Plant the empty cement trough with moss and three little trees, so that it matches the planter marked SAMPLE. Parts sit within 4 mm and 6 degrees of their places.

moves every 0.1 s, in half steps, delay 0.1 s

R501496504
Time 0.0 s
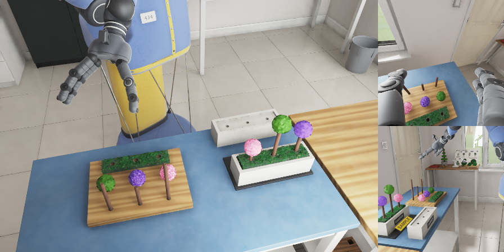C543 R442617397483556419401493516152t500408677i515590678m485590678e377497464

B499502504
B495509514
B490517527
R504494509 B485524541
B481531553
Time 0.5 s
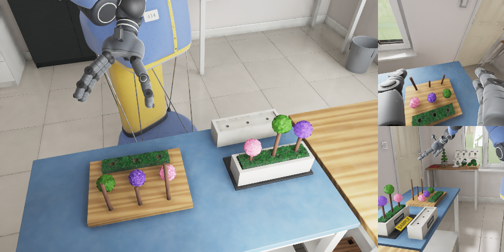C543 R455617403488556418401493510152t500408677i515590678m485590678e384496466

B477537562
B474542569
B473544574
B472544575
B472544574
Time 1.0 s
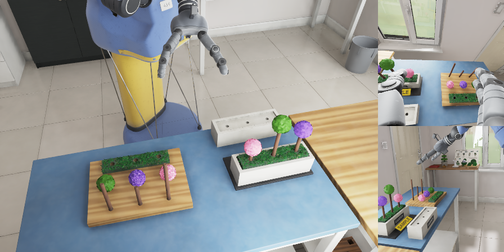C543 R508617436508556418401493485152t500408677i515590678m485590678e421496478

B474541569
B478537562
B481531552
B485525540
B491517527
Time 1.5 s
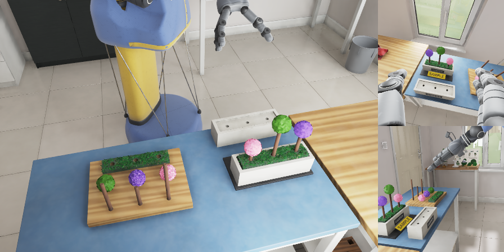C543 R547617477526556421407492464152t500408677i515590678m485590678e455497499

B496508513
hold
hold
hold
hold
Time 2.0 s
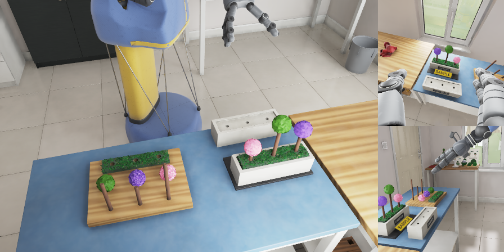C543 R552618483529556423409493460152t500408677i515590678m485590678e462497505

hold
hold
hold
hold
R499496502
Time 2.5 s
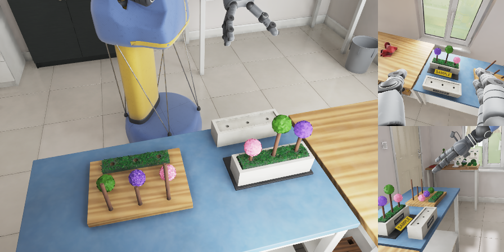C543 R552618484529556423409493460152t500408677i515590678m485590678e462497505

Rt500502500i500498500m500498500
R492488500t500511500i500489500m500489500
R481478492500502500500t500512500i500488500m500488500
R457482478504506501500t500510499i500489499m500489499
R437496465507512502500t500508499i500490499m500490499e427514476
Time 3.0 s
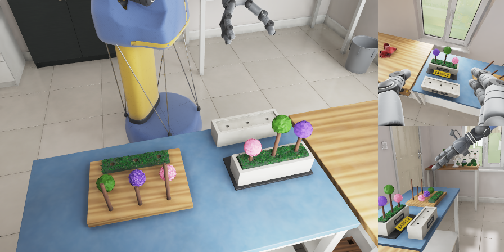C543 R548615481528557423408493462134t500420677i515577678m485577678e454498502

R427510457511520503500t500507500i500489500m500489500e438498500
R427518459513528503500t500506500i500488500m500488500e454500500
R432520462516532504500t500506500i500488500m500488500
R436524463518534504500t500507500i500488500m500488500
R438526462519534501500t500508500i500488500m500488500e470522473
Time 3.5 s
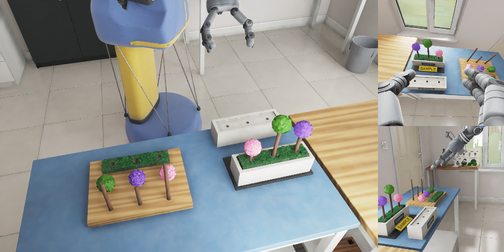C543 R530620470510566426402494481109t500430677i515562678m485562678e442499501

R440526462517534502500t500509500i500488500m500488500e476504494
R439524464516532500500t500509500i500488500m500488500e475502500
R442524468516532498500t500509500i500495500m500495500e467518484
R439526464518532497500t500509500i500496500m500496500
R440530462518534497500t500510500i500498500m500498500e464528474
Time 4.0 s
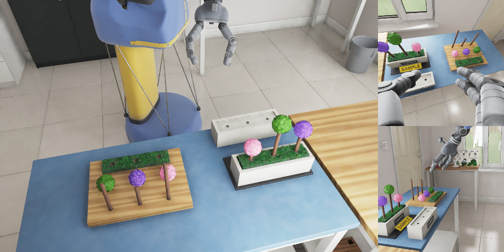C543 R513628460490577437401496511081t500443677i515547678m485547678e434501498

R440530462517534495500t500510500e472506497
R441528466515532496500t500503500i500495500m500495500e467512492
R441526466515532494500t500501500i500499500m500499500e454532475
R440530462514532492500t500504500i500497500m500497500e448544466
R440532462514532492500t500503500i500501500m500501500e459522486
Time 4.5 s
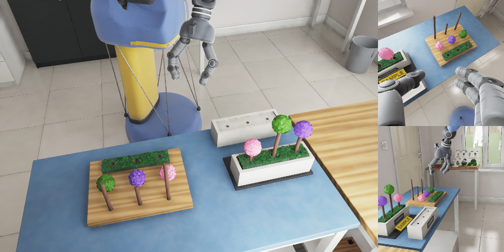C543 R497637450478587456408497540069t500452677i515543678m485543678e423507494

R441532464514532490500t500502500e469510500
R441528466514534490500e458522490
R439530464513532488500e445540479
R438534462511532489500e440548475
R438534462511532489500e442548478
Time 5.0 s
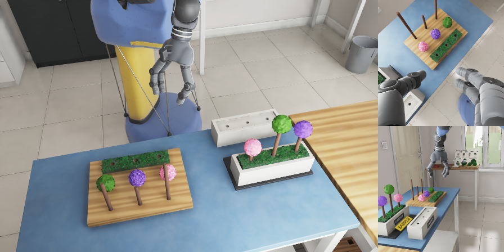C543 R480647439476594475425498566067t500454677i515544678m485544678e410514491

R441532464511532487500
R441532464509534487500
R441534466507532486500
R441536466507532486500
R439536464507532486500
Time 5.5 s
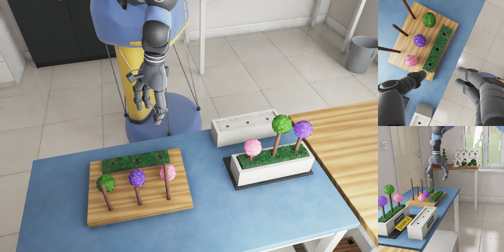C543 R464657429483598491448499585067t500454677i515544678m485544678e393525488

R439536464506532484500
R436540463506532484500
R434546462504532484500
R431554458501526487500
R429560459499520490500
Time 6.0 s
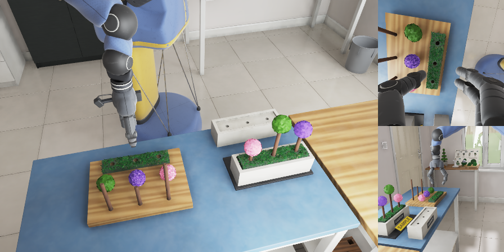C543 R445672418498600500478499597067t500454677i515544678m485544678e375538489

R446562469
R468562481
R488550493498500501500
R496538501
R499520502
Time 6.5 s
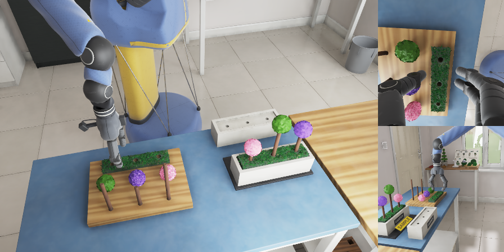C543 R437686413500600500482500598067t500454677i515544678m485544678e373545487

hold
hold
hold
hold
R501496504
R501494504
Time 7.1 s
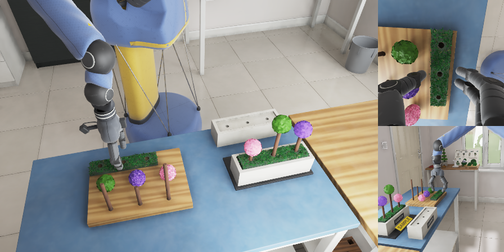C543 R437688413500600500482500598067t500454677i515544678m485544678e373546486

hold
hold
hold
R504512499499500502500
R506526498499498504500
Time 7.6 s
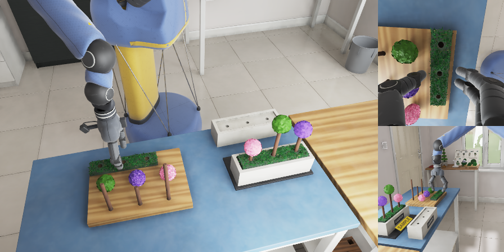C543 R437688413500600500482500598067t500454677i515544678m485544678e373546486

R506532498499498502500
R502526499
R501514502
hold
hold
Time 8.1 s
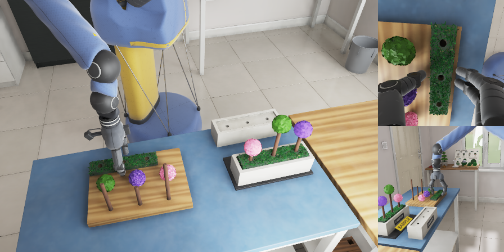C543 R438695412498600499481501598067t500454677i515544678m485544678e375549482

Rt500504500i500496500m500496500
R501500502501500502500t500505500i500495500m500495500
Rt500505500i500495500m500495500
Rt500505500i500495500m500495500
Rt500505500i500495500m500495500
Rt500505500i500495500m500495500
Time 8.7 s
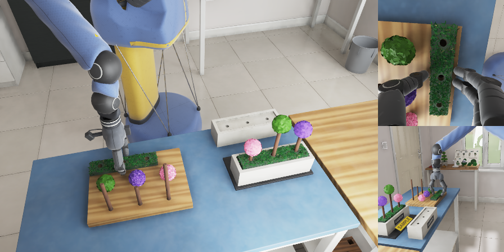C543 R438695412497600499481500598055t500460677i515538678m485538678e376549482

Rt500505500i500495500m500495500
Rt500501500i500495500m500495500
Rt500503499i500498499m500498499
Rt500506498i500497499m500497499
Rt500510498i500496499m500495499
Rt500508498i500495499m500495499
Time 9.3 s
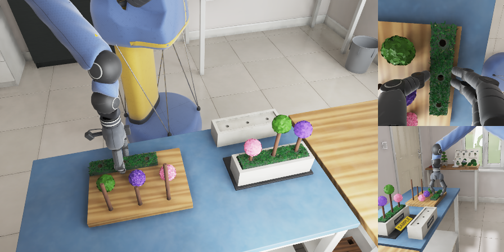C543 R438695412497600499481500598047t500464676i515534678m485534678e376549482

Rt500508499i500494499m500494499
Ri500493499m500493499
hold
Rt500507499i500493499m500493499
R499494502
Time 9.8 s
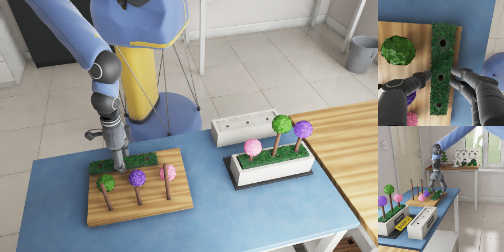C543 R438695412497600499481500598043t500467677i515532678m485532678e376549482

R499480502t500508498
R501464502
R510452506
R524446512
R549446522500498500500
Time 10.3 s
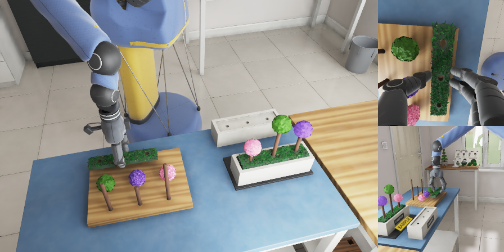C543 R439688413497600499481500598041t500468676i515531678m485531678e375546484

R576454530
R592464536
R597470539e531522467
R597474539
R598476540500498500500
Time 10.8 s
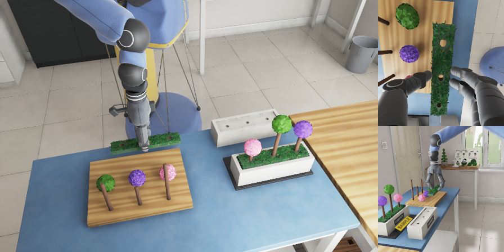C543 R464677422497600498480501598041t500468676i515531678m485531678e382547479

R598478540
R599480540i500494499m500494499
R599482540
R597484539502498499500
R593486538
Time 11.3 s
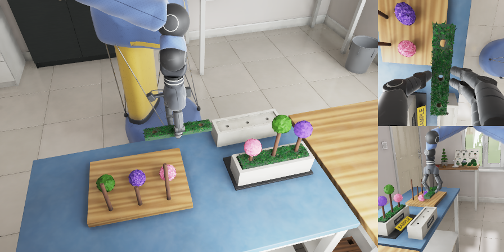C543 R489673431497600498479501598040t500468676i515531678m485531678e392552471

R590486536
R579488533e554542461
R565490528e544552464
R556492524e542544470
R554494523
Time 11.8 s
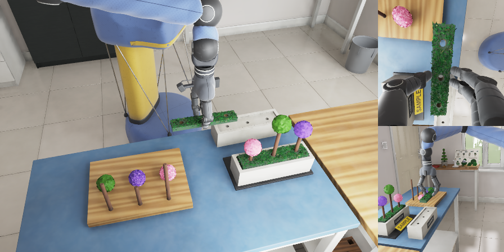C543 R512671439497600499479501598040t500468676i515531678m485531678e409564459

R554492523500498500500e553488490
R556492524e561454503
R556494524e566432514
R563494527e574420522
R572496529e584430521
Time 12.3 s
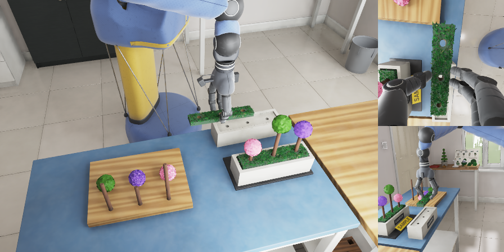C543 R526670445496600498478501598040t500468676i515531678m485531678e423554460

R579498531e584458513
R583506534501498498500
R579514531
R556526523
R531534515
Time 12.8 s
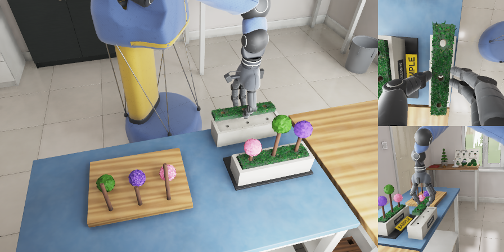C543 R548675453496600499477500597040t500468676i515531678m485531678e451541464

R510534506
R501526502
R498512501
hold
hold
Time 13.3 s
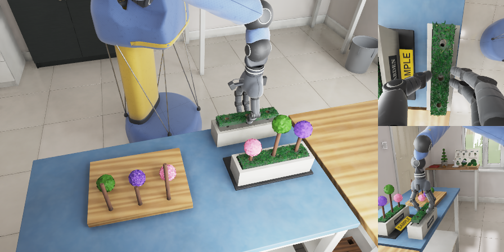C543 R550681453497600499477500597040t500468676i515531678m485531678e453544462

hold
hold
hold
R497496503
hold
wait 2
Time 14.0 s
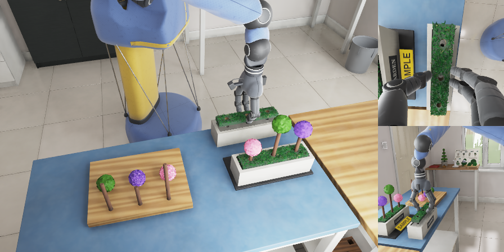C543 R549681453497600499477500597040t500468676i515531678m485531678e453544462

R501498504
R505498505
R505502505
R501504504500502500500
R499506502
R499506502
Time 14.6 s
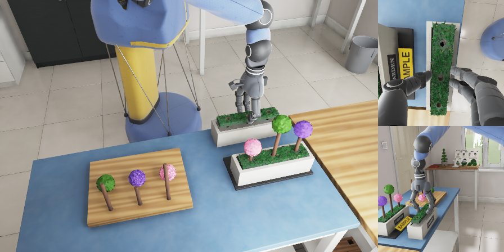C543 R550682454497600499477500597040t500468676i515531678m485531678e454544462

R499506502
R499508502
R499508502
R499506502
R501502502
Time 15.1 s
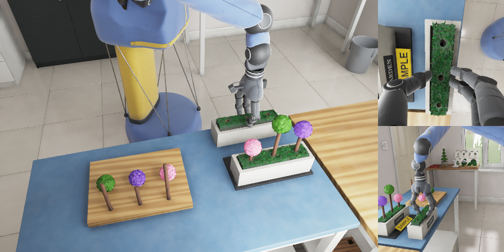C543 R550685454497600499478500597040t500468676i515531678m485531678e455546462

hold
R499496502
hold
hold
Rt500503499i500498499m500498499
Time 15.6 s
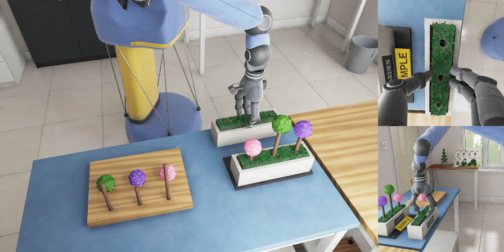C543 R550686454497600499478500597040t500468676i515531678m485531678e455546461

Rt500499500i500501500m500501500
Rt500498500i500502500m500502500
Rt500497500i500503500m500503500
Rt500496500i500504500m500504500
Rt500493500i500506500m500506500
Rt500495500i500505500m500505500
hold
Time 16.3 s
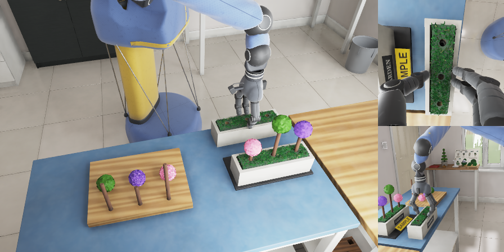C543 R550686454497600499478500597055t500460676i515538678m485538678e455546461

Ri500502500
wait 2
R499480502t500506500i500494500m500494500
R496464499t500512500i500488500m500488500
R480454489498498501500t500512500i500488500m500488500
R460452475499492502500t500501500i500499500m500499500
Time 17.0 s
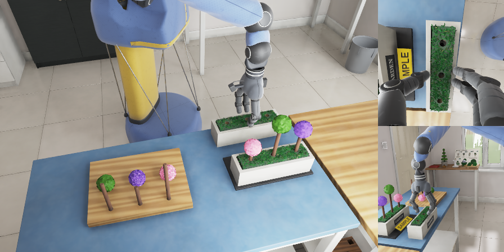C543 R550681453497600499477501597042t500467676i515532678m485532678e452544463

R442458461497484505500t500504499i500497499m500497499
R431466450494478508500t500501500i500499500m500499500
R431474450492474508500t500505499i500496499m500496499
R433480451492472508500t500506499i500495499m500495499
R434482453492470508500t500507498i500495499m500494499
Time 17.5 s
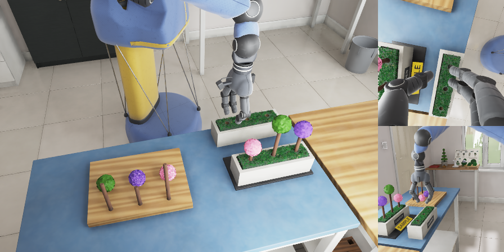C543 R535673443494600495463502593033t500472676i515528678m485528678e441540465

R432484454490470509500t500498501i500501501m500501501
R432486454489470507500t500500501i500500501m500500501
R434486453489470507500t500498502
R434486453489470507500t500501500m500499500
R434488453489470507500t500499500
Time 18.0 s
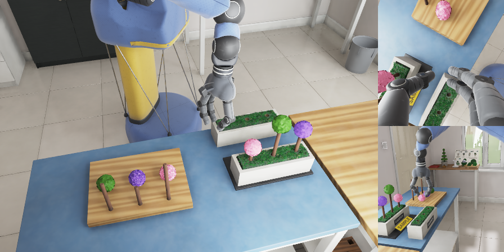C543 R517669429490598486438505578028t500475676i515525678m485525678e430536468

R432490454489470505500
R432490454488470503500
R432490454488470503500
R432492454486470504500
R434492453486470502500
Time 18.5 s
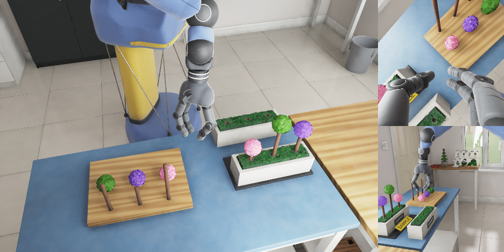C543 R499667415492596475418508557028t500474676i515525678m485524678e415533473

R434492453488470501500
R431494452488470501500
R431496452487470499500e445494527
R433496451489470499500
R433494451489470499500
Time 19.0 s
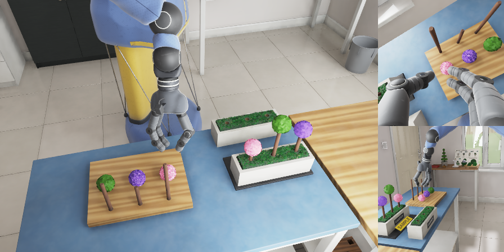C543 R481666402500593464406512531028t500474676i515525678m485524678e399530481

R430498448489470497500
R426502445489472497500
R427510443491478496500
R433518443493486498500
R455528454
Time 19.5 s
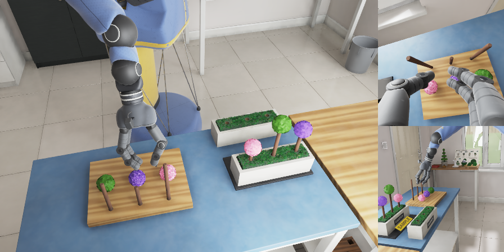C543 R461668385512590457401515503028t500474676i515525678m485524678e384532488

R479540468
R499546480
R505544486
R506538492
R505530495
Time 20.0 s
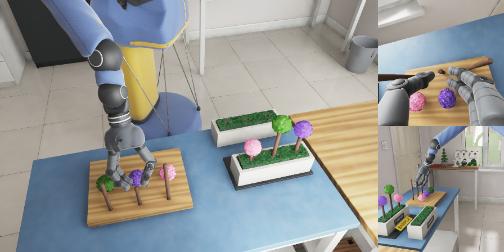C543 R457678378513589457401515502028t500474676i515525678m485524678e385538483

R503516497499500498500
R500502500
hold
hold
hold
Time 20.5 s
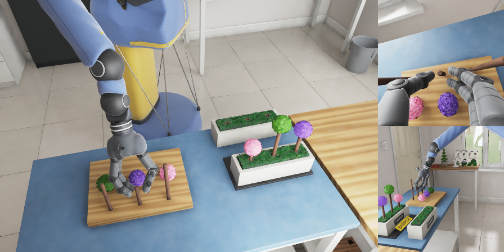C543 R457683377513589457401516502028t500474676i515525678m485524678e385541480

hold
R501496504t500504500i500496500m500496500
hold
Rt500504500i500496500m500496500
Rt500504500i500496500m500496500
Rt500504500i500496500m500496500
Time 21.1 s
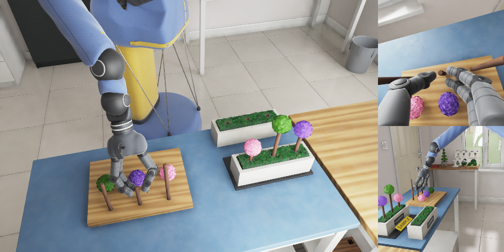C543 R458683377513589457401515502019t500479676i515520678m485520678e385541480

Rt500504500i500496500m500496500
Rt500504500i500496500m500496500
Rt500504500i500496500m500496500
Rt500504500i500496500m500496500
Rt500504500i500496500m500496500
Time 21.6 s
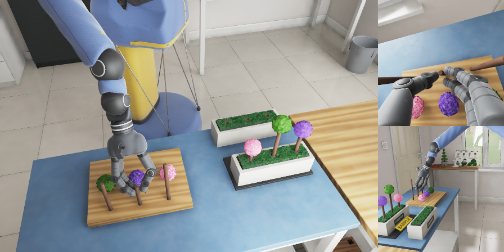C543 R458683377513589457401515502008t500484676i515515678m485515678e385541480

Rt500504500i500495500m500495500
Rt500499500i500501500m500495500
Ri500501500m500495500
Rt500503499i500497499m500500499
Rt500507498i500494498m500499499
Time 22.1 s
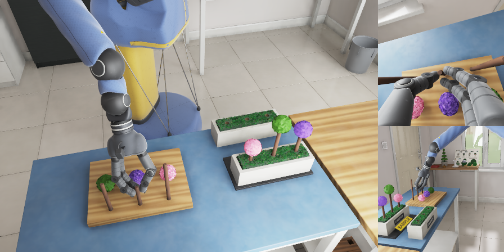C543 R458683377513589457401515502004t500485677i515515678m485508678e385541481

hold
R499494502t500504498
R499482504t500503499i500494498
R499468504
R499452504
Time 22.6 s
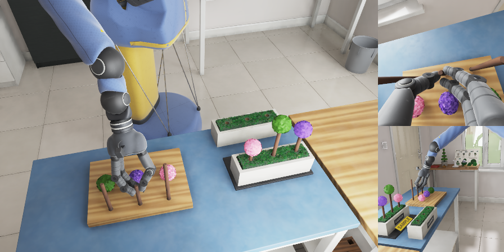C543 R458680377513589457401515502001t500487676i515514678m485508677e385539482

R504442507
R517432525500498500500
R534426541500496500500e498472523
R550430557500494500500e501474520
R563442568501492502500e508476514
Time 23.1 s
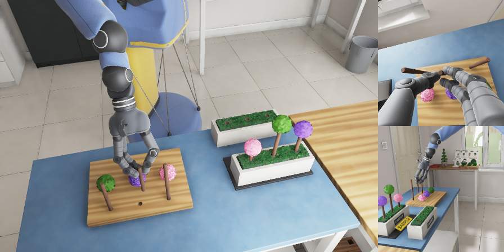C543 R463665383514589457401516500001t500487676i515513678m485508677e384532488

R569456575501492502500
R572466578502492499500
R573472580502492499500
R572474578502492499500
R575478580500492500500
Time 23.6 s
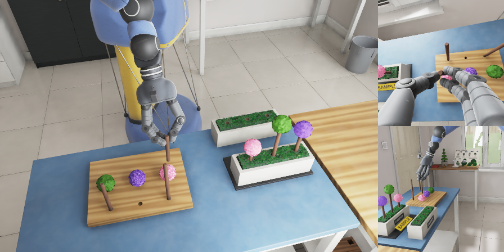C543 R483655403516589458401515493001t500487676i515513678m485508677e387524492

R575482581500492500500
R575486581502492499500
R575488580502490499500
R573490580502490499500
R573492582502492499500
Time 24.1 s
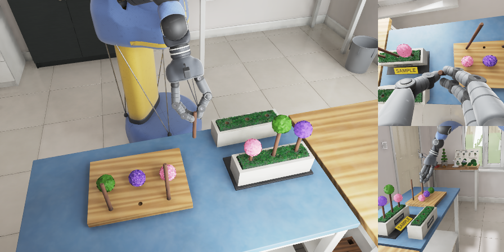C543 R504652424519589459402515485001t500487676i515513678m485508677e395521491

R575496581502492499500e551494482
R575500581500492500500
R575506580500494500500
R569514575501494498500
R556526562501496498500
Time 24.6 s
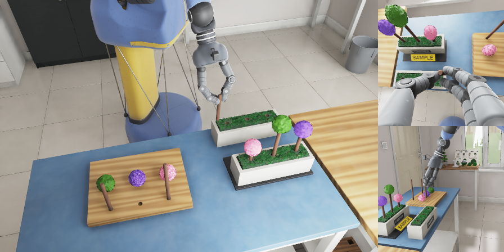C543 R524653445522589461403514479001t500487676i515513678m485508677e411517487

R536536542
R518536522
R504528509
R499514504e505512488
R499502502
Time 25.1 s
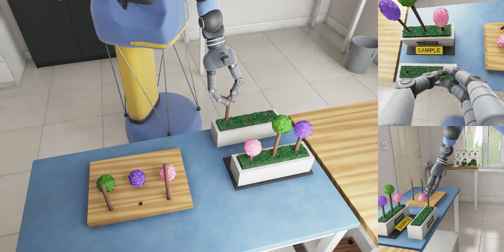C543 R531662452523589462404515478001t500487676i515513678m485508677e423520481

hold
hold
R499498502
R501502502
R501506502
R501508502
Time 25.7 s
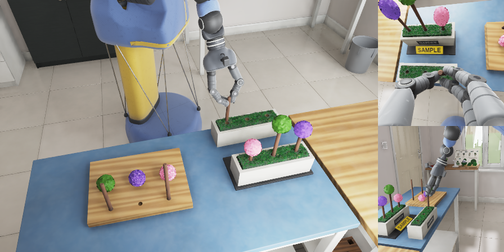C543 R532662452523589462404515478001t500487676i515513678m485508677e424520481

R501508502
R499506502
R499506502
R499508502
R499508502
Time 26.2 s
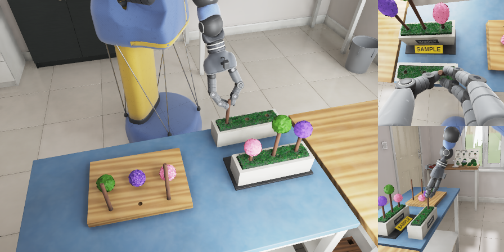C543 R532666452523589462404515478001t500487676i515513678m485508677e425522479

R499508502
R501506502
R501508502
R499508502
R499508502
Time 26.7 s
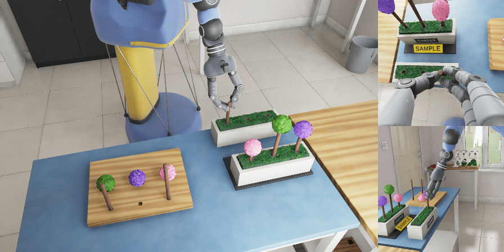C543 R532668452523589462404515478001t500487676i515513678m485508677e426523478

R499508502
R499494502
hold
hold
hold
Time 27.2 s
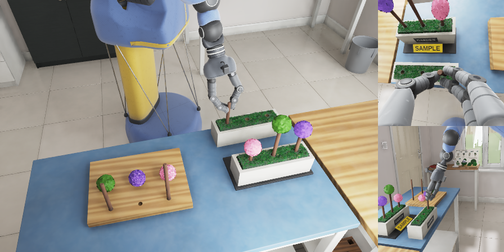C543 R532669452523589462404515478001t500487676i515513678m485508677e426524477

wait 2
R501498504
R503500503
R503504503
R501506502
R499508502
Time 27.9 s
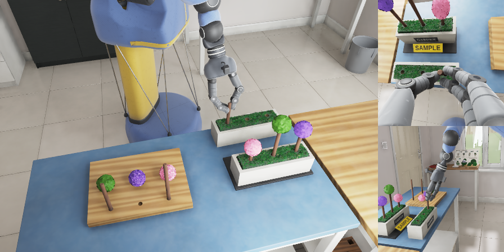C543 R532670452523589462404515478001t500487676i515513678m485508677e427525477

R499508502
R499506504
R501506504
R501508502
R499508502
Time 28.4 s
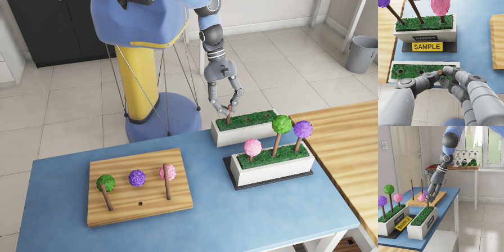C543 R532673452523589462404515478001t500487676i515513678m485508677e429526475

R499506502
R499506502
R501508502
R501508502
R499508502
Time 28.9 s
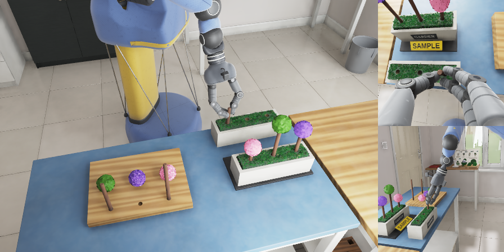C543 R532676452523589462404515478001t500487676i515513678m485508677e429528474

R499508502
R499508502
R499506502
R499504502
R499496502
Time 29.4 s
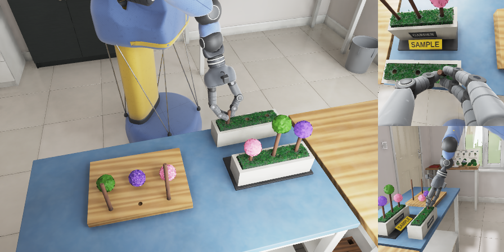C543 R532679452523589462404515478001t500487676i515513678m485508677e430530472

hold
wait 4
Ri500495499
Rt500501500i500498500
Rt500499500i500501500
Rt500498500i500502500m500502500
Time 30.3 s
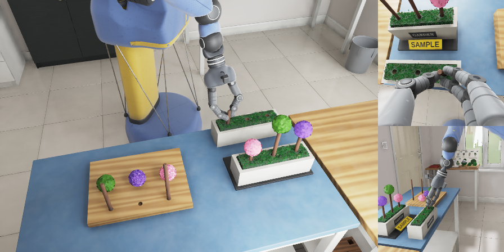C543 R532679452523589462404515478001t500487677i515513679m485508677e430530472

Rt500497499i500503499m500504500
Rt500496499i500504499m500505500
Rt500493500i500506500m500510501
Ri500504500m500509501
hold
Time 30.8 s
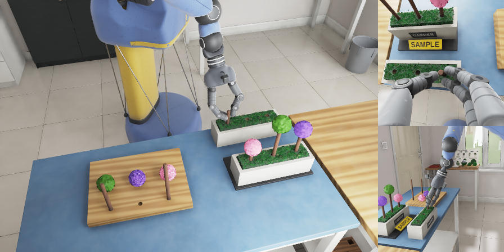C543 R532679452523589462404515478014t500480676i515519678m485515677e430530472

hold
Rm500502500
hold
hold
R496480507t500493500i500507500m500507500
R493462512t500485500i500515500m500515500
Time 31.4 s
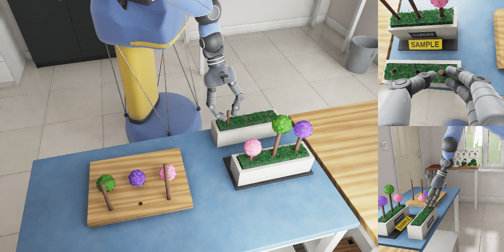C543 R532679452523589462404515478019t500478676i515520678m485520678e430530472

R487446514t500478500i500523500m500522500
R479440508501502502500t500480500i500520500m500520500
R460450484499508504500i500513500
R444470459499514504500
R432488439500518506500e467492515
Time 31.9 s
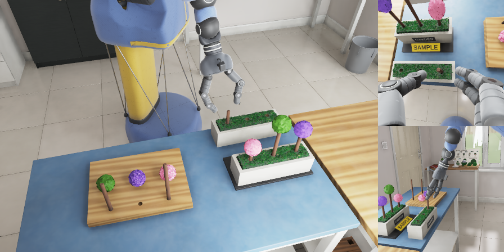C543 R527666452521589461403514480068t500454677i515544678m485544678e422522479

R425500429498522509500
R425506427496524509500
R425512427496526509500
R426516424498526509500
R428520424499524511500e511510487
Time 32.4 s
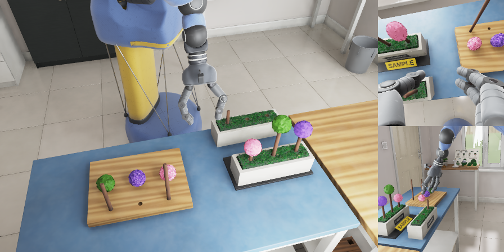C543 R508667433507590457400508500071t500452677i515546678m485546678e416521482

R428524424499524511500e518514483
R431526427498524509500e522520480
R433532427498524509500e516530473
R438540430498520509500e514538467
R451550440499512504500e509544464
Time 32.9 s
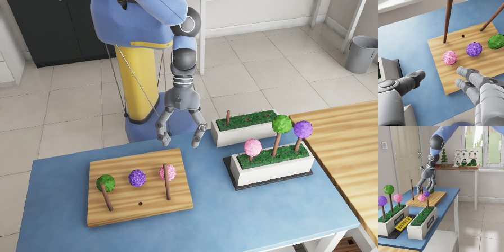C543 R488674413490590457402500522071t500452677i515546678m485546678e418525478

R465554453499506502500
R478554471
R492548484
R496540491
R498530492
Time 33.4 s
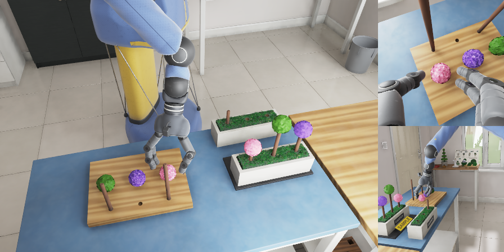C543 R479689401486590458404498528071t500452677i515546678m485546678e420535471

R499516498
hold
R499496502
hold
Rt500504500i500496500m500496500
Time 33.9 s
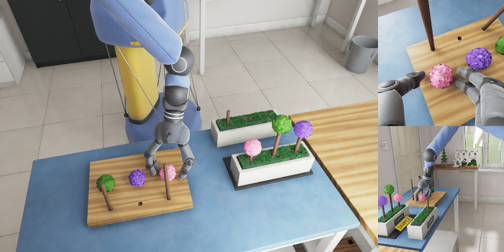C543 R479694400486589458404498528071t500452677i515546678m485546678e420539468

R501494502t500505500i500495500m500495500
R500492500t500505500i500495500m500495500
Rt500505500i500495500m500495500
Rt500505500i500495500m500495500
Rt500505500i500495500m500495500
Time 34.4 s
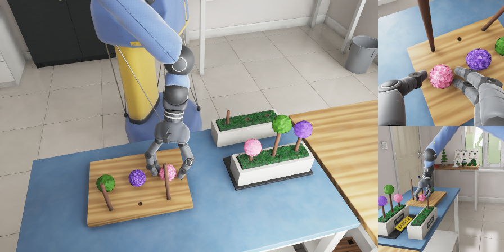C543 R479693399486589458404498528059t500458677i515540678m485540678e420538469

Rt500505500i500495500m500495500
Rt500505500i500495500m500495500
Rt500505500i500494500m500495500
Rt500501500i500499500m500499500
Rt500504499i500498499m500498499
Rt500506499i500497499m500497499
Ri500496499
Ri500495499m500496499
Rt500505499m500495499
R499494502
R499484502
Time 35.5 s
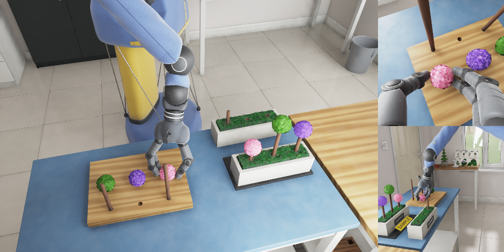C543 R479693399486589458404498528048t500464677i515535678m485535678e420538469

R499470504
R502458506
R507450511500496500500
R521444525500490500500
R538438542500482500500
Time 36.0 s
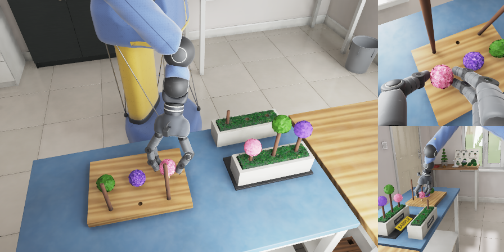C543 R480686400486589457404498526048t500464677i515535678m485535678e419533472

R552438555500472500500
R559442561500466500500
R562448564502466499500
R565452566502466499500
R565456568502464499500
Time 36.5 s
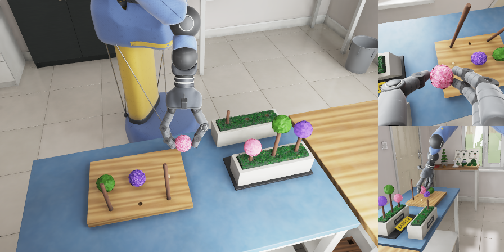C543 R494671414497589455400497502048t500464677i515535678m485535678e417523480

R566458569502464499500e503480518
R568460569500464500500
R570462568500464500500
R568468571502464499500
R568470569502466499500e482530478
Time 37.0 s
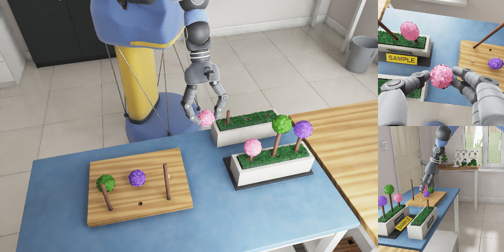C543 R515660433512590457406496466048t500464677i515535678m485535678e419515487

R568478569502470499500e491538467
R564490564502478499500
R551508551502488499500
R532526535
R515532517
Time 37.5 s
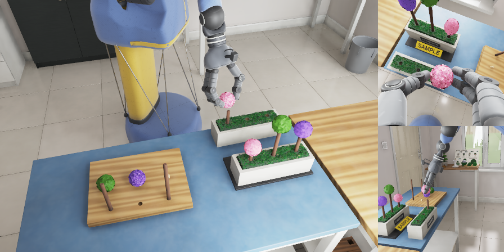C543 R532659449519590462415496448048t500464677i515535678m485535678e425519481

R502528506
R498514501
hold
hold
hold
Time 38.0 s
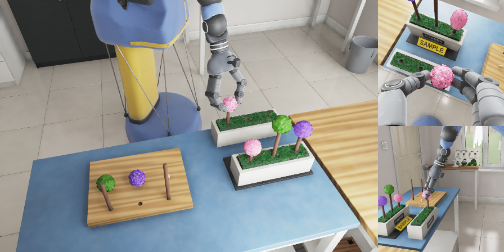C543 R533664450520590462415497448048t500464677i515535678m485535678e427522479

hold
R499500502
R497504503
R497506503
R497508503
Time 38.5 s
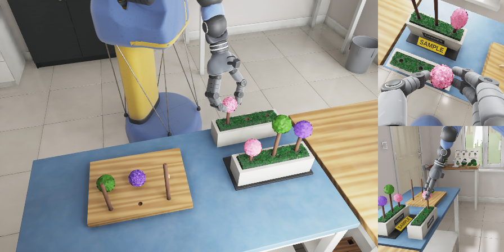C543 R533665450520590462415497448048t500464677i515535678m485535678e427522478

R499508502
R499508502
R499508502
R499508502
R501508502
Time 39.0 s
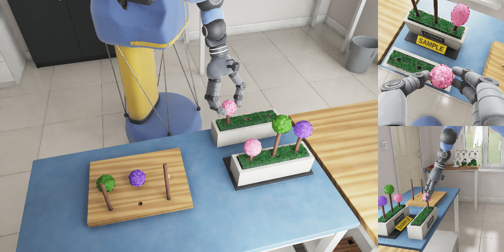C543 R532668450520590462415497448048t500464677i515535678m485535678e428524477

R501508502
R499508502
R499508502
R499508502
R499506502
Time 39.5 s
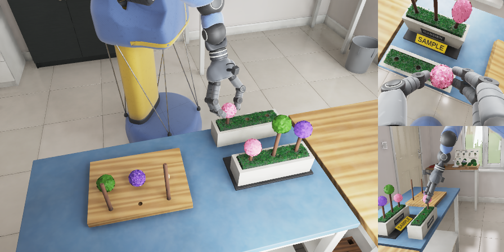C543 R532671450520590462415497448048t500464677i515535678m485535678e429526475

R499506502
R499508504
R499496502
hold
hold
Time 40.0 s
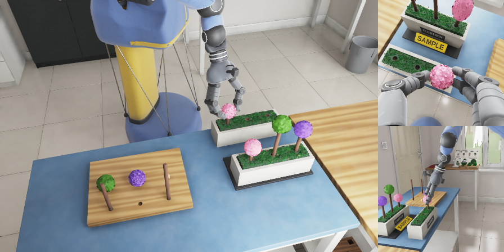C543 R532672450520590462415497448047t500464677i515534678m485534678e429527475

Rm500497500
hold
hold
hold
R499500504
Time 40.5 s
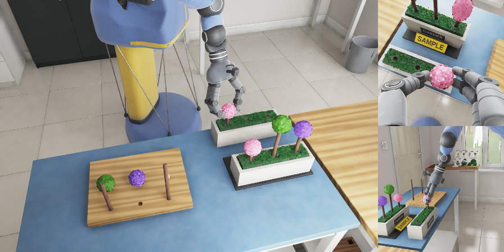C543 R532672450520590462415497448047t500464677i515534678m485534678e429527475

R501504504
R501508502
R499508502
R499494502
Rt500506499
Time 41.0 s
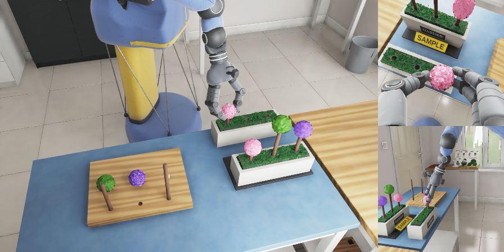C543 R532674450520590462415497448046t500465677i515534678m485533678e430528474

hold
hold
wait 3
R499498502
R499502502
R499506502
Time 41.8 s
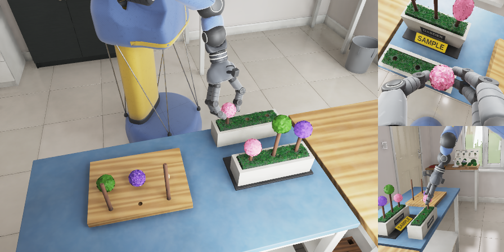C543 R532673450520590462415497448045t500466677i515534678m485533678e430527474

R499506502
R499506502
R499506502
R499504502i500494500m500496500
Rt500504499i500494499
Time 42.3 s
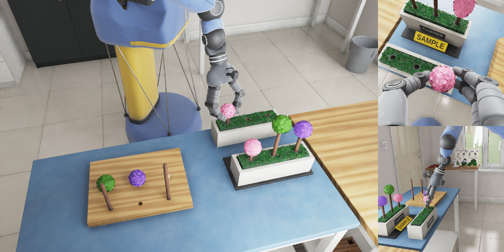C543 R532676450520590462415497448042t500468676i515533678m485532678e430529473

Rm500496499
Rt500505499i500494499m500497499
hold
Rt500503500i500497500m500499500
Rt500501500i500499500m500500501
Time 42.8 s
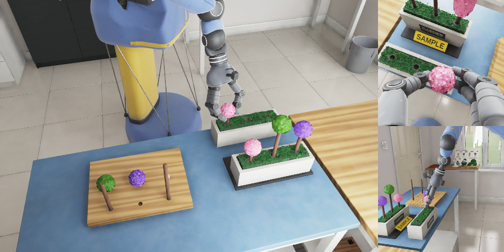C543 R532676450520590462415497448040t500468676i515532678m485530678e430529473

Rt500498500i500501500m500502500
Rt500497500i500503500m500503500
Rt500496500i500504500m500504500
Rt500493500i500507500m500508500
Rt500491500i500508500m500510500
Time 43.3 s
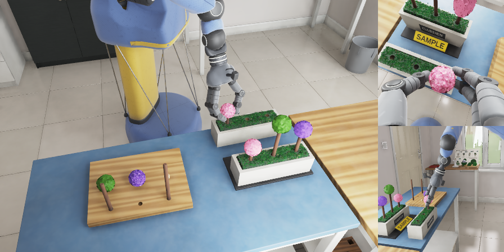C543 R532676450520590462415497448048t500464677i515535678m485534678e430529473

hold
hold
Rt500498500
hold
hold
R498482507t500496500i500504500m500504500
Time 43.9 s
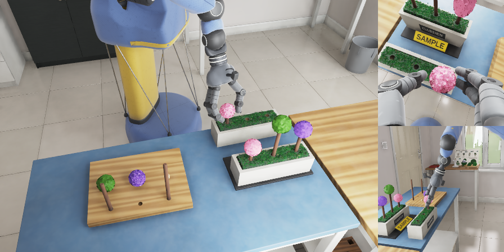C543 R532676450520590462415497448064t500456677i515542678m485543678e430529473

R495464512
R490444517
R488438518502500501500
R490456511
R495486503
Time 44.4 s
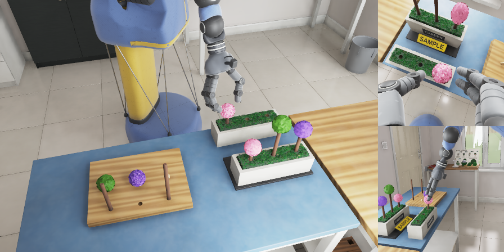C543 R530664453520591463415497448071t500453677i515546678m485546678e425522479

R501518496
R506538490
R508540490
R505530495
R500514500e510512489
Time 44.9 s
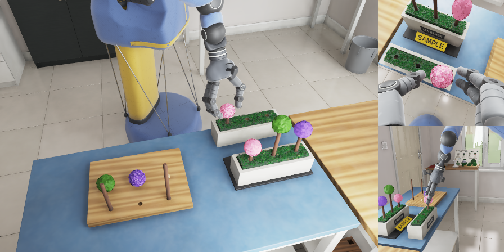C543 R532672451519591464415497448071t500453677i515546678m485546678e428526475

R499502502
R499496502500500500500
hold
Rt500504500i500496500m500496500
R501496504t500505500i500495500m500495500
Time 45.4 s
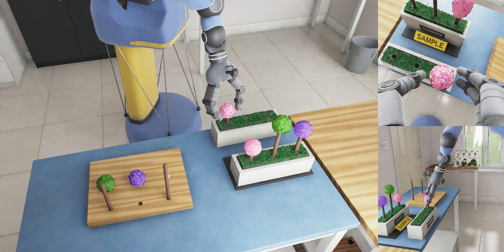C543 R532673451519591464415497448070t500453677i515545678m485546678e429527474

R502496506t500505500i500495500m500495500
Rt500505500i500495500m500495500
Rt500505500i500495500m500495500
Rt500505500i500494500m500495500
Rt500505500i500494500m500495500
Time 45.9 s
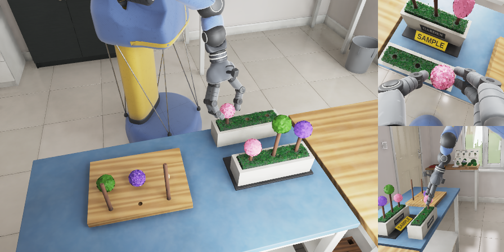C543 R532673451519591463415497448056t500460677i515538678m485539678e430527474

Rt500505500i500494500m500495500
Rt500505500i500494500m500495500
Rt500499500i500499500m500495500
Rt500499500m500495500
Rt500504499i500496499m500499500
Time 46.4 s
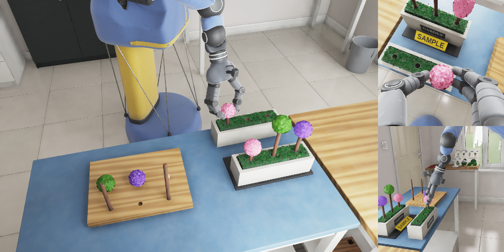C543 R532673451519591463415497448048t500463677i515534679m485533678e430527474

Rt500508498i500494498m500498499
hold
Ri500495499
Rt500506499m500497499
R501496502
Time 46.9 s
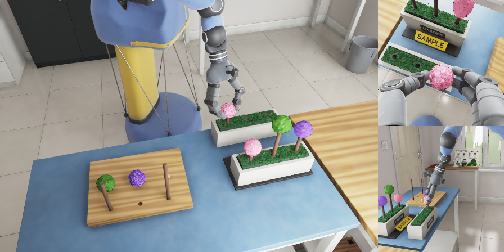C543 R532673451519591464415497448046t500464676i515534678m485533678e430527474

R502496499
R503496497
R503496497
hold
hold
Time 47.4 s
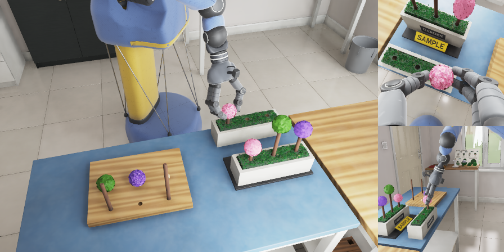C543 R533673450519591464415497448046t500464676i515534678m485533678e430527474

hold
Rt500503500i500497500m500499500
Rt500500499i500499500m500499500
Rt500499500i500501500m500502500
Rt500497500i500503500m500503500
Rt500496500i500504500m500504500
Rt500492500i500508500m500508500
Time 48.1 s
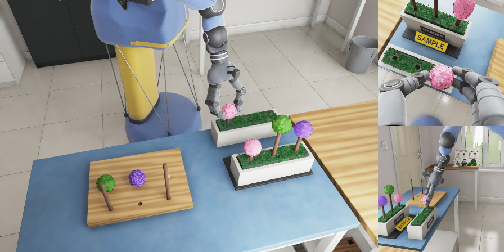C543 R533673450519591464415497448050t500462677i515535679m485534678e430527474

Rt500494500
hold
Rt500499500m500503500
hold
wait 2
R496480507t500508500i500491499m500492500
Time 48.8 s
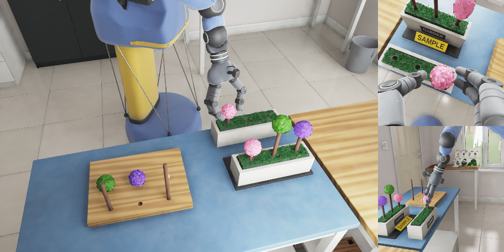C543 R533673450519591464415497448065t500456676i515543679m485543678e430527474

R492464508t500512500i500487499m500488500
R481450505t500512500i500487500m500488500
R466448497500504500500t500512500i500488500m500488500
R446452475499510498500t500503500i500499500m500498500
R429464457501516498500t500505499i500496499m500496499
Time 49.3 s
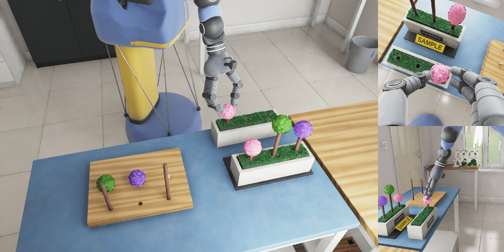C543 R529664450519591463414497449038t500469677i515529678m485530678e423523479

R417472443501524496500t500505499i500496499m500496499e424500524
R413478438501528496500t500503500i500497500m500497500e432498526
R413480438501530496500t500501500m500499500e441500526
R413482436501532496500t500503500i500498500m500497500e448502522
R415486436499532496500t500501500i500499500m500500501e454502520
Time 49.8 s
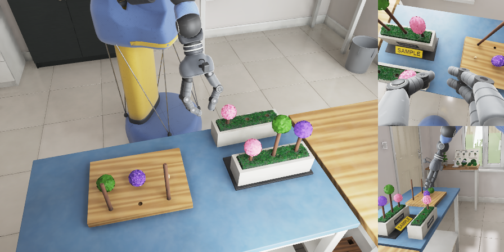C543 R507658435515591461405502468029t500474676i515525678m485526678e402522487

R414488434499532496500t500503499i500498499m500498499e459504517
R414490434498532494500t500498500i500500501m500500501e463506516
R414490432497532495500
R414492434497530497500t500498501i500501501m500501501
R414494434499530496500
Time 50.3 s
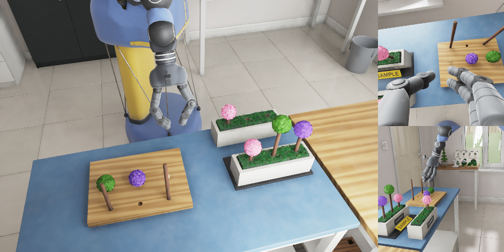C543 R484655416508590457400508497027t500475676i515524678m485524678e390522493

R416496433497532495500
R414496434497532495500
R416498433497532495500
R416500433497530495500
R418504433495528497500
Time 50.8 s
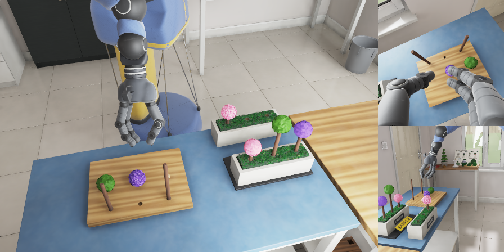C543 R460655398500589455404513525028t500474677i515525678m485525679e383524495

R420508432495526497500
R426516433497520497500
R434524439498512499500
R455536454
R480544470
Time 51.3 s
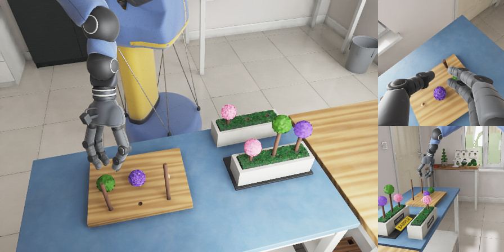C543 R438660378494588453412517544028t500474677i515525678m485525679e380531491

R495548483
R503546487
R501540489
R500530492
R501516498
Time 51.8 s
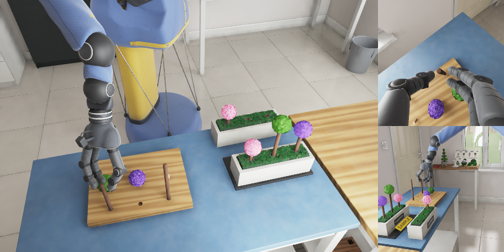C543 R436673373493588453412517544028t500474677i515525678m485525679e382538485

hold
hold
hold
hold
hold
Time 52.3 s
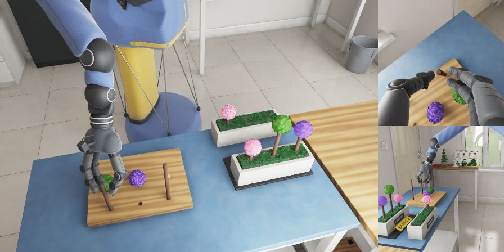C543 R437674372493588453412517544028t500474677i515525678m485525679e382538484

R500496500t500505500i500494500m500494500
R502496499
Rt500505500i500494500m500494500
Rt500505500i500494499m500494499
Rt500505500i500494499m500494499
Rt500505500i500494500m500494500
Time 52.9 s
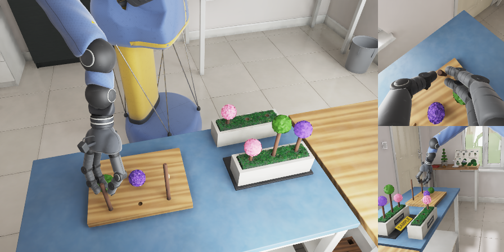C543 R437674372493588453412517544015t500480677i515518678m485518678e383538484

Rt500505500i500495500m500495500
Rt500505500i500495500m500495500
Rt500499500i500499500m500495500
Rt500499500m500495500
Rt500504498i500496498m500499499
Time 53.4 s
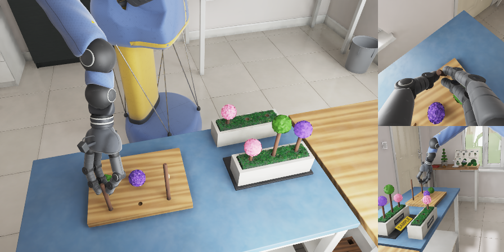C543 R437674372493588453412517544004t500485677i515513679m485510678e383538484

Rt500508497i500495498m500499498
Rt500507498
hold
Rt500504499i500494498
hold
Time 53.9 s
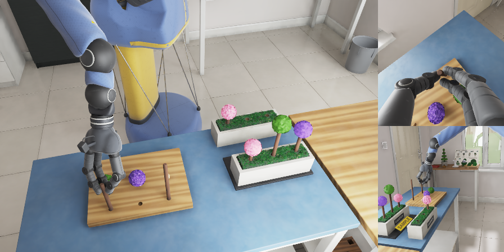C543 R437674372493588453412517544001t500487676i515513679m485508676e383538484

R501494502
R501482502
R499470502
R499456504
R504448509
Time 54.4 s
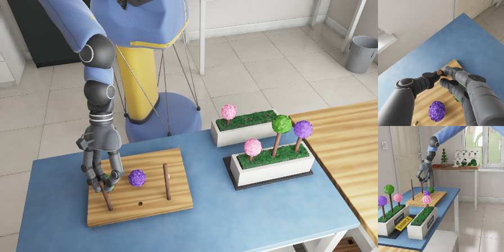C543 R437670372493588452412517544001t500487676i515513679m485508676e382537485

R524438521500498500500
R544434534500494500500e504480514
R564440547500490500500e507482511
R574452553500488500500e512484505
R581462557502486499500e515488500
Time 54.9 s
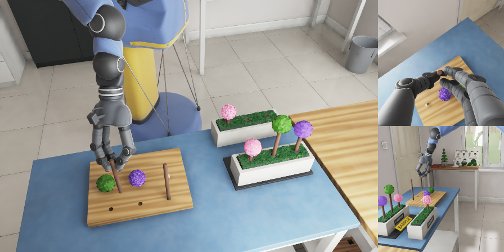C543 R448655380496588452410517539001t500487676i515513679m485508676e383529491

R584470559502482499500
R584474561500482500500
R584476561500482500500
R587478562502482499500
R585482562502482499500
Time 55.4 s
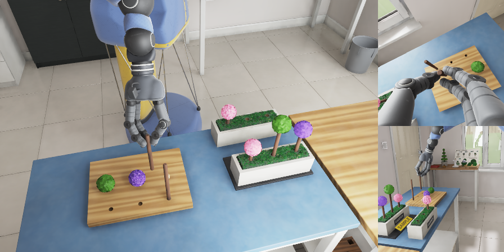C543 R472648395503588452404517524001t500487676i515513679m485508676e387524493

R584484561502482499500
R586486560500480500500
R587488562500480500500
R587488562502482499500
R586488560502482499500
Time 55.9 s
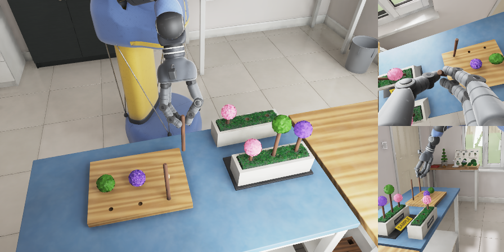C543 R496646411510588454402516508001t500487676i515513679m485508676e395522490

R585490562502482499500
R585490562501482498500
R587490562499482498500
R586494560500480500500
R586494560502480499500
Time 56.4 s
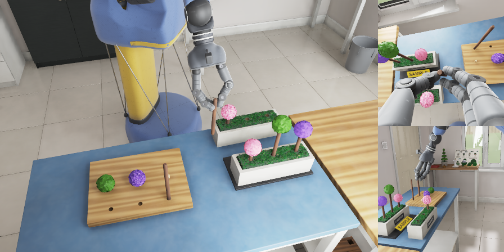C543 R520644427518588456402515492001t500487676i515513679m485508676e406520486

R587496562501482498500
R585496562499482498500e559496487
R585498562500482500500e563492489
R587498562502482499500e565496489
R588500559501482498500e568498490
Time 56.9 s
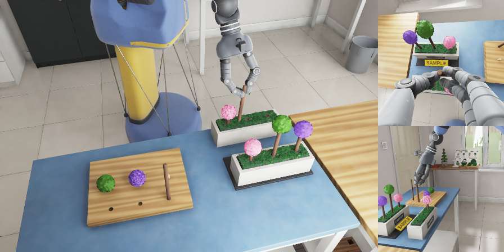C543 R544644443524589460404515475001t500487676i515513679m485508676e424517483

R586504560501484498500
R584510561501488498500e572516477
R579514558e572532467
R563524543499496498500e564528475
R543530530
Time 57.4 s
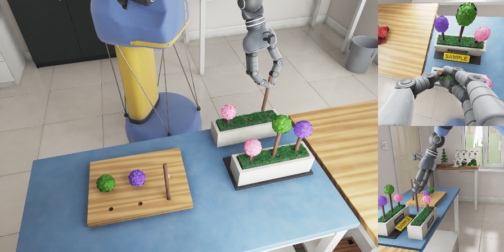C543 R567648458528589464407515466001t500487676i515513679m485508676e445517481

R519530518
R504524507
R497516503
hold
hold
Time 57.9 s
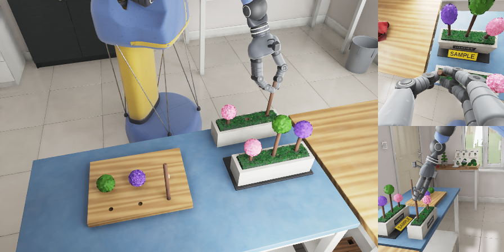C543 R571655461529589464408516465001t500487676i515513679m485508676e454520479

hold
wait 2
R503498503
R505502505
R503506503
R499506502
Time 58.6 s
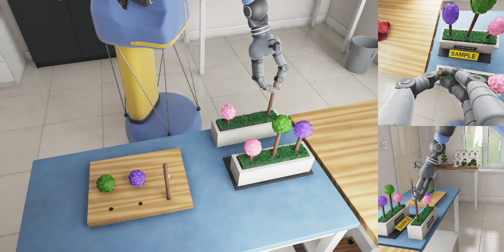C543 R572656461529589464408516465001t500487676i515513679m485508676e455520479

R499508502
R499508502
R499508502
R499506502
R499506502
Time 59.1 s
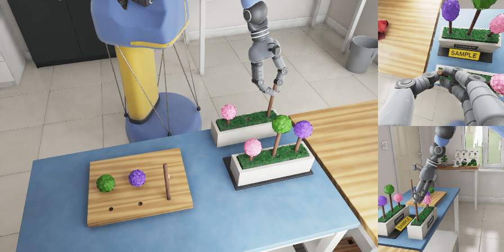C543 R572659461529589464408516465001t500487676i515513679m485508676e456522478

R499508502
R499508502
R499508502
R499506502
R499508502
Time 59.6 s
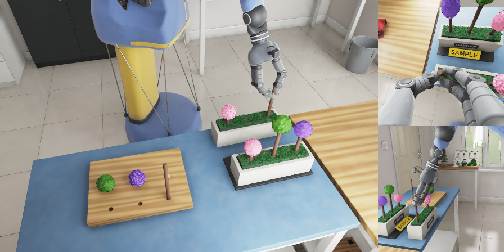C543 R572662461529589464408516465001t500487676i515513679m485508676e457523477

R499508504
R499508504
R499506502
R499506502
R501506502
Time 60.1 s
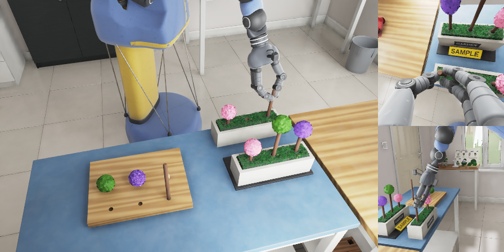C543 R572665461529589464408516465001t500487676i515513679m485508676e459524476

R501508502
R499508502
R499508502
R499508502
R499508502t500503499i500493497
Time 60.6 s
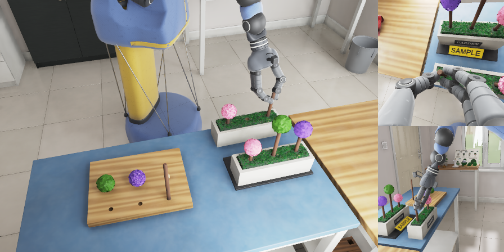C543 R572668461529589464408516465001t500487676i515513679m485508676e460526475

R499506502
R499504502
R499502502
hold
R499496502
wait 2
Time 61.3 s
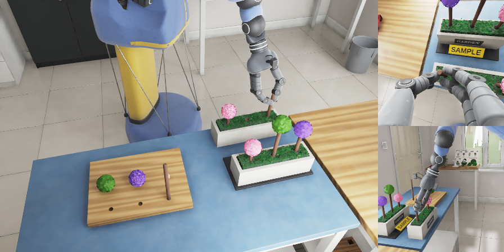C543 R572669461529589464408516465001t500487677i515513678m485508676e461526474

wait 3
Rt500502499i500496498
Rt500501500i500499500
Rt500499500i500501500m500501500
Rt500497500i500502500m500503500
Rt500496500i500503500m500504500
Rt500494500i500505500m500507501
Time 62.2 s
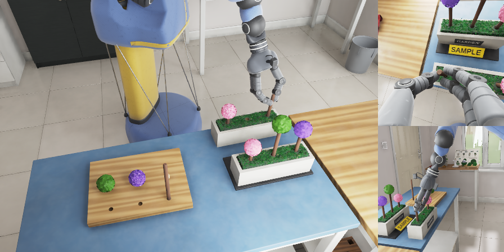C543 R572669461529589464408516465006t500484677i515515678m485510676e461526474

Rt500494500i500506500m500509501
Rm500508501
hold
Rm500503501
hold
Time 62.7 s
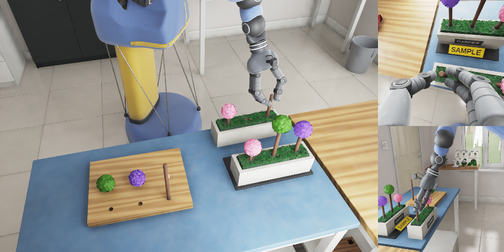C543 R572669461529589464408516465019t500478677i515521678m485519677e461526474

hold
R496480507t500495500i500505500m500506500
R492462510t500486500i500514500m500514500
R486446510t500479500i500521500m500522500
R477444506t500479500i500521500m500521500
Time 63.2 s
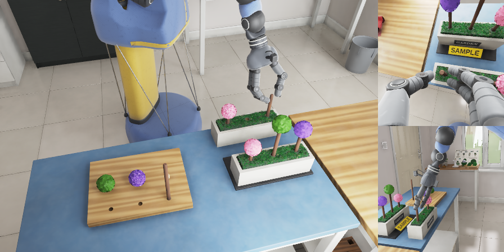C543 R571665462529588464408516465037t500469677i515529679m485528678e459525476

R459452484501502502500
R440466460501506502500
R425482443499510502500m500503500
R415490438497514505500
R411494437497516505500
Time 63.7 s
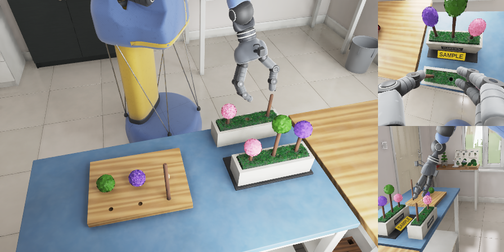C543 R556656453526589462406515470071t500452677i515546678m485546678e441524476

R409496439497516505500
R408500440498516507500
R408504440498518507500e452506505
R408506442498518507500
R407506444498518507500
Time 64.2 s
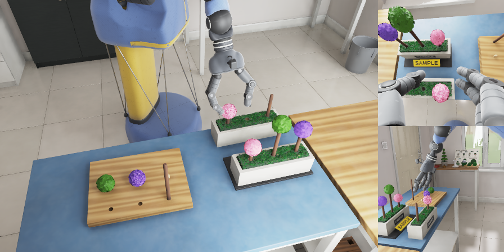C543 R531656436517589458402511484071t500452677i515546678m485546678e422527476

R403508447498518507500
R401510447498516507500
R402512449498516507500
R402514451498518507500
R403514453498518507500
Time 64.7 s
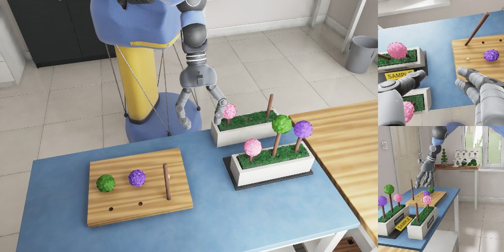C543 R505660421506590456400506498071t500452677i515546678m485546678e408529479

R403516455498518507500e474500511
R402520458498516507500e478500510
R402524458500516506500
R402528460500516506500
R405534463499516504500
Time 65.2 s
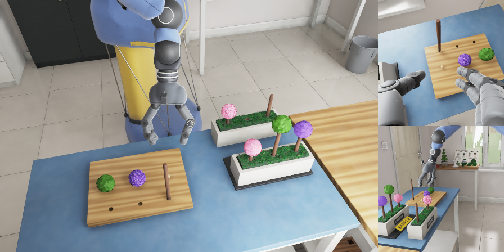C543 R478666409495589456401501514071t500452677i515546678m485546678e399528483

R408544464499514504500
R414550465499510504500
R434560470499506502500
R458564474
R478562481
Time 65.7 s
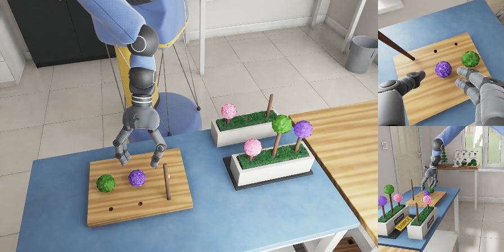C543 R456682398488589456403498523071t500452677i515546678m485546678e394535480

R490552484
R496542491
R498530492
R499516496
hold
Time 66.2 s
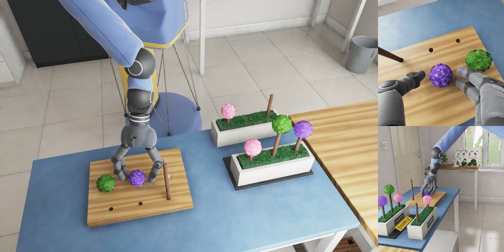C543 R454693395488589456403498523071t500452677i515546678m485546678e395541475

hold
hold
hold
R501494502t500504500i500496500m500496500
Rt500505500i500495500m500495500
R501494502t500505500i500495500m500495500
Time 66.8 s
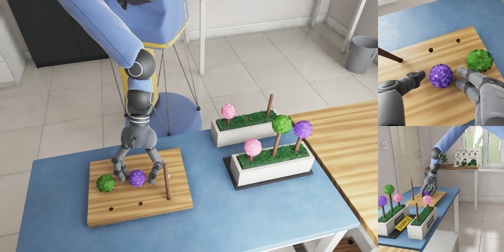C543 R454693395488589456403498523070t500453677i515546678m485546678e395542475

Rt500505500i500495500m500495500
Rt500505500i500494500m500495500
Rt500505500i500494500m500495500
Rt500506500i500494500m500495500
Rt500506500i500494500m500495500
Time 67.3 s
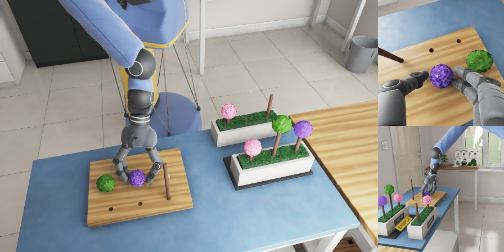C543 R454693395488589456403498523053t500461677i515537679m485538678e395542475

Rt500502500i500499500m500495500
Rt500502499i500498499m500499499
Rt500505499i500496499m500498500
Rt500507498i500494498m500497499
Ri500495499
Rm500496499
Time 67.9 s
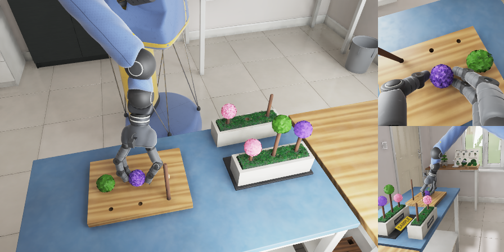C543 R454693395488589456403498523048t500464677i515535678m485535678e395542475

R499494502
R499482502
R501468502
R506454507
R516448514
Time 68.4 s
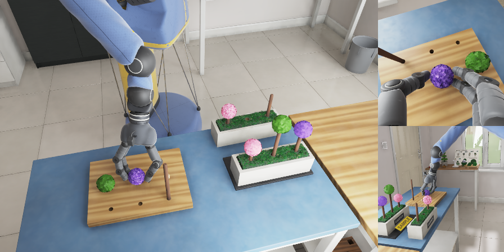C543 R455689395488589456403498523048t500464676i515535678m485535678e395538477

R542444526500494500500
R566444538501488502500
R581448549501482502500
R586452552500476500500
R587454554502474499500
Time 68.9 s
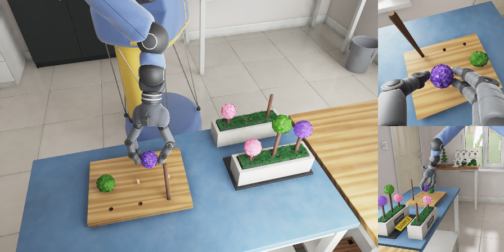C543 R471675404492589455401497513048t500464676i515535678m485535678e398532480

R587456554502474499500
R589458553500472500500
R591460555500472500500
R591462555502472499500
R591464555501472498500
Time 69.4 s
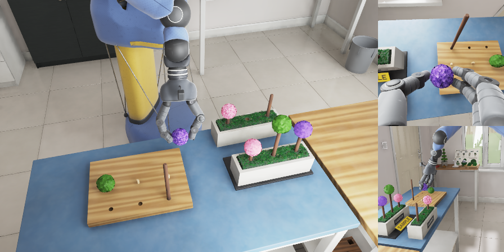C543 R495665418503589455401497487048t500464676i515535678m485535678e404529480

R591464555501474498500
R591464555502472499500
R591466555502472499500
R591466555499472498500
R591468555499472498500
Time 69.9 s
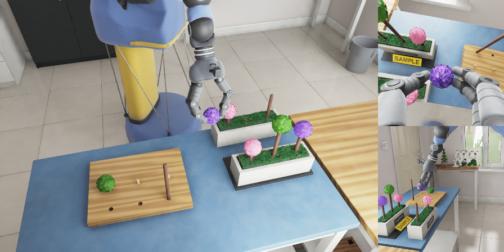C543 R521657432514590458407497463048t500464676i515535678m485535678e415526478

R593468554502472499500
R593470554502472499500
R593472554501474498500
R593474554501474498500e558488501
R593476556502474499500
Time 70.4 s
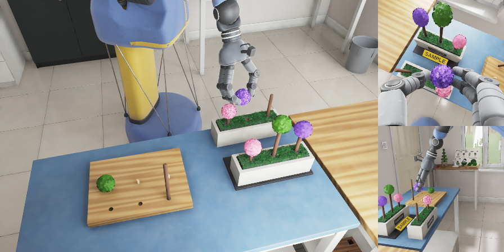C543 R544650444522590462418496443048t500464676i515535678m485535678e427523478

R593480556502480499500
R588488551501486498500
R570504539
R549520530
R525528516
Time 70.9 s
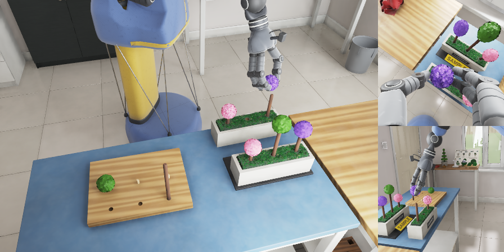C543 R568648458527590467428497431048t500464676i515535678m485535678e448517481

R505526505
R496514501
R497504503
hold
hold
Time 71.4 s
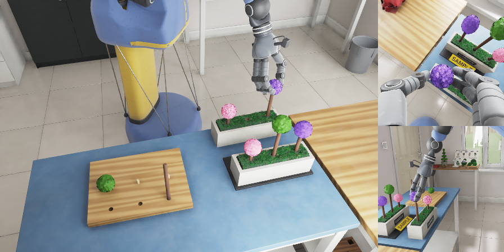C543 R572654460528590467428498431048t500464676i515535678m485535678e453519480

hold
R499500502
R499506502
R499508502
R499508502
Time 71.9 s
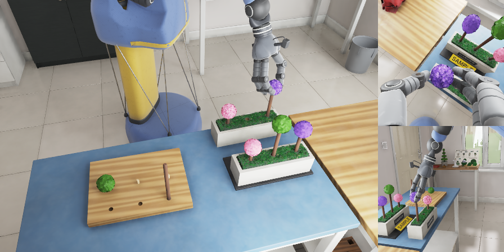C543 R572655460528590467428498431048t500464676i515535678m485535678e454520479

R499506504
R499508504
R499508502
R499508502
R499508502
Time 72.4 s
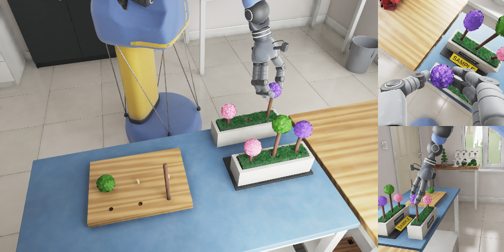C543 R572658460528590467428498431048t500464676i515535678m485535678e455521478

R499508502
R499508502
R499506502
R499506502
R499508502
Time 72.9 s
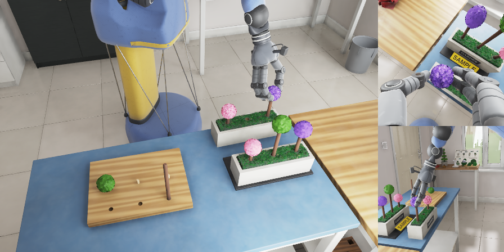C543 R572661460528590467428498431048t500464676i515535678m485535678e456522477

R499508502
R499506502
R499502502
R499496502
hold
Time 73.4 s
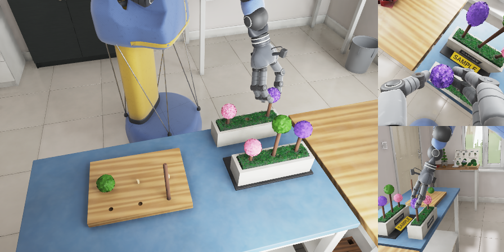C543 R572663460528590467428498431048t500464676i515535678m485535678e457523477

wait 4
Rt500503500i500497500m500498500
Rt500501500i500499500m500499500
Rt500499500i500501500m500501500
Rt500497500i500503500m500503500
Rt500496500i500504500m500504500
Rt500493500i500507500m500507500
Ri500505500
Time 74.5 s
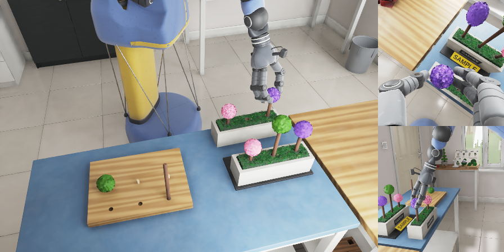C543 R572663460528590467428498431055t500461677i515539679m485538678e457523477

hold
hold
hold
hold
hold
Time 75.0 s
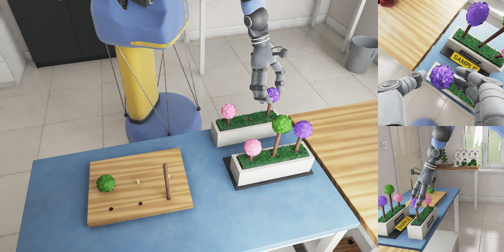C543 R572663460528590467428498431064t500456677i515543678m485543678e457523477

hold
hold
R496480507t500508500i500492500m500492500
R490462509t500512500i500487500m500488500
R478450504t500512500i500487500m500488500
R463448493500502500500t500512500i500488500m500488500
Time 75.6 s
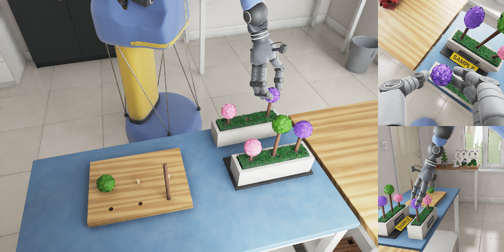C543 R570658460529590467428498431047t500464677i515534679m485535678e455521478

R443452472499510498500t500503499i500497499m500497499
R428462453501518498500t500503500i500496500m500497500
R418472441503526497500t500502500i500498500m500499500
R415478436503530497500t500505499i500495499m500496499
R415484436501532498500t500501500i500499500m500499500
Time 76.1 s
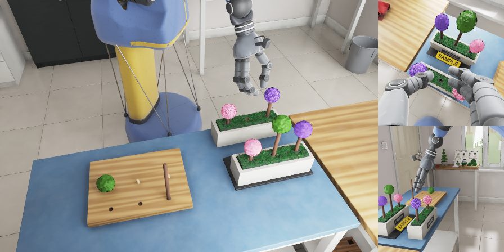C543 R553648449526590465418501442032t500472676i515526678m485527678e434522478

R414486434501534498500t500503499i500497499m500497499
R416486433501534498500t500500501i500501501m500499501
R414488432501534496500t500501500i500498500m500499500e441514505
R414490432501532496500t500504499i500497499m500498499
R414492432499532496500t500499500i500501500m500499500
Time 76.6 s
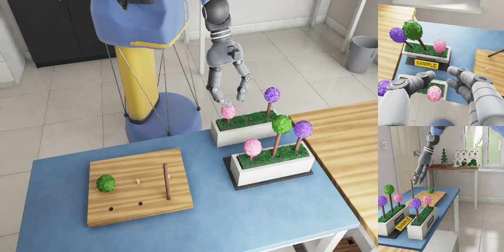C543 R529645431519590460405507469027t500475676i515524678m485525678e414526479

R415494429499534496500i500502500
R418494431499534496500
R417496429499534496500
R415498429499532496500
R415500429499532496500
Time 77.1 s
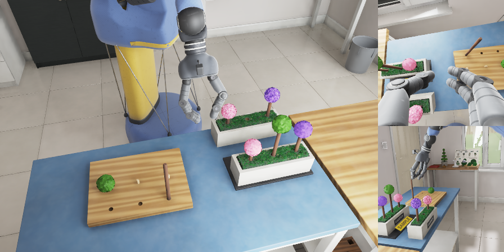C543 R504645409510589456401512501028t500474676i515525678m485524678e398530482

R417502429499532496500
R419506428497528497500
R423512429497524497500
R433520435498516499500
R448530445
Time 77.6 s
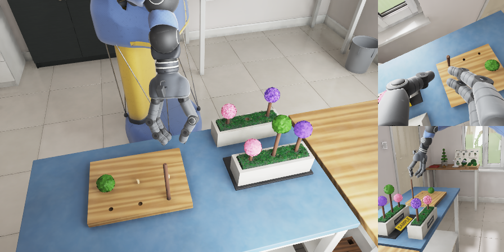C543 R485648392504589454404516523028t500474676i515525678m485524678e393533482

R474540463498502501500
R494548479
R503550487
R503546487
R503538489
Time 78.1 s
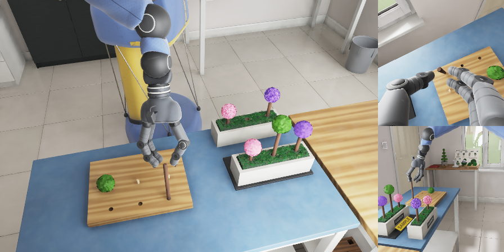C543 R480660383503589454404516525028t500474676i515525678m485524678e393540478

R502530493
R499516498
hold
hold
hold
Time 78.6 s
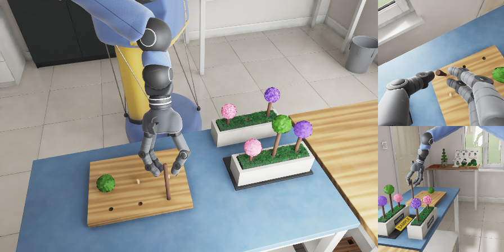C543 R480666381503589454404516525028t500474676i515525678m485524678e394544475

hold
hold
R502496501t500504500i500495500m500496500
R505496503
Rt500504500m500495500
Rt500504500i500495500m500495500
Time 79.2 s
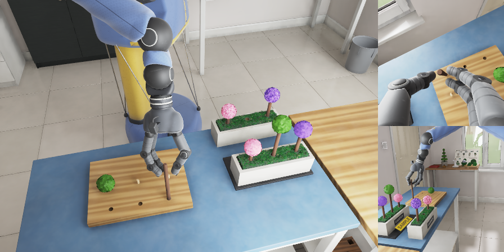C543 R481666381503589454404516525020t500477676i515520678m485521678e394544474

Rt500504500i500495500m500495500
Rt500504500i500495500m500495500
Rt500504500i500495500m500495500
Rt500504500i500495500m500495500
Rt500504500i500495500m500495500
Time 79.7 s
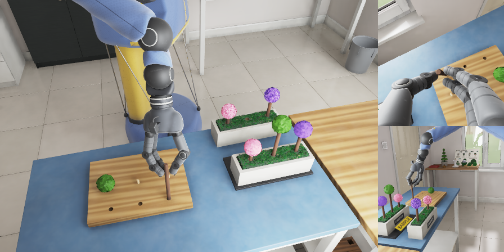C543 R481666381503589454404516525007t500483676i515514678m485513678e394544474

Rt500504500i500495500m500495500
Rt500499500i500500499m500495500
Rt500502499i500498498m500499499
Rt500505498i500495498m500499499
Ri500495499
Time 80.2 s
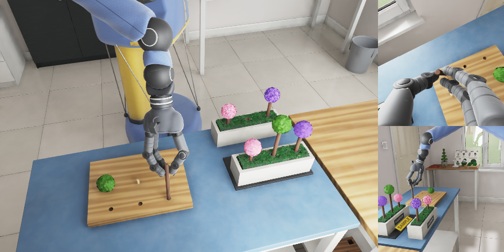C543 R481666381503589454404516525003t500485676i515513678m485508677e394544474

hold
Ri500494498m500499499
R499494502
R499482502
R499468502
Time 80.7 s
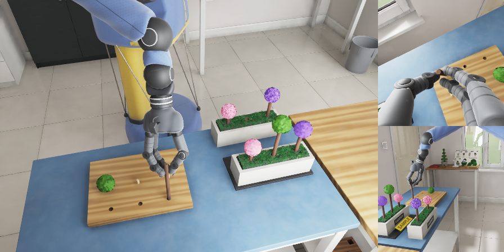C543 R481665381503589454404516525001t500486676i515512678m485507676e394543475

R502456506
R509450510
R532448520500496500500
R557448535500492500500
R572452547500486500500
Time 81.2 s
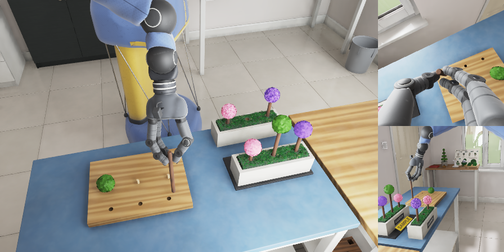C543 R488653385504588454404516522001t500486676i515512678m485507676e396538477

R577458556500482500500
R578466562500480500500
R579468566500480500500
R576472569502480499500
R575472571502480499500
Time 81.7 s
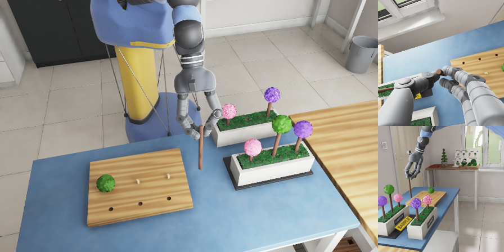C543 R508645399511588455401515506001t500486676i515512678m485507676e401534477

R574474576502478499500
R572476578500480500500
R568478579501480498500
R567480582501480498500
R564482585502478499500
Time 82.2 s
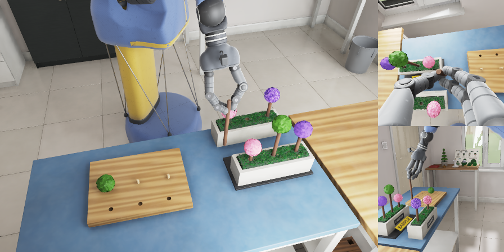C543 R528640419519589458402515488001t500486676i515512678m485507676e409530477

R561486589502478499500
R559488590502480499500
R555490591500480500500
R551498592500484500500
R544506590502488499500
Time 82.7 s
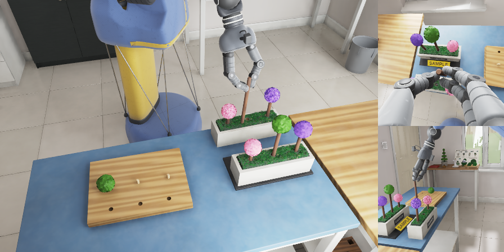C543 R546638446526589462406514469001t500486676i515512678m485507676e421523479

R533518570
R521528548
R509532527
R501530510
R499516502
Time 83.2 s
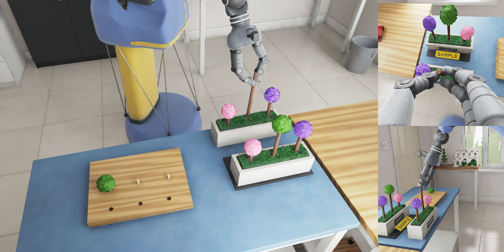C543 R552645457527589464407514467001t500486676i515512678m485507676e429522478

hold
hold
hold
hold
R498502501
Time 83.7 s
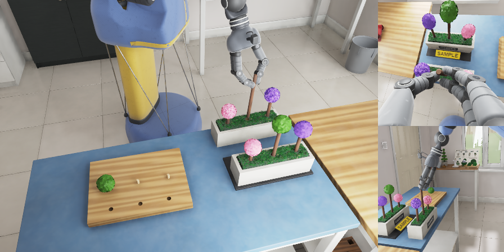C543 R552646457527589464407515467001t500486676i515512678m485507676e430523477

R498504499
R498506499
R499506502
R499508504
R501508502
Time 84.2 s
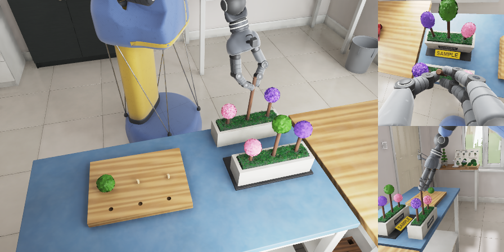C543 R552649456527589464407515467001t500486676i515512678m485507676e430525476

R499508502
R499506502
R499506502
R499508502
R499508504
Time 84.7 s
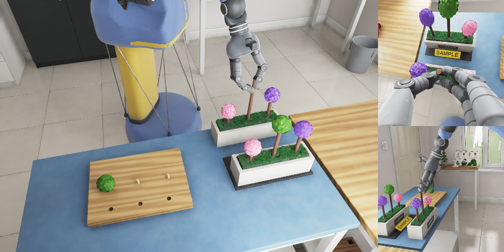C543 R552652456527589464407515467001t500486676i515512678m485507676e431526475

R499508502
R499508502
R499508502
R499506502
R499506502
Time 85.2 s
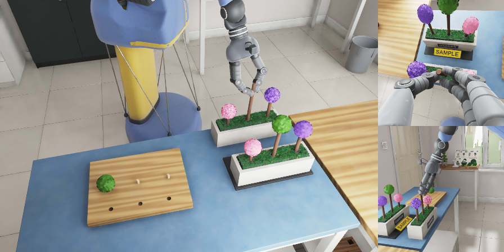C543 R552655456527589464407515467001t500486676i515512678m485507676e432527474

R499506504
R499508504
R501508502
R501508502
R499506502
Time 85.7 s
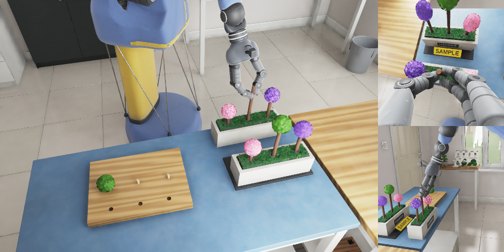C543 R552658456527589464407515467001t500486676i515512678m485507676e433528473

R499506502
R499506502
R499508502
R499508502
R499506502
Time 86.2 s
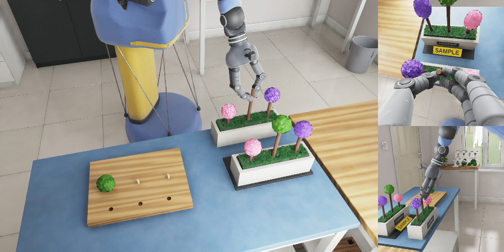C543 R552661456527589464407515467001t500486676i515512678m485507676e434530472

R499496502
hold
hold
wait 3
Rt500502499
Rt500501500i500497499
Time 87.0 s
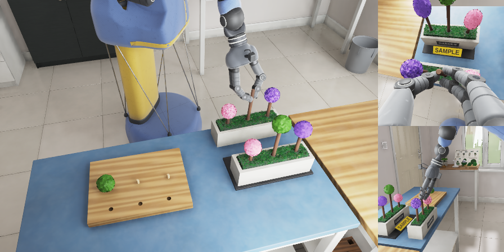C543 R552661456527589464407515467001t500486676i515512678m485507676e434530472

Rt500499500i500501500
Rt500499500i500502500m500502500
Rt500497500i500503500m500504500
Rt500496500i500504500m500505500
Rt500493500i500507500m500509501
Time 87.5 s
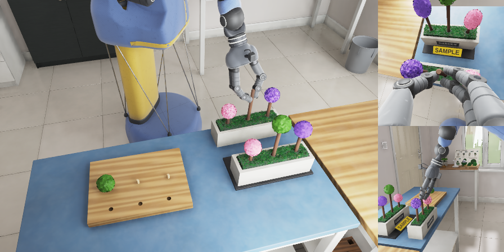C543 R552661456527589464407515467006t500484676i515515678m485509676e434530472

Rt500496500m500509501
Rm500507501
Rt500499500i500501500m500504501
Rm500502501
hold
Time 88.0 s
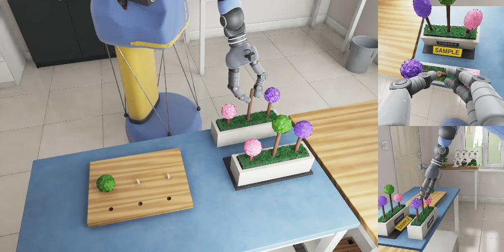C543 R552661456527589464407515467019t500478676i515521678m485519678e434530472

Rm500501500
Rm500501500
hold
hold
R499494504t500499500i500501499m500501500
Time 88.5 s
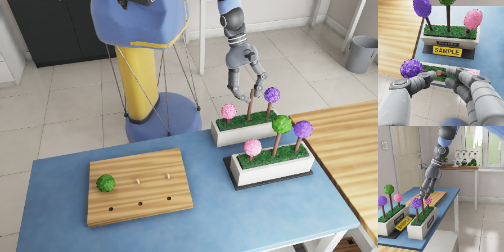C543 R552661456527589464407515467020t500478676i515521678m485520678e434530472

R496482507t500491500i500509499m500509500
R492466510t500482500i500518500m500518500
R489448513t500476500i500524500m500523500
R481440513m500518500
R463450500
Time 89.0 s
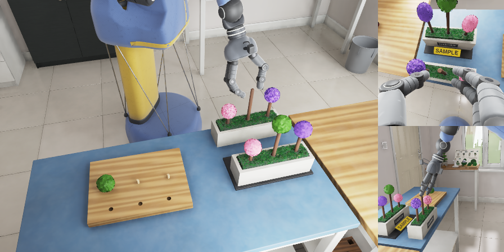C543 R549651458527589464407515467064t500455677i515543678m485542678e428526475

R444470484500502500500i500504500
R423492469499506502500m500502500
R411502459499508502500
R406508457499510504500e420522511
R405510455497510505500e430512516
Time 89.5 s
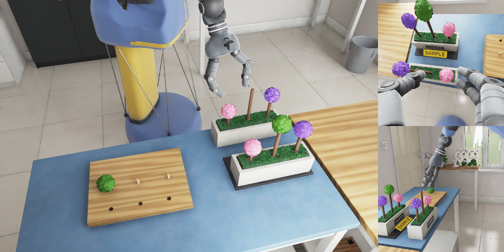C543 R531649450526589463406515470071t500452676i515546678m485546678e411530477

R407512454495512505500
R407516454498512507500
R407520452498512507500
R407520452497514505500
R407520452497514505500
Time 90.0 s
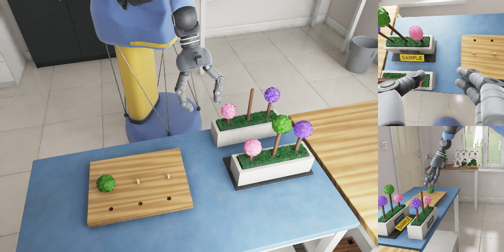C543 R506654437518589459403510480071t500452676i515546678m485546678e393533482

R409518452498512507500
R411520451498512507500
R409522452497512505500
R409524452497512505500
R411524451497512505500
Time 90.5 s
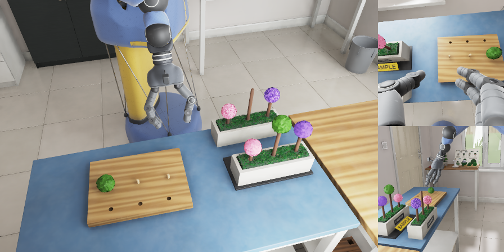C543 R478661422509589456401505492071t500452676i515546678m485546678e379533490

R411526451499512504500
R411526451499512504500
R411526451497512505500
R413528451497512505500
R415532452500512506500
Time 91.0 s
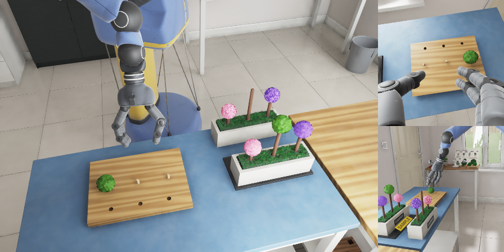C543 R456668410501589455400502501071t500452676i515546678m485546678e374534494

R417534452499510504500
R416538450499508504500
R421540451499506502500
R439546458
R460548467
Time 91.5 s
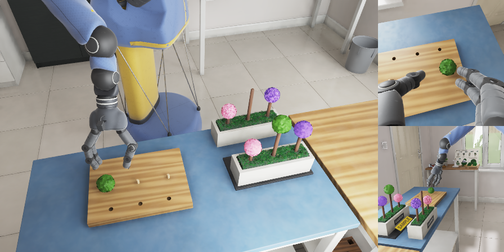C543 R433681395495589455400499509071t500452676i515546678m485546678e371538493

R480548478
R494546485
R501540489
R500530494
R501514498
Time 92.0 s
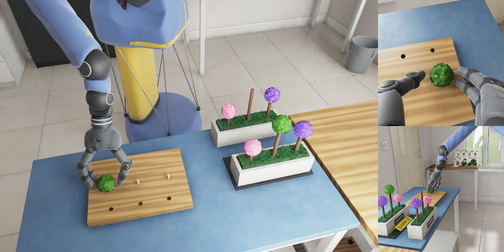C543 R430692391495589455400498509071t500452676i515546678m485546678e372544488

R500502500
hold
hold
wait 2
R502496501
hold
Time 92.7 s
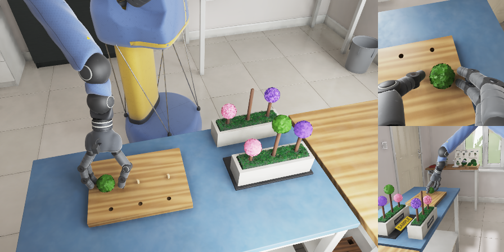C543 R430694390495589455400498509071t500452676i515546678m485546678e373545486

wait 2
R498494501t500505500i500495500m500495500
R496492501
Rt500505500i500495500m500495500
Rt500505500i500495500m500495500
Rt500505500i500495500m500495500
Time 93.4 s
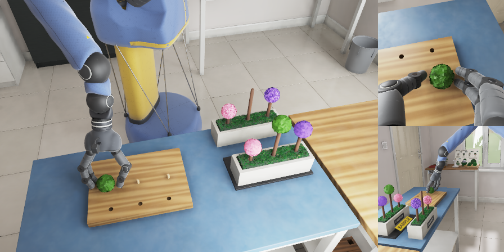C543 R430693390495589455400498509062t500457676i515542678m485541678e373545487

Rt500505500i500495500m500495500
Rt500505500i500495500m500495500
Rt500505500i500495500m500495500
Rt500505500i500495500m500495500
Rt500501500i500499500m500499500
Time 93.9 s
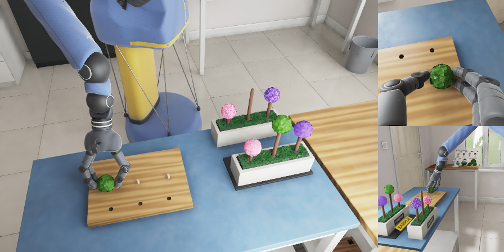C543 R430693390495589455400498509049t500463677i515535678m485535678e373545487

Rt500504499i500498499m500497499
Rt500505499i500497499
Rt500506499i500496499m500496499
hold
R501494502m500496499
R501484502i500496499e498506499
R501470502e495500505
R505456505e496492509
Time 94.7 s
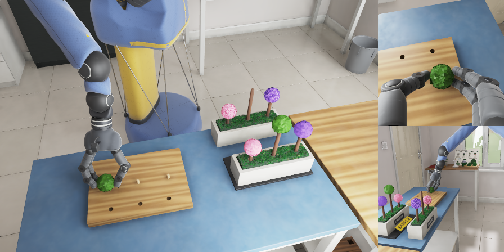C543 R430691390495589455400498509048t500464677i515535678m485535678e372544487

R516448512
R538444525500496500500
R559442536500492500500
R577444542500488500500
R583448546501486502500
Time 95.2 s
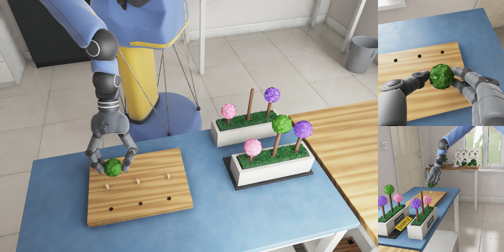C543 R440677396497589454400499505048t500464677i515535678m485534678e372538492

R586450550501482502500
R587452549500480500500e511496495
R587454549502480499500
R587456549502482499500
R588456551500482500500
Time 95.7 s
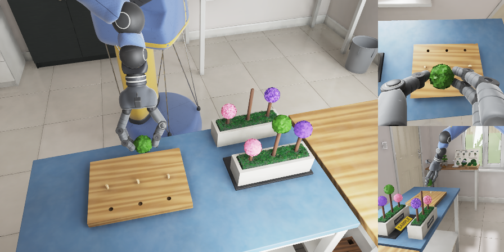C543 R466664409504589455401498487048t500464677i515534678m485534678e378533492

R588458551500480500500
R590458551502480499500
R588460551502480499500
R587460549502480499500
R588462551502480499500
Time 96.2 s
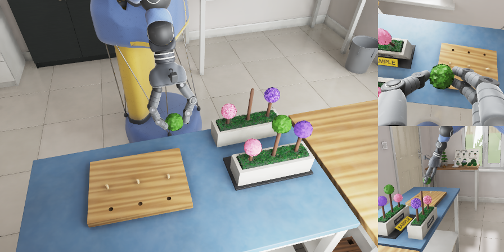C543 R488655421511589456404497471048t500464677i515534678m485534678e384531489

R590462551499482498500
R590462551499482498500
R590464553502480499500
R590466553502480499500
R590466553500480500500
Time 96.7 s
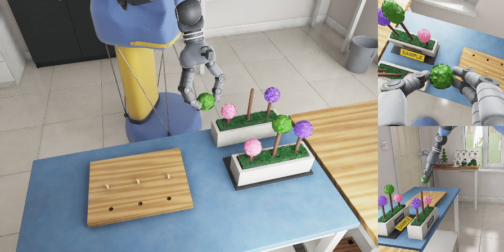C543 R513646434518590460411497454048t500464677i515534678m485534678e396528484

R588466551499480498500
R590468551501482498500
R590472551502484499500
R590478551502486499500
R586484550
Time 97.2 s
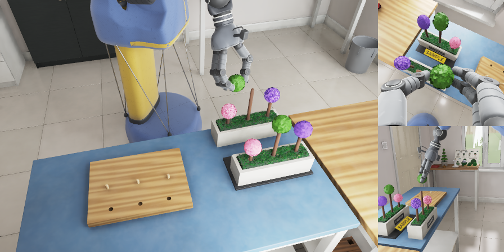C543 R541638449524590464420497440048t500464677i515534678m485534678e418521482

R567500540499496498500
R546514527
R522524513
R505526505
R497516503
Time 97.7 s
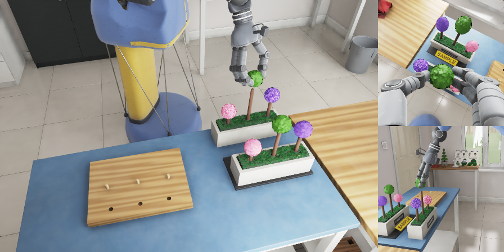C543 R552642455525590464421497438048t500464677i515534678m485534678e431519481

hold
R499496504
hold
hold
hold
hold
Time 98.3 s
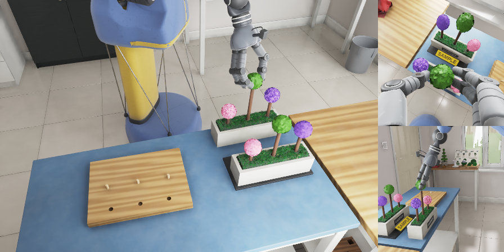C543 R552644455525590464421497438048t500464677i515534678m485534678e431520480

R497496503
hold
hold
hold
R501500502
R501504504
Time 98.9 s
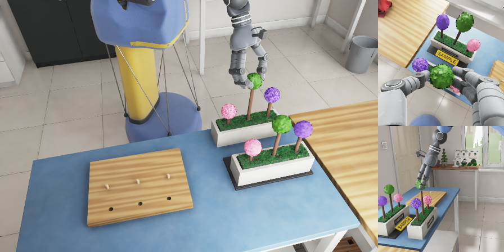C543 R552644455525590464421497438048t500464677i515534678m485534678e431520480

R501506504
R501506504
R499508504
R499508502
R499508502
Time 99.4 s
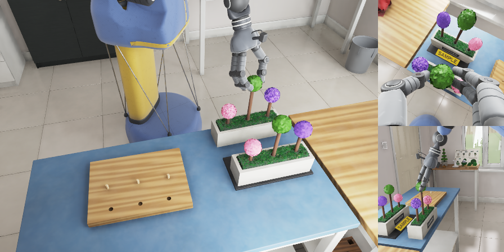C543 R552647455525590464421497438048t500464677i515534678m485534678e432521479

R499508502
R499508502
R499508502
R499508502
R499506502
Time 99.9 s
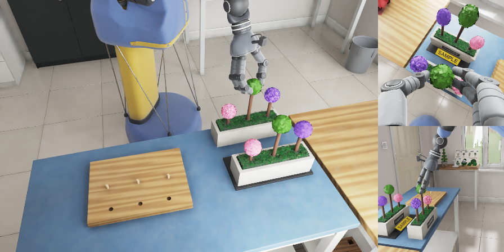C543 R552650455525590464421497438048t500464677i515534678m485534678e433522478

R499506502
R499508502
R499508502
R499508502
R499506504
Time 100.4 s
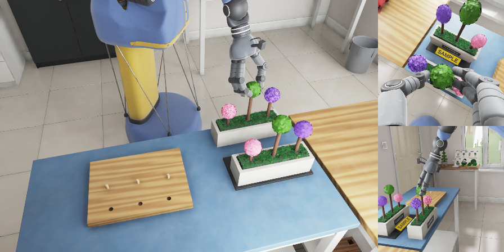C543 R552653455525590464421497438047t500464677i515534678m485534678e434524477

R499494502
hold
hold
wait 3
Rt500503499i500498500m500499500
R499496504t500499500i500499500m500499500
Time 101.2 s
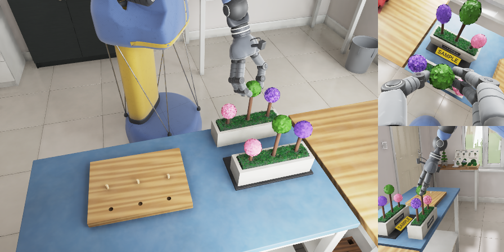C543 R552653455525590464421497438047t500464677i515535678m485534678e434524477

Rt500498500i500501500m500502500
Rt500497500i500503500m500503500
Rt500497500i500505500m500505500
Rt500493500i500507500m500507500
Rm500506500
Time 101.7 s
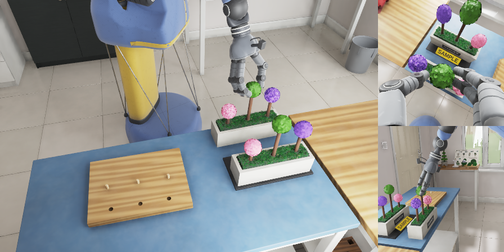C543 R552652455525590464421497438055t500461677i515538678m485538678e434523477

hold
hold
hold
hold
hold
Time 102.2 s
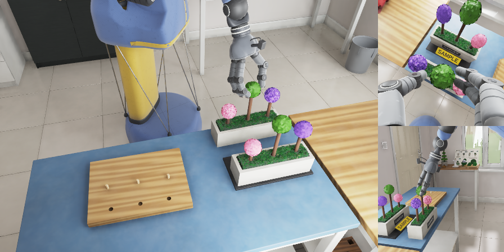C543 R552652455525590464421497438064t500456677i515542678m485542678e434523477

hold
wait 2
R495484505
R492466510
R488444518
R481428524
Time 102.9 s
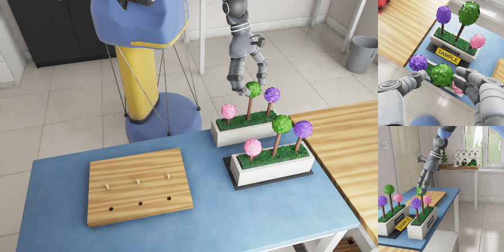C543 R551648456525590464421497438064t500456677i515542678m485542678e431521479

R472420534
R464420545
R463428547
R466440544
R474458534
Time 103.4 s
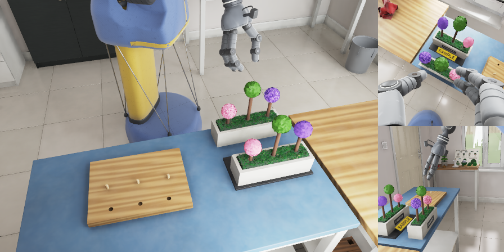C543 R544630465526589464421498438064t500456677i515542678m485542678e420514487

R483472523e477510498
R491486513e486518485
hold
hold
hold
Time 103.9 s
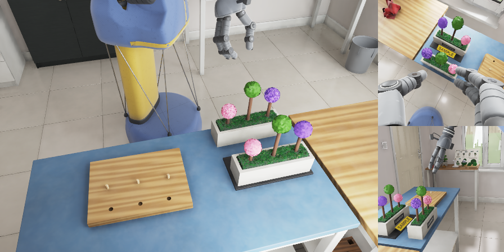C543 R541624470526590464421498438064t500456677i515543678m485542678e415514489

hold
R499496502
hold
hold
hold
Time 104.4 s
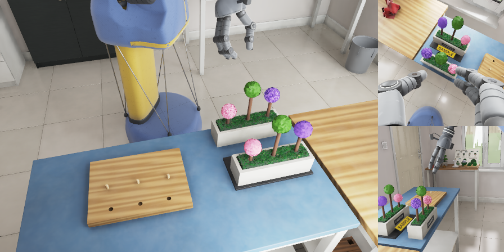C543 R541624470525590464421498438064t500456677i515543678m485542678e415514489

hold
hold
hold
hold
hold
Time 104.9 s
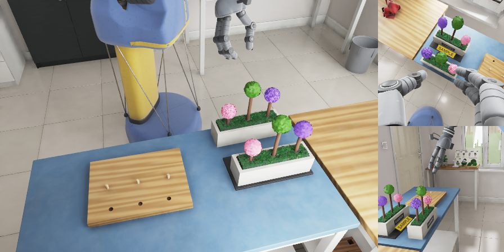C543 R541624470525590464421498438064t500456677i515543678m485542678e415514489

done
